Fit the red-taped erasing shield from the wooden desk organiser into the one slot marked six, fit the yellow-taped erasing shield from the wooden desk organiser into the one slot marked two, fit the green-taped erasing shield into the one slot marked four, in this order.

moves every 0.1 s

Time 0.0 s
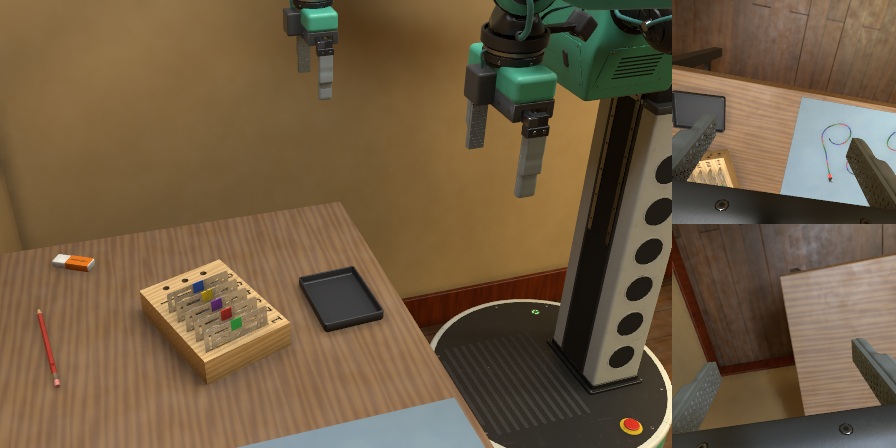C533 R497621550500600500529500404110e502559643 L551607447500600500529500404110e645546443

R501499501 L501499501
hold
L502499499500499500500
L505499495499498501500
L507500491499496502500
R501499502 L510501487500495502500
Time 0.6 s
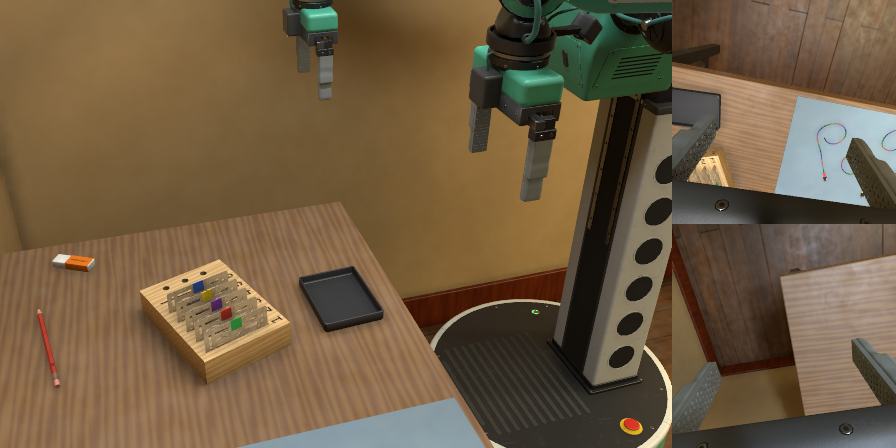C533 R497621550500600500529500404110e502559643 L553607445499600500532500405110e647549442

L512501483500494502500e511510498
L514503481500493502500e513512498
L515506479499491502500e514516497
L516509478500490502500e515522496
L515512478500490503500e514526496
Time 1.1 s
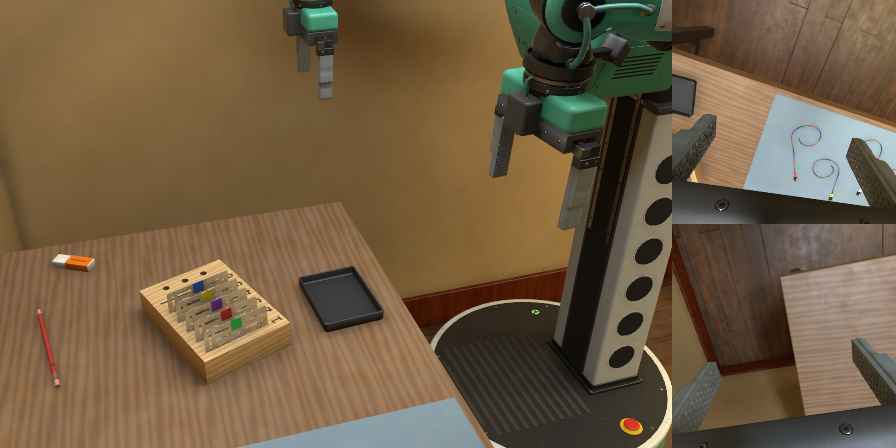C533 R497621550500600500529500404110e502559643 L559610434495600500545502411110e655558440

L514515479501490503500e513529496
L513518481501490502500e511532496
L510522483502491502500e508535496
L505525487502491502500e503538496
L500527491502492502500e497539495
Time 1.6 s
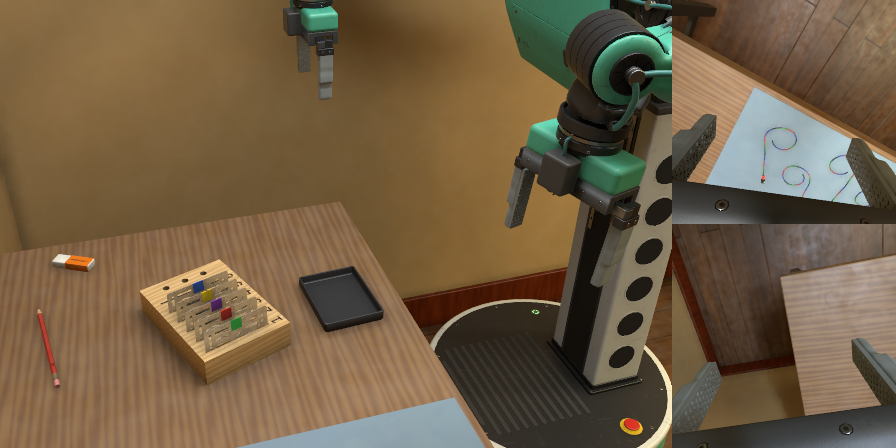C533 R497621550500600500529500404110e502559643 L563620424490599502559507420110e660577438

L495528496502493502500e492541496
L489528500502495501500e487544497
L482527505501496501500e478545497
L474524509501497501500e472543498
L468521513500498501500e467540499
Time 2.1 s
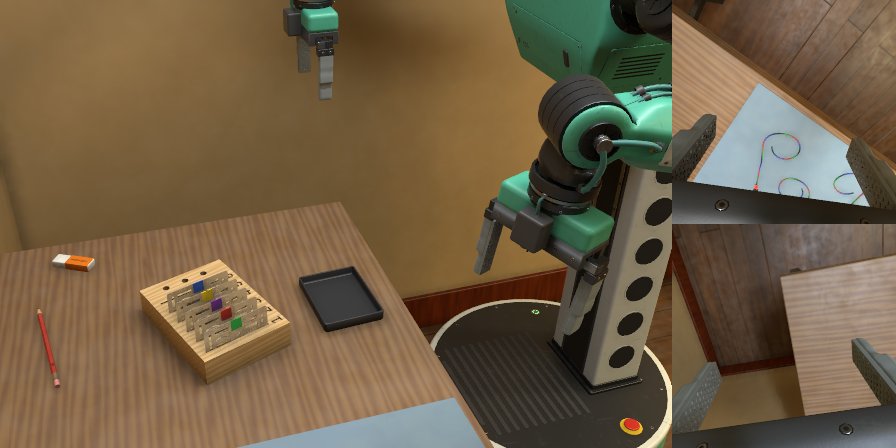C533 R497621550500600500529500404110e502560643 L556635423487599504566512426110e653597437

L464516517e462534500
L460511520498500501500e459528501
L458506521497501501500e457522502
L457501523496502502500e456517503
L458497524496503502500e456511504
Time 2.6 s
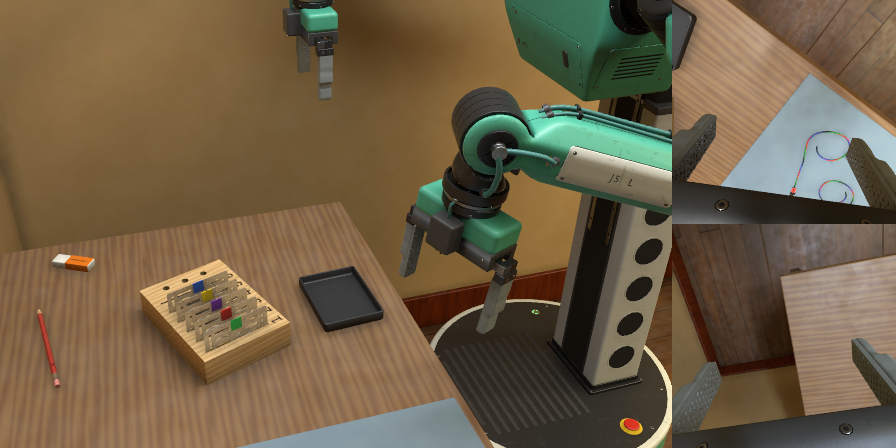C533 R497621550500600500529500404110e502560643 L534641433486599501566510425110e632610437

L460493524495503501500e456506505
L462490523495502501500e458503506
L465488523494502502500e460502507
L469486521494502502500e465497506
L473486519494502502500e469496506
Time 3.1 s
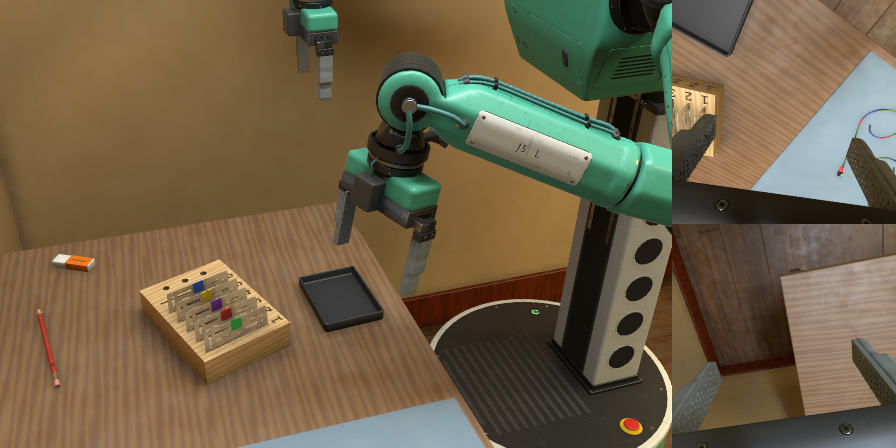C533 R497621550500600500529500404110e502559643 L515636445484598493562504422110e612611440

L477486517495502502500e473495506
L481488515496502502500e477496506
L486490511497501501500e481496505
L491493508497501501500e488497503
L495495505
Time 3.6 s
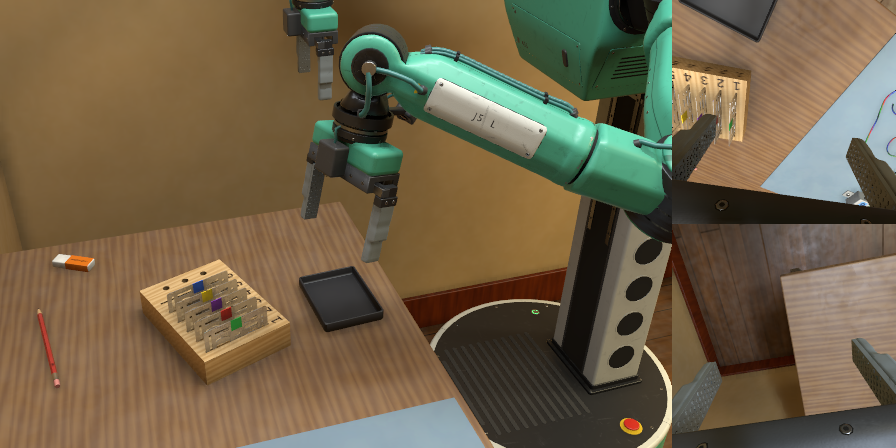C533 R497621550500600500529500404110e502559643 L506631451481597486560500420110e602608443

hold
hold
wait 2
L501498502
L502497503
hold
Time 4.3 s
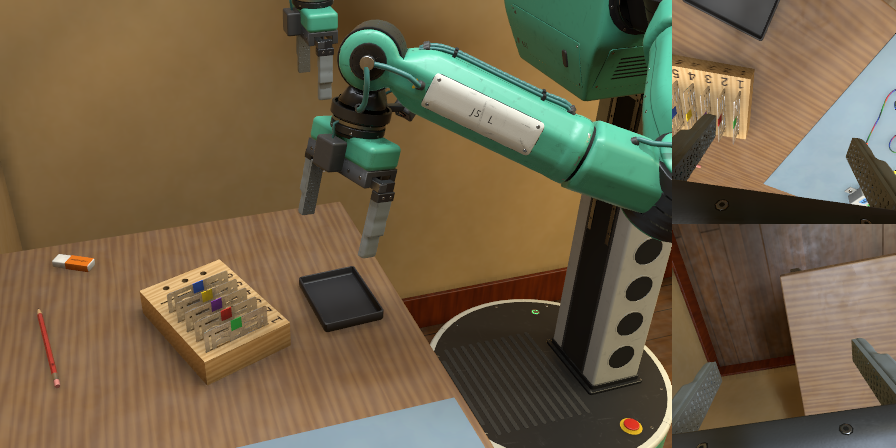C533 R497621550500600500529500404110e502559643 L505631452481597486560500420110e602608443

hold
hold
L486508503500500500460
L469517504500500500460
L454526506500500500460
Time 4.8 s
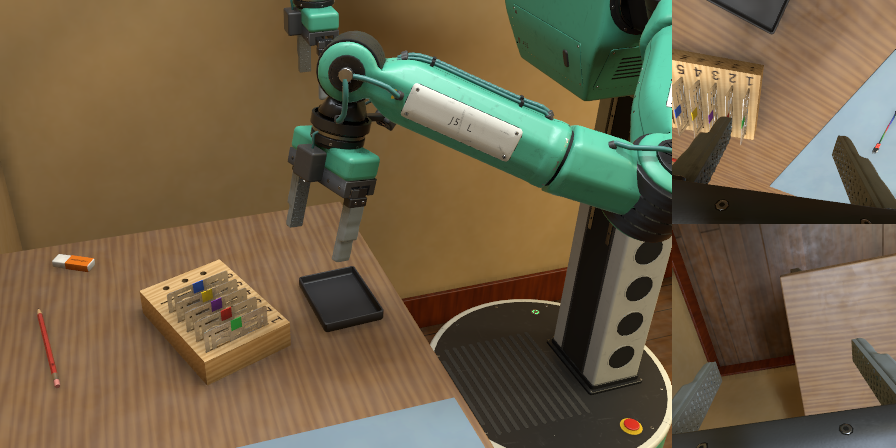C533 R497621550500600500529500404110e502559643 L500634452481597486560500420086e597610445

L448529507500500500460
L447535508499500500460
L452537507499500501468
L465533505
L479523503
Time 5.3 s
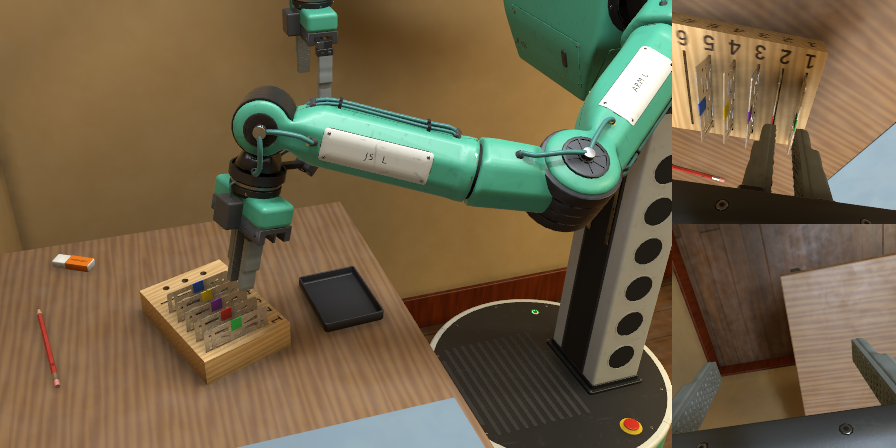C533 R497621550500600500529500404110e502559643 L474653455481597486560500420015e577615458

L491512501
hold
R501499501
L501498502
hold
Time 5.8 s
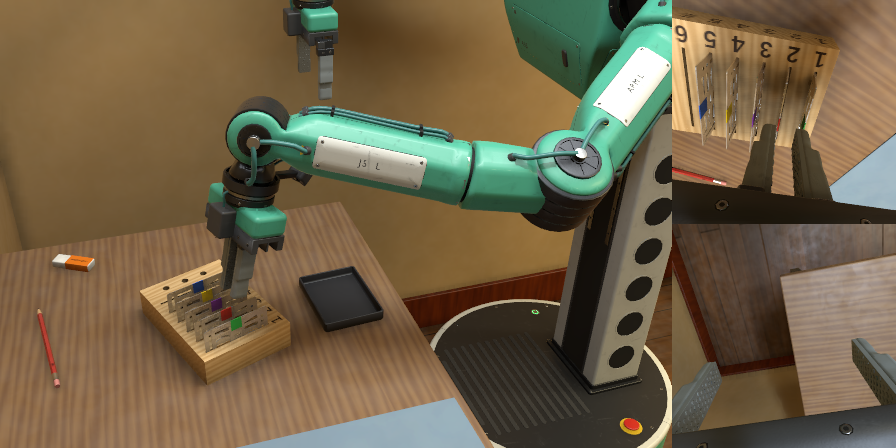C533 R497621550500600500529500404110e502559643 L472655455481597486560500420015e575616460

hold
L499507502
L497515502
L497519502
L499516501
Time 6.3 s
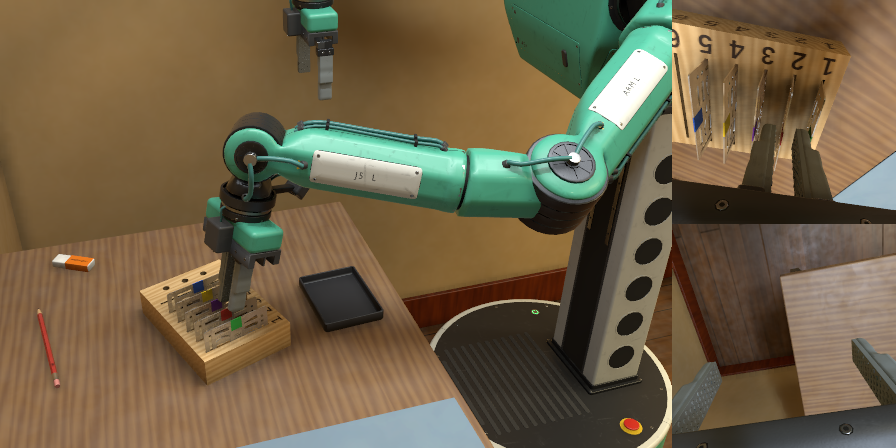C533 R497621550500600500529500404110e502559643 L471662455481597486560500420015e575618461

L501514501e499502502
L501512501e499501502
L501508501e498502503
L501505502e496503504
hold
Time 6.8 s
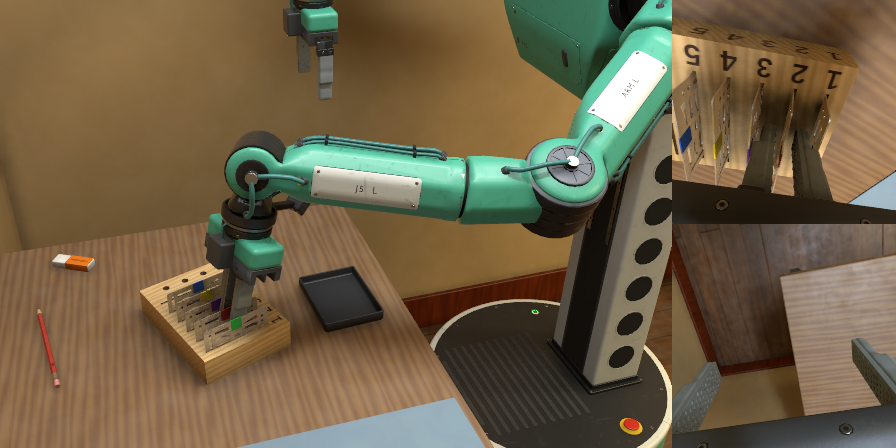C533 R497621550500600500529500404110e502559643 L471667455481597486560500420015e575619461

hold
L501498501500500500485
hold
hold
hold
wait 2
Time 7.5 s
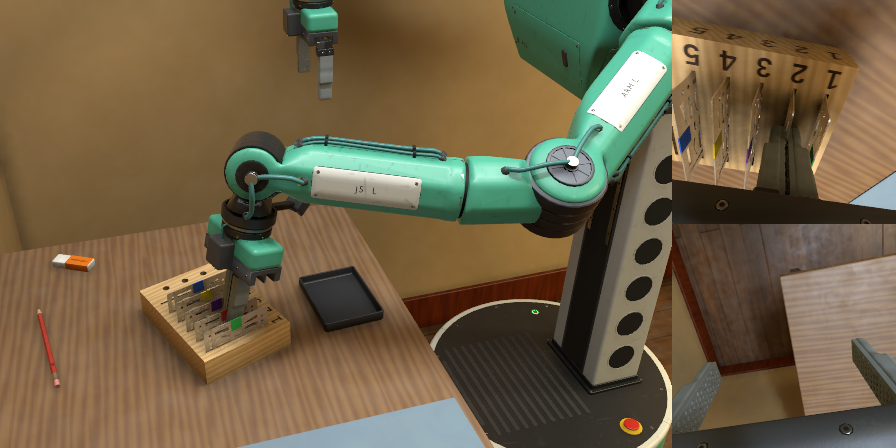C533 R497621550500600500529500404110e502559643 L471667455481597486560500420001e575619462

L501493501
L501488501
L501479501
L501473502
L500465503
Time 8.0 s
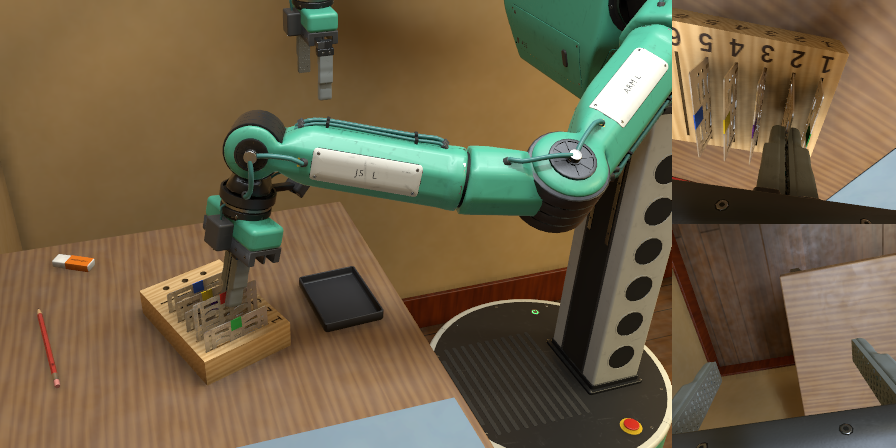C533 R497621550500600500529500404110e502559643 L471658455481597486560500420001e575617461

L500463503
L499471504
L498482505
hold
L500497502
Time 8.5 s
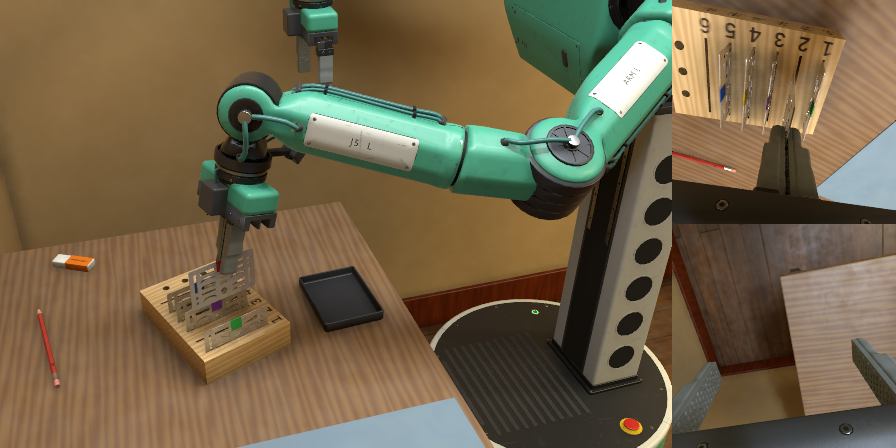C533 R497621550500600500529500404110e502559643 L470648457481597486560500420001e573612461

hold
hold
L490498515
L478498529
L470498539
L470500538
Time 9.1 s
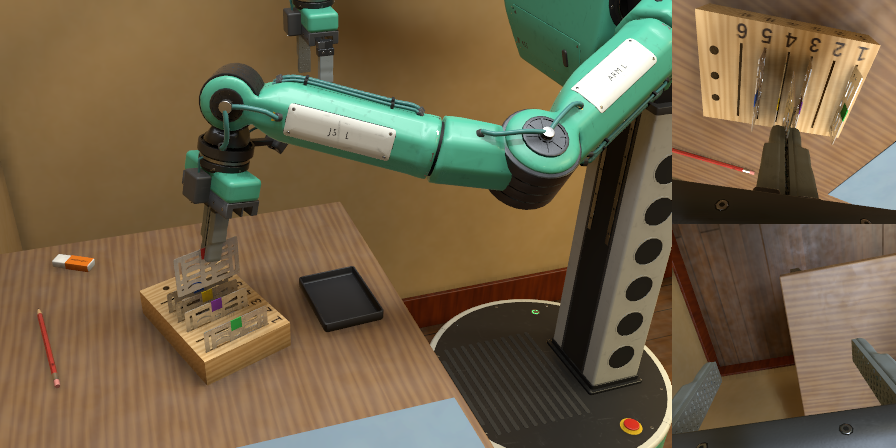C533 R497621550500600500529500404110e502559643 L463648466481597486560500420001e565611468

L478505530
L487511518
L495518508e493503510
L499520504
L501515501
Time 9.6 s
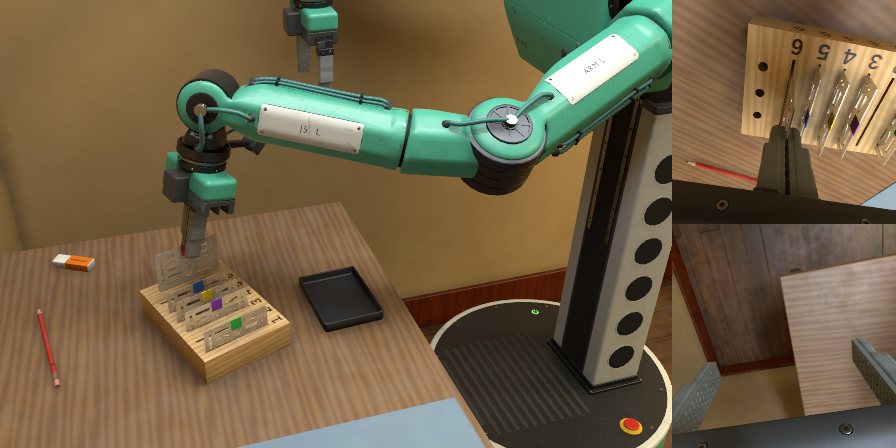C533 R497621550500600500529500404110e502559643 L456655475481597486560500420001e559612475

L501508501
hold
hold
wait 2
L501499501
hold
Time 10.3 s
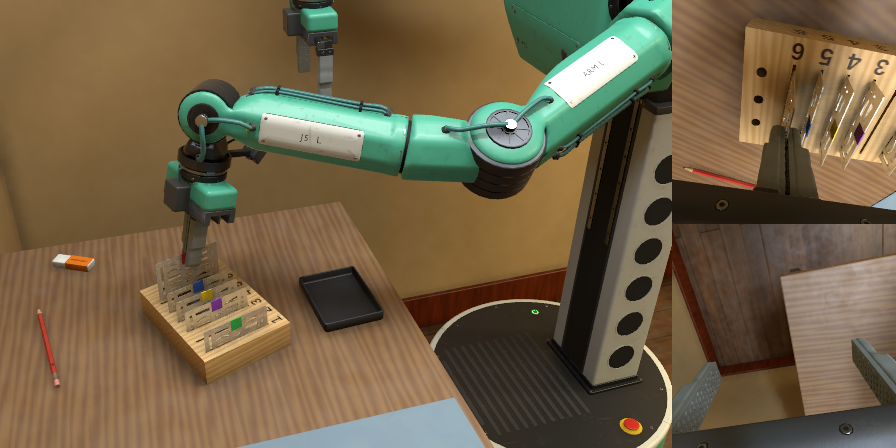C533 R497621550500600500529500404110e502559643 L456658475481597486560500420001e559613475

L501500502
L501501502
L501503501
L502504501
L502505501
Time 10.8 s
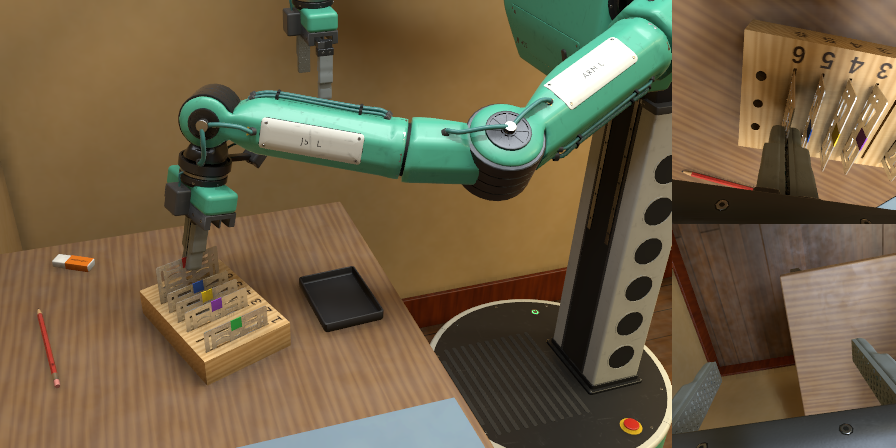C533 R497621550500600500529500404110e502559643 L456660475481597486560500420001e559614476

L501505501
L501504501
L501504501
L501504501
L501504501
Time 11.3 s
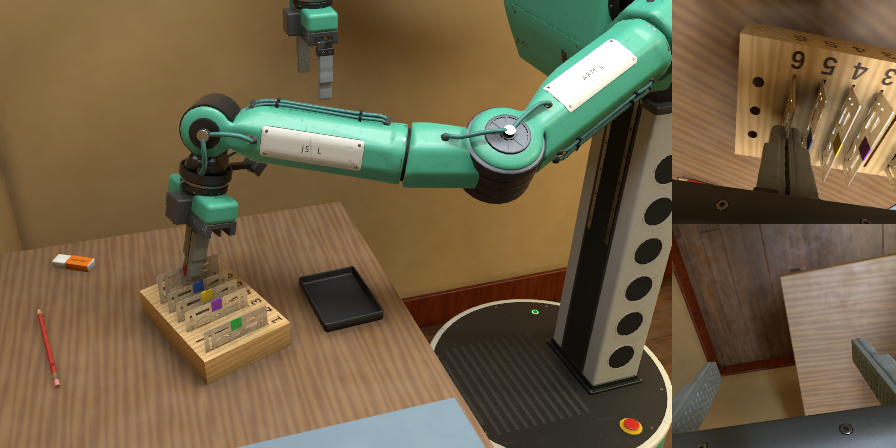C533 R497621550500600500529500404110e502559643 L456663475481597486560500420001e559615476

L501504502
L501505502
L501505501
L501504501
L501504501
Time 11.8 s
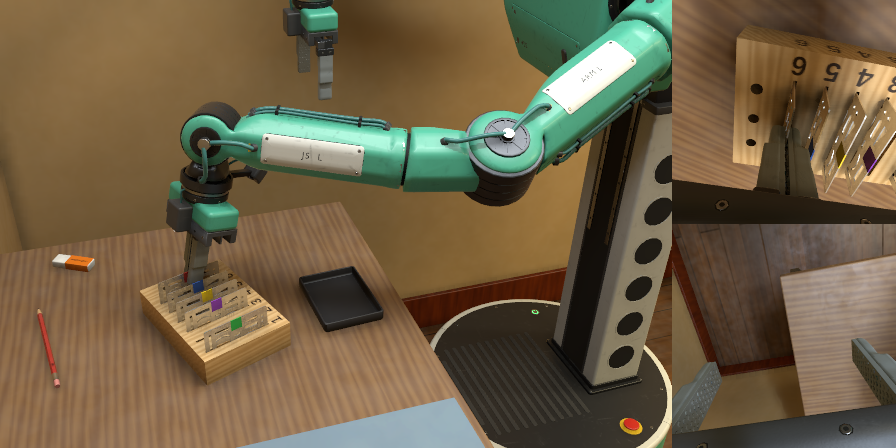C533 R497621550500600500529500404110e502559643 L456666475481597486560500420001e559617477

L501505501
L502505501
L501503501
L501499501
hold
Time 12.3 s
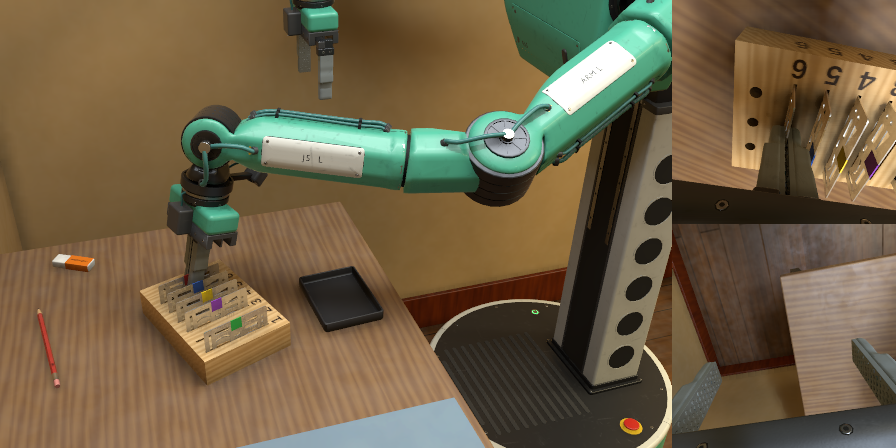C533 R497621550500600500529500404110e502559643 L456667475481597486560500420001e559617477

hold
hold
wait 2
L501499501500500500514
hold
hold
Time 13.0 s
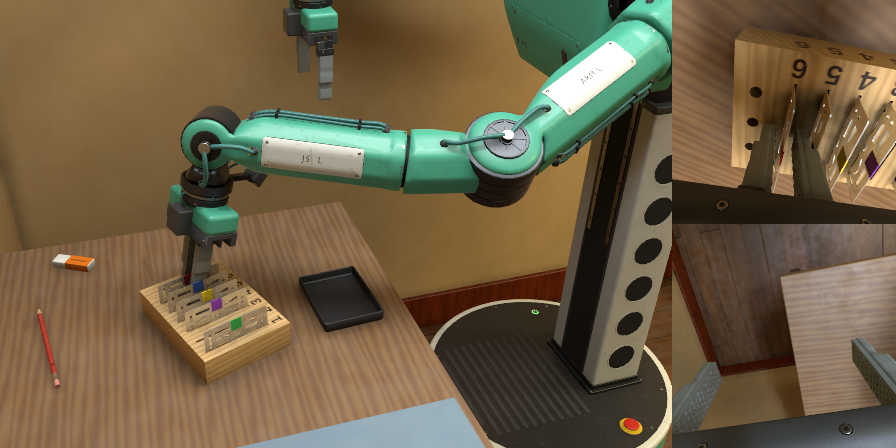C533 R497621550500600500529500404110e502559643 L456667475481597486560500420015e559617477

hold
L502497501
L502490501
L501483501
L501478501
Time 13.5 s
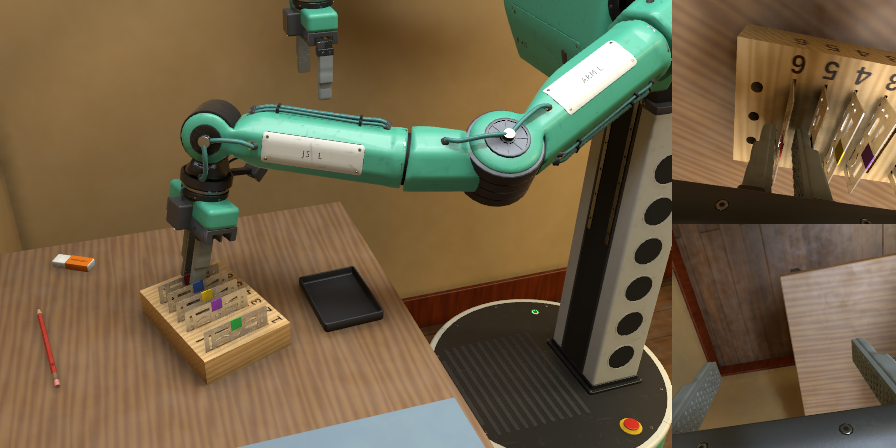C533 R497621550500600500529500404110e502559643 L456664475481597486560500420015e559616476

L504480499
L511485490
L519493480
L521499478
L518502482
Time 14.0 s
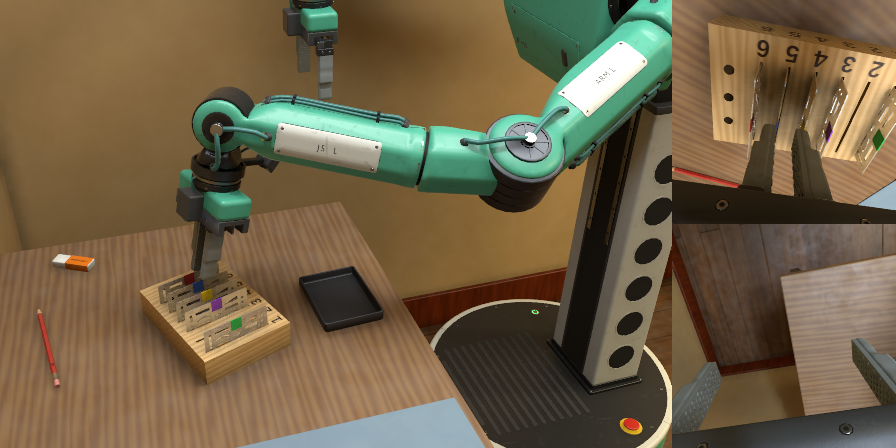C533 R497621550500600500529500404110e502559643 L461658468481597486560501420015e565616470

L510502490
L504500497
hold
hold
L501506501
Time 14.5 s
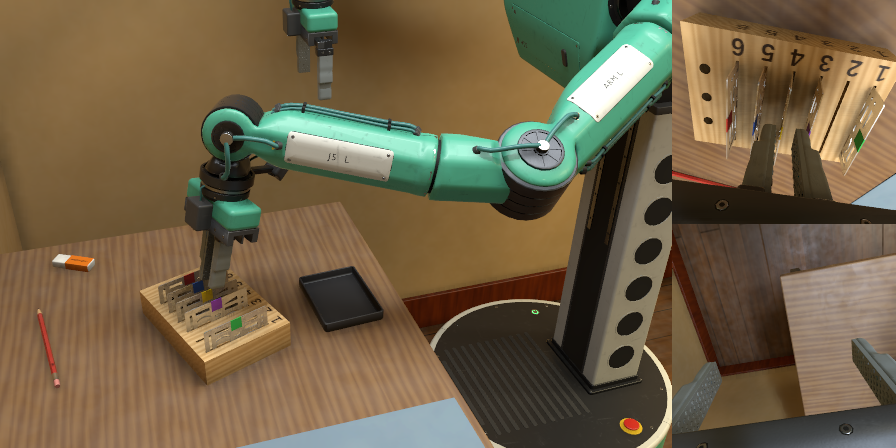C533 R497621550500600500529500404110e502559643 L464659465481597486560500420015e567617468

L501513501
L501516502
L500514502
L501510501
L501505501
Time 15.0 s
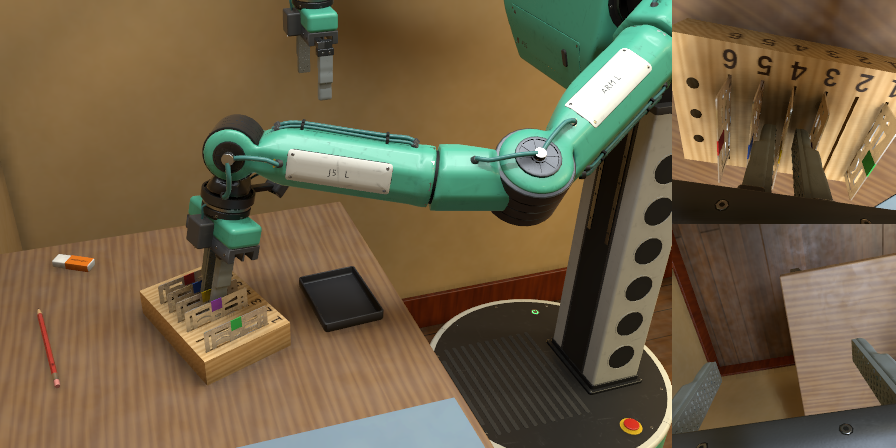C533 R497621550500600500529500404110e502559643 L464666465481597486560500420015e567620469

L501501501
hold
L501499501500500500485
hold
hold
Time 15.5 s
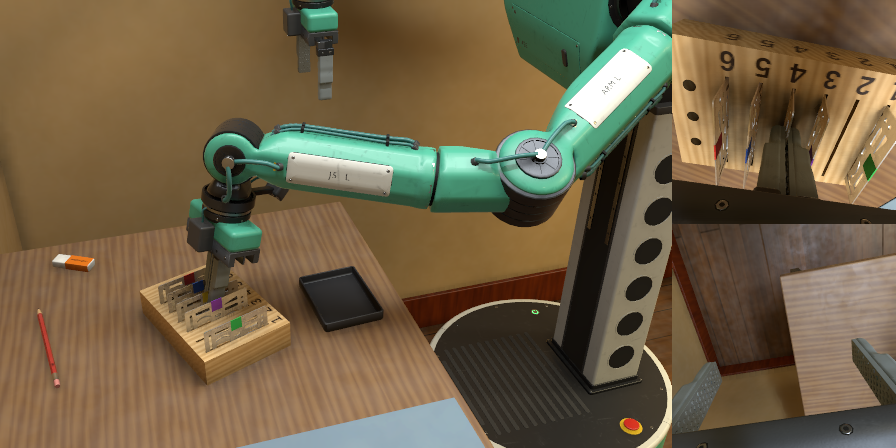C533 R497621550500600500529500404110e502559643 L464667465481597486560500420000e568620469

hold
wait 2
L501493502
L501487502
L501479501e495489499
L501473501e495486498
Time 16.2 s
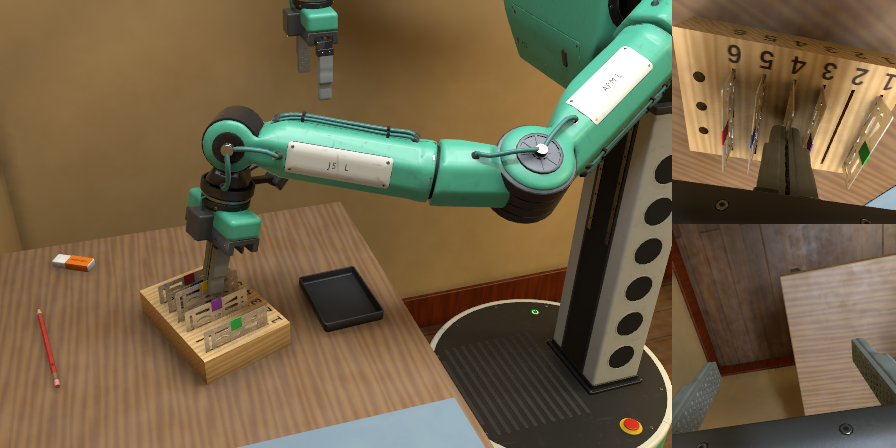C533 R497621550500600500529500404110e502559643 L464661465481597486560500420001e567618468

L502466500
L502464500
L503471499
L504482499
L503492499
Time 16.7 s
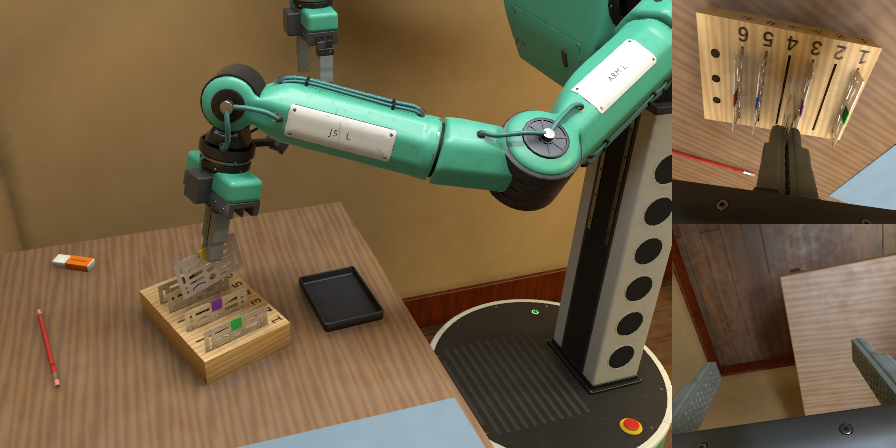C533 R497621550500600500529500404110e502559643 L465648464481597486560500420001e567612466

hold
hold
hold
L502496502497500502500
L504495500496500505500
L509496489495500506500
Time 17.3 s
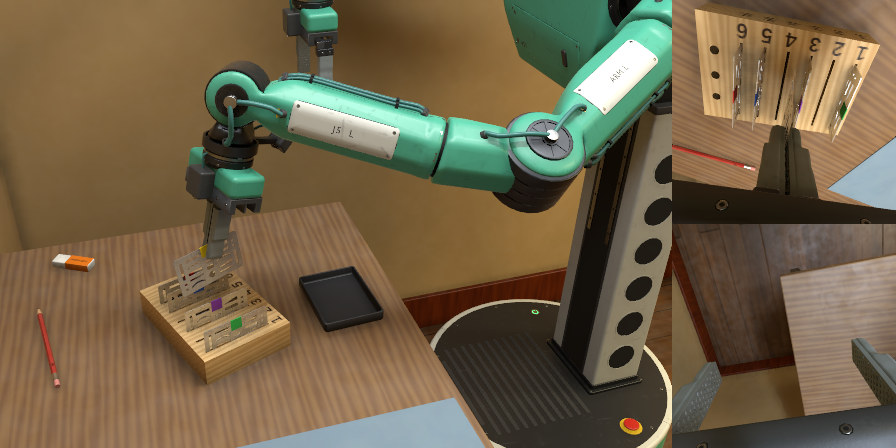C533 R497621550500600500529500404110e502559643 L465647464478596483560500420001e569612464

L514499477495500506500
L514508477495500506500
L512518485496500506500
L506523493
L503521498
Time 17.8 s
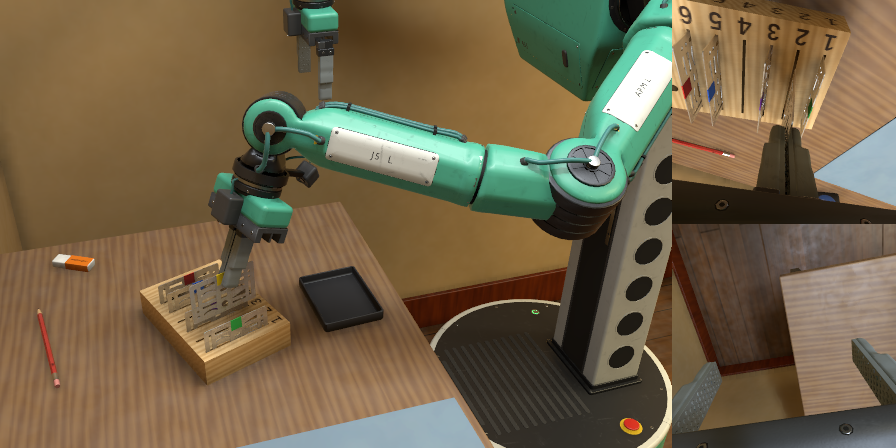C533 R497621550500600500529500404110e502559643 L471654455469592477560500420001e579618458

L501514501
L501507501e500501501
L501502501e498498501
hold
hold
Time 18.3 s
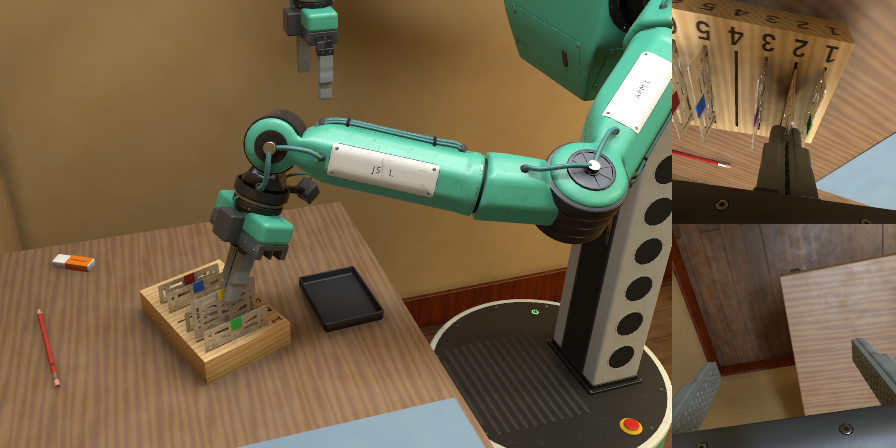C533 R497621550500600500529500404110e502559643 L471658455469592477560500420001e580619458

hold
L501499502
L502500502
L502501502499501501500
L502503501
L501504502500500500500
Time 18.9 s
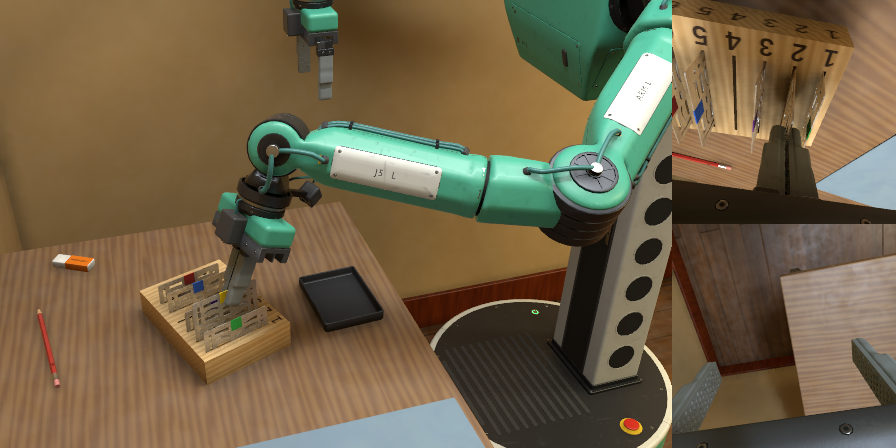C533 R497621550500600500529500404110e502559643 L471659455468592476559500420001e581619457

L501505502
L501505502
L501505501
L501504501
L501504501
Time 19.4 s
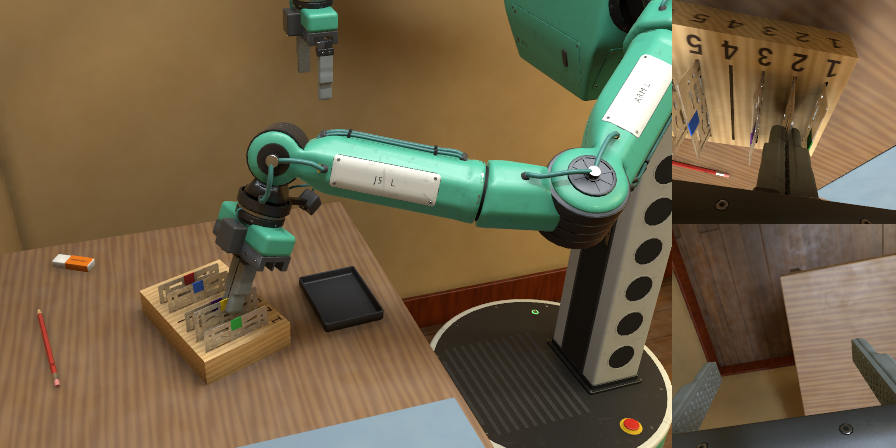C533 R497621550500600500529500404110e502559643 L471663455468592477560500420001e581621458

L501504501
L501504501
L501504501
L500505501
L500505502
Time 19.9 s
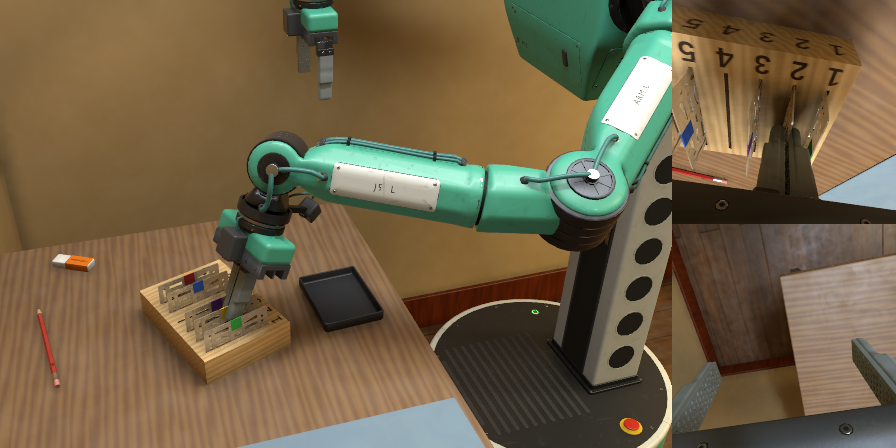C533 R497621550500600500529500404110e502559643 L471666455468592477560500420001e581622458

L501504502
L501504501
hold
L501499501
hold
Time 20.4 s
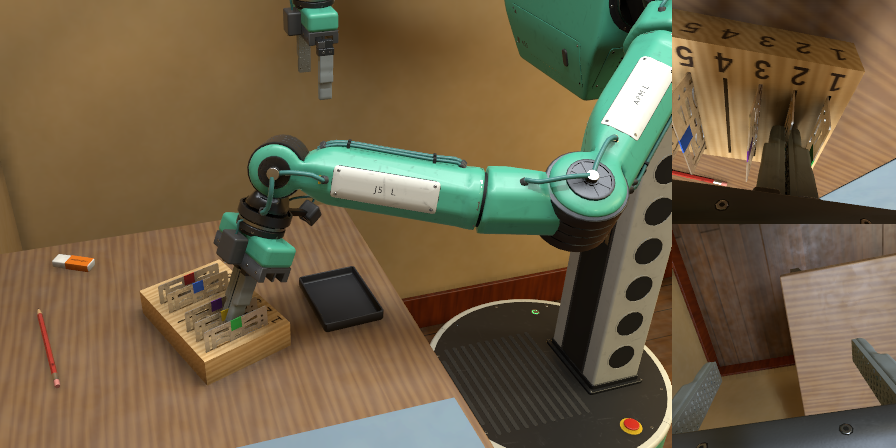C533 R497621550500600500529500404110e502559643 L471667455468592477560500420001e581623459

hold
hold
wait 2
L501499501500500500514
hold
hold
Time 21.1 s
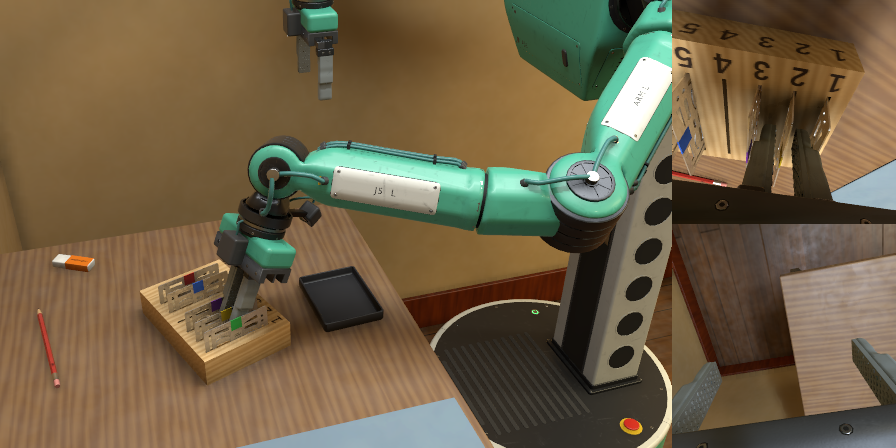C533 R497621550500600500529500404110e502559643 L471667455468592477560500420015e581623459

hold
L501497501
L501491501
L501483501
L501477501
L502477500
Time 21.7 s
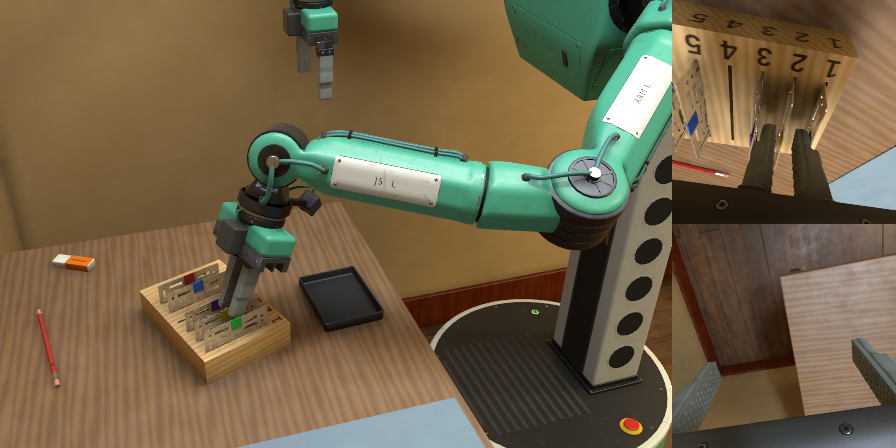C533 R497621550500600500529500404110e502559643 L471663455468592477560500420015e581621458

L505483497502500497500
L509491492505500493500
L510499490507500491500
L509503492507500491500
L506502497505500494500
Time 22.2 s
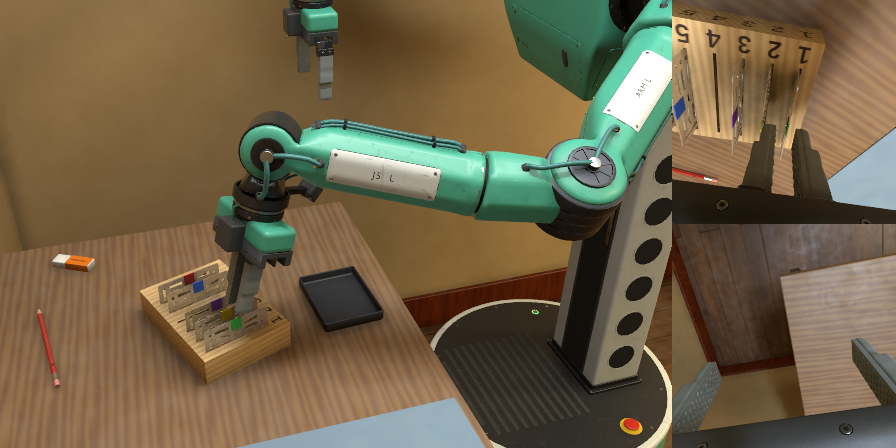C533 R497621550500600500529500404110e502559643 L474659451479596485560500420015e579617458

L504500500
hold
hold
L501506500
L500513500
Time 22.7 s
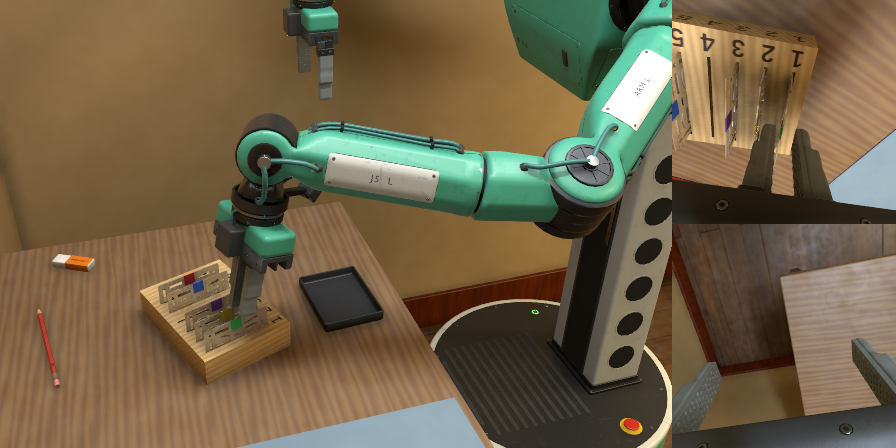C533 R497621550500600500529500404110e502559643 L475660450481597486560501420015e579617458

L500517501
L500514501
L501510501
L501505501
hold
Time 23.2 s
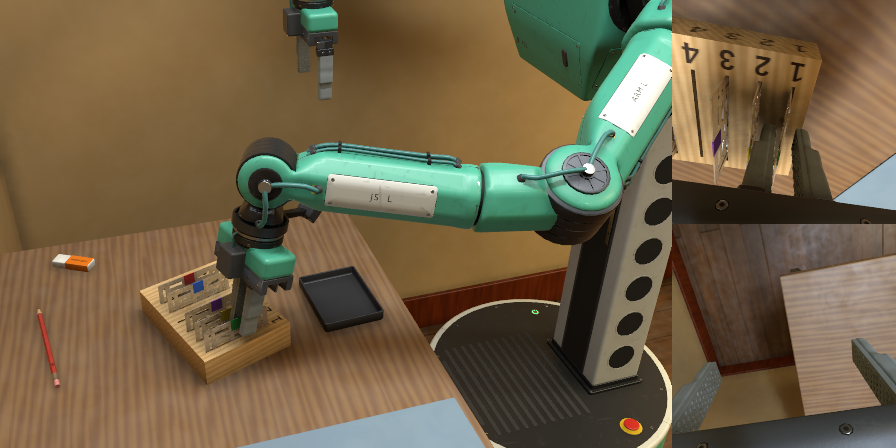C533 R497621550500600500529500404110e502559643 L475667450481597486560501420015e579620459

L501499502
L501498502499500500485
hold
hold
hold
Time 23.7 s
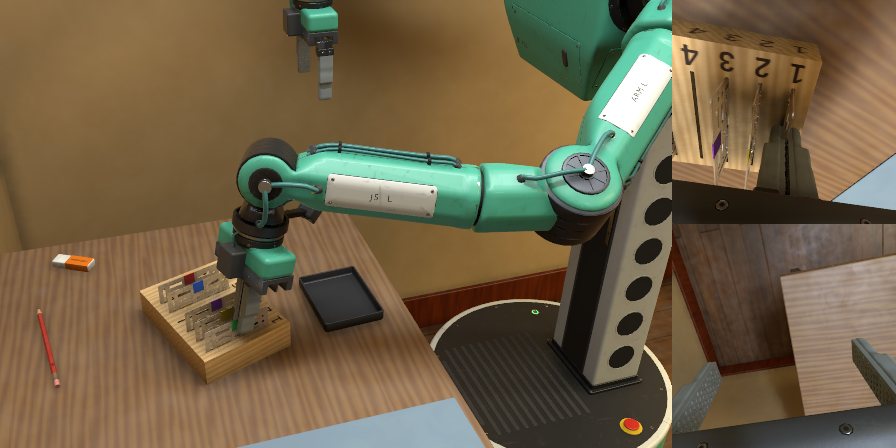C533 R497621550500600500529500404110e502559643 L475667450481597486560500420001e579620459

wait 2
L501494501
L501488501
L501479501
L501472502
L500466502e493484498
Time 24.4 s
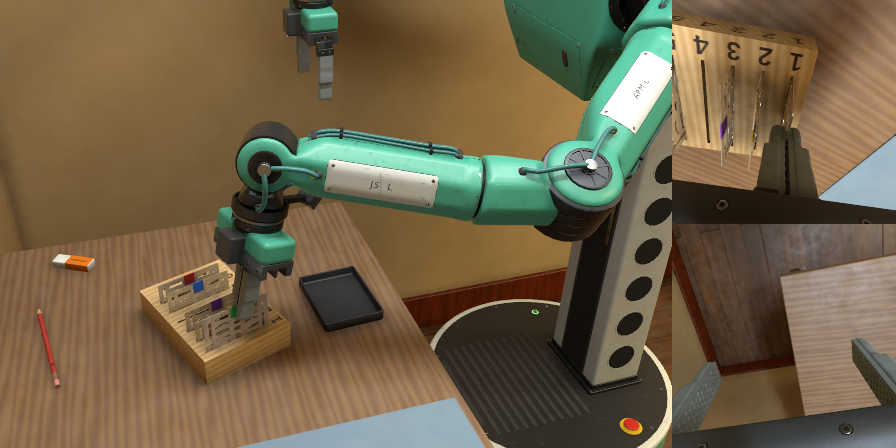C533 R497621550500600500529500404110e502559643 L475660450481597486560500420001e579618458

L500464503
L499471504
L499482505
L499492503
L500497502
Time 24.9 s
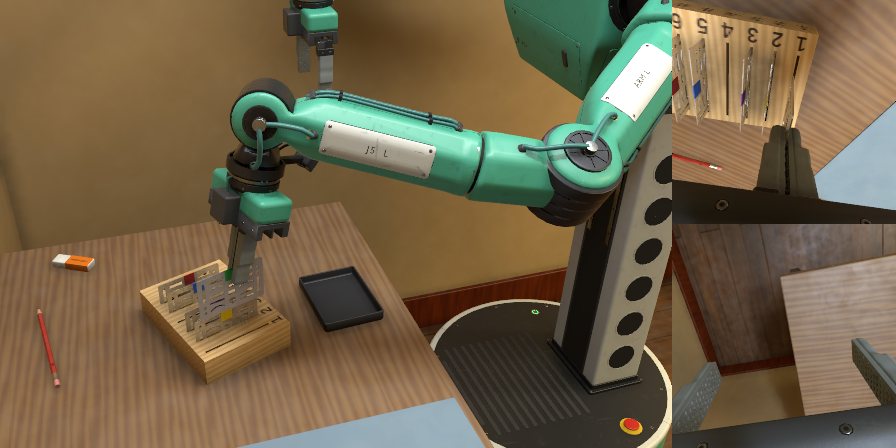C533 R497621550500600500529500404110e502559643 L474648451481597486560500420001e577612458

hold
hold
L493498511
L486498522
L481498529
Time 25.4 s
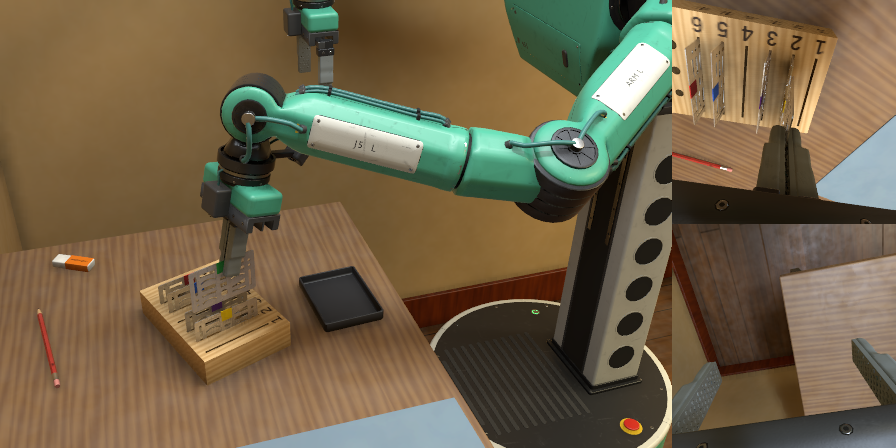C533 R497621550500600500529500404110e502559643 L470648457481597486560500420001e573612460

L481500529
L484506523
L490512516
L496518508
L499519504
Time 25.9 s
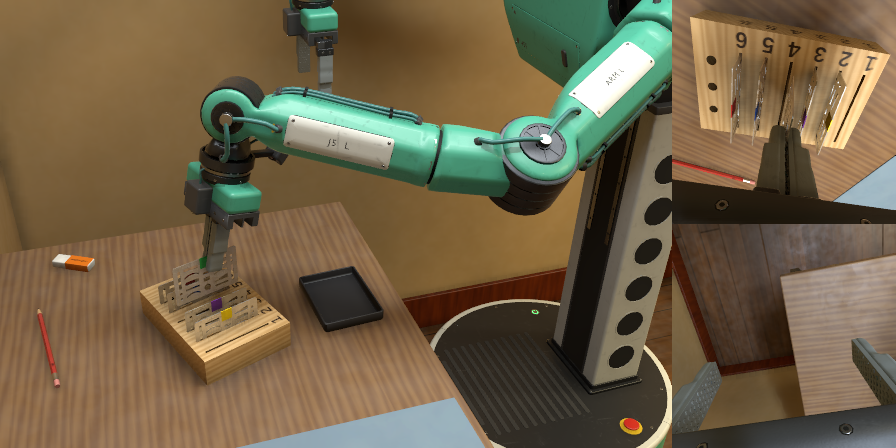C533 R497621550500600500529500404110e502559643 L464654465481597486560500420001e567614467

L500515502
L500508502
hold
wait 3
L501499501
hold
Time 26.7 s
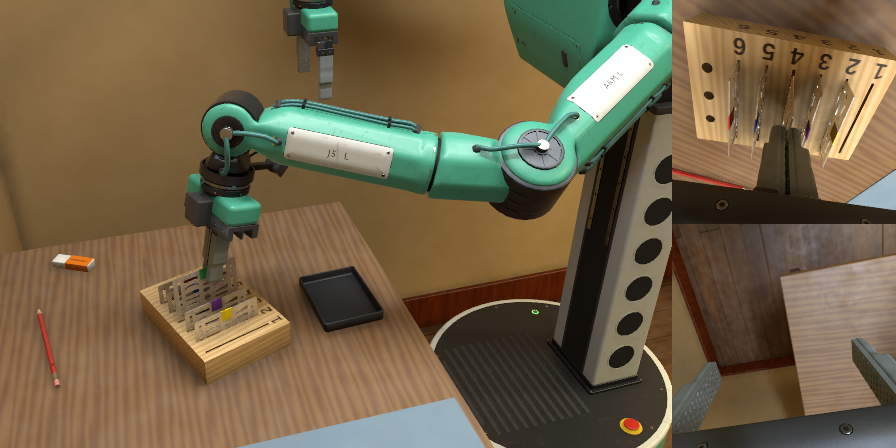C533 R497621550500600500529500404110e502559643 L464658466481597486560500420001e567616468

L501501501
L501502501
L501504501
L501504501
L502504501
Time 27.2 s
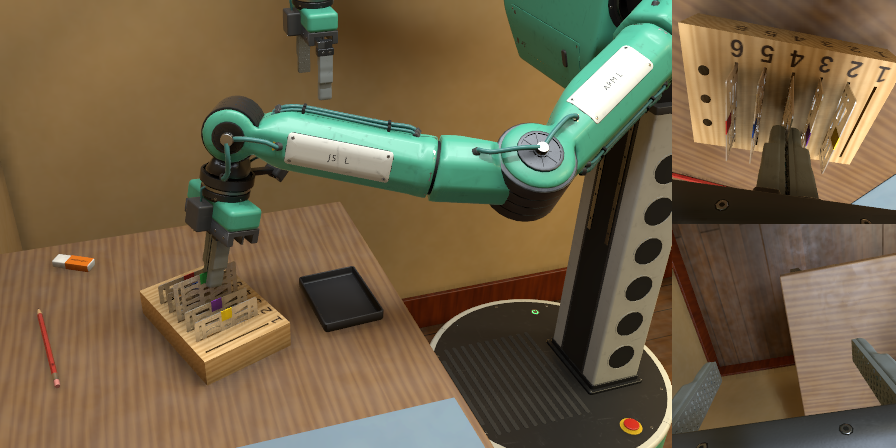C533 R497621550500600500529500404110e502559643 L464660465481597486560500420001e567617468

L502504501
L501505501
L501505501e497498502
L501505502
L501504501
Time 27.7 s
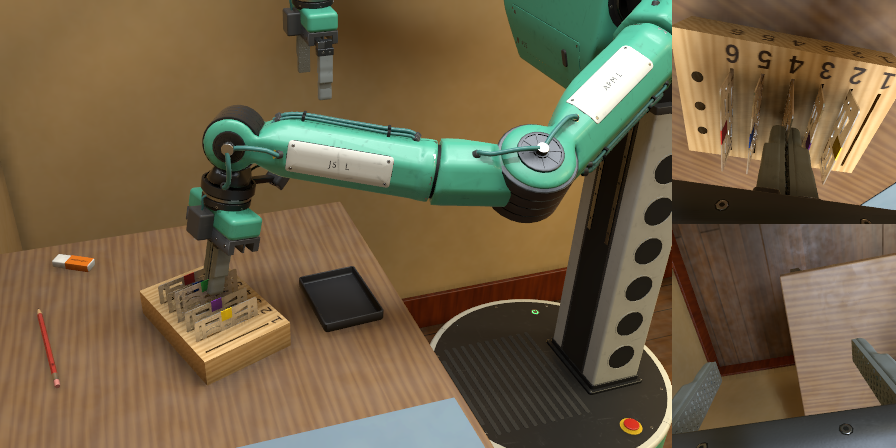C533 R497621550500600500529500404110e502559643 L464663465481597486560500420001e568617468

L501505502
L501504501
L501504501
L501504501
L501504501
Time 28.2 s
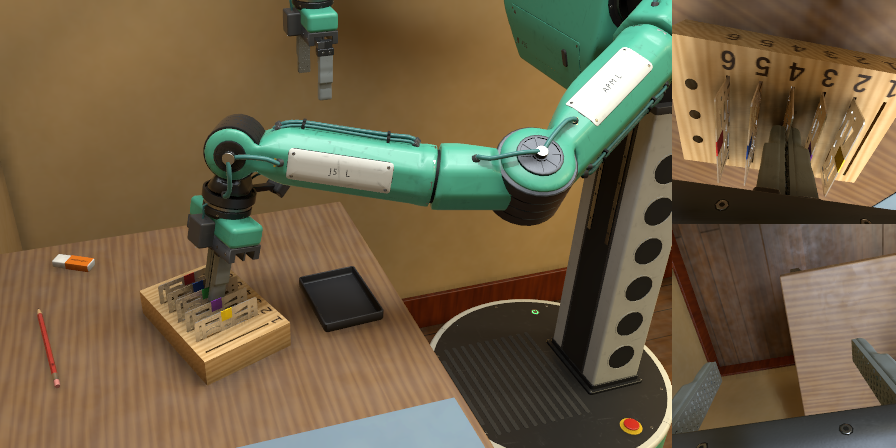C533 R497621550500600500529500404110e502559643 L464666465481597486560500420001e568619468

L501504501
L501504501
hold
L501499501
hold
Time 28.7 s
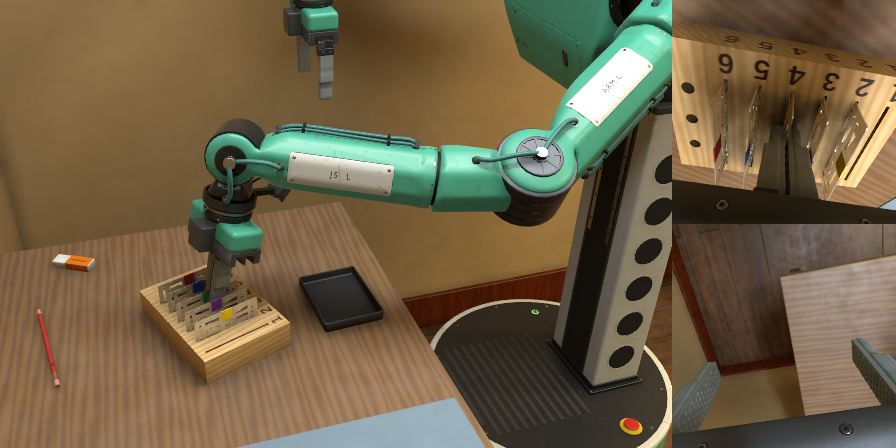C533 R497621550500600500529500404110e502559643 L464667465481597486560500420001e568619468

hold
hold
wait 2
L501499501500500500514
hold
hold
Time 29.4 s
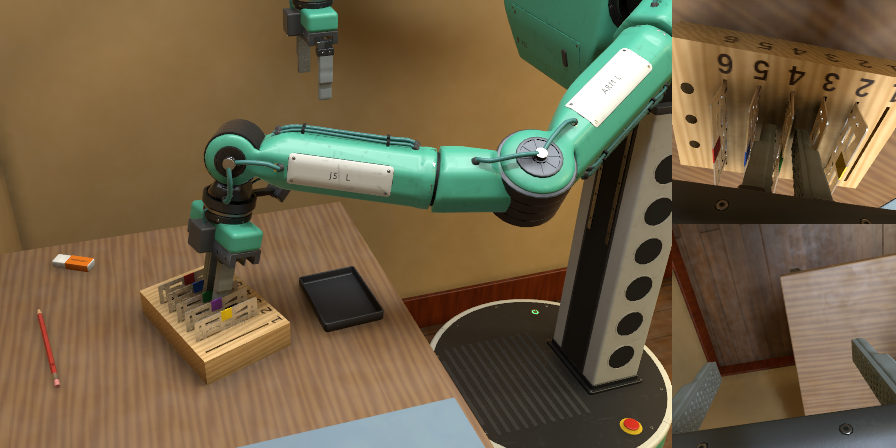C533 R497621550500600500529500404110e502559643 L464668465481597486560500420015e568619468

hold
hold
L501492501
L501483501
L501469501
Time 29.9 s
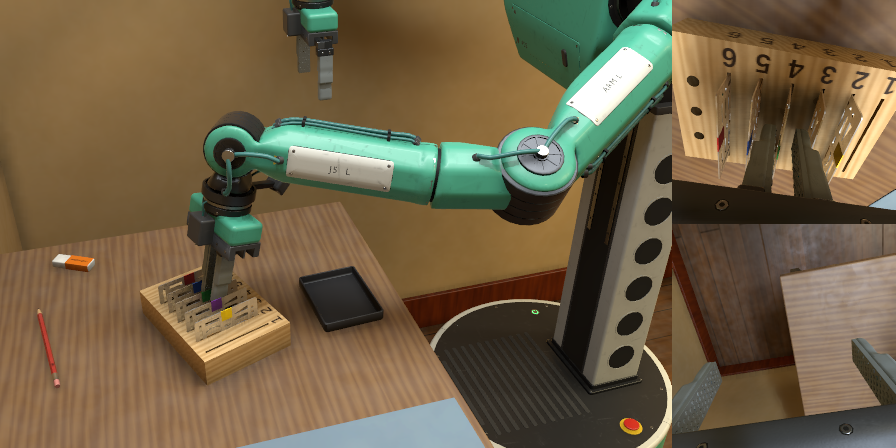C533 R497621550500600500529500404110e502559643 L464663465481597486560500420015e568618468

L501457502500500500540
L501451502500500500540
L501451502500500500540
L501460502500500500540
L500471502500500500540
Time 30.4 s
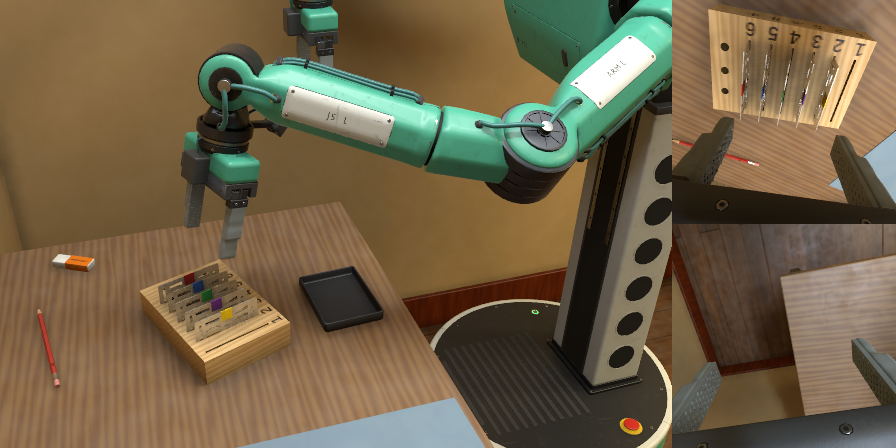C533 R497621550500600500529500404110e502559643 L464641465481597486560500420093e566610466

L500483501500500500528
hold
hold
hold
hold
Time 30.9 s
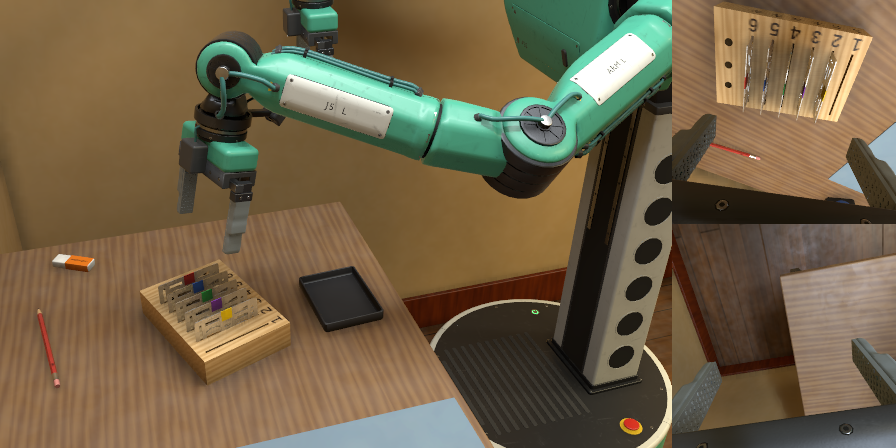C533 R497621550500600500529500404110e502559643 L464639465481597486560500420110e565608466

hold
hold
hold
hold
hold
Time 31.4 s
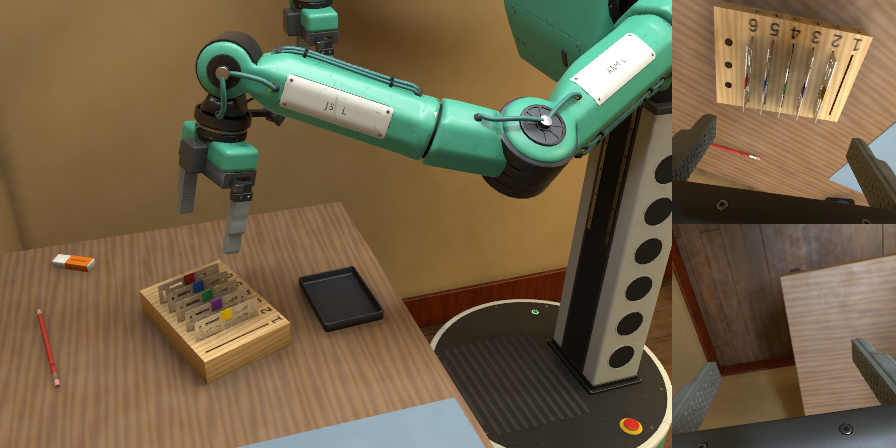C533 R497621550500600500529500404110e502559643 L464639465481597486560500420110e565608466

done
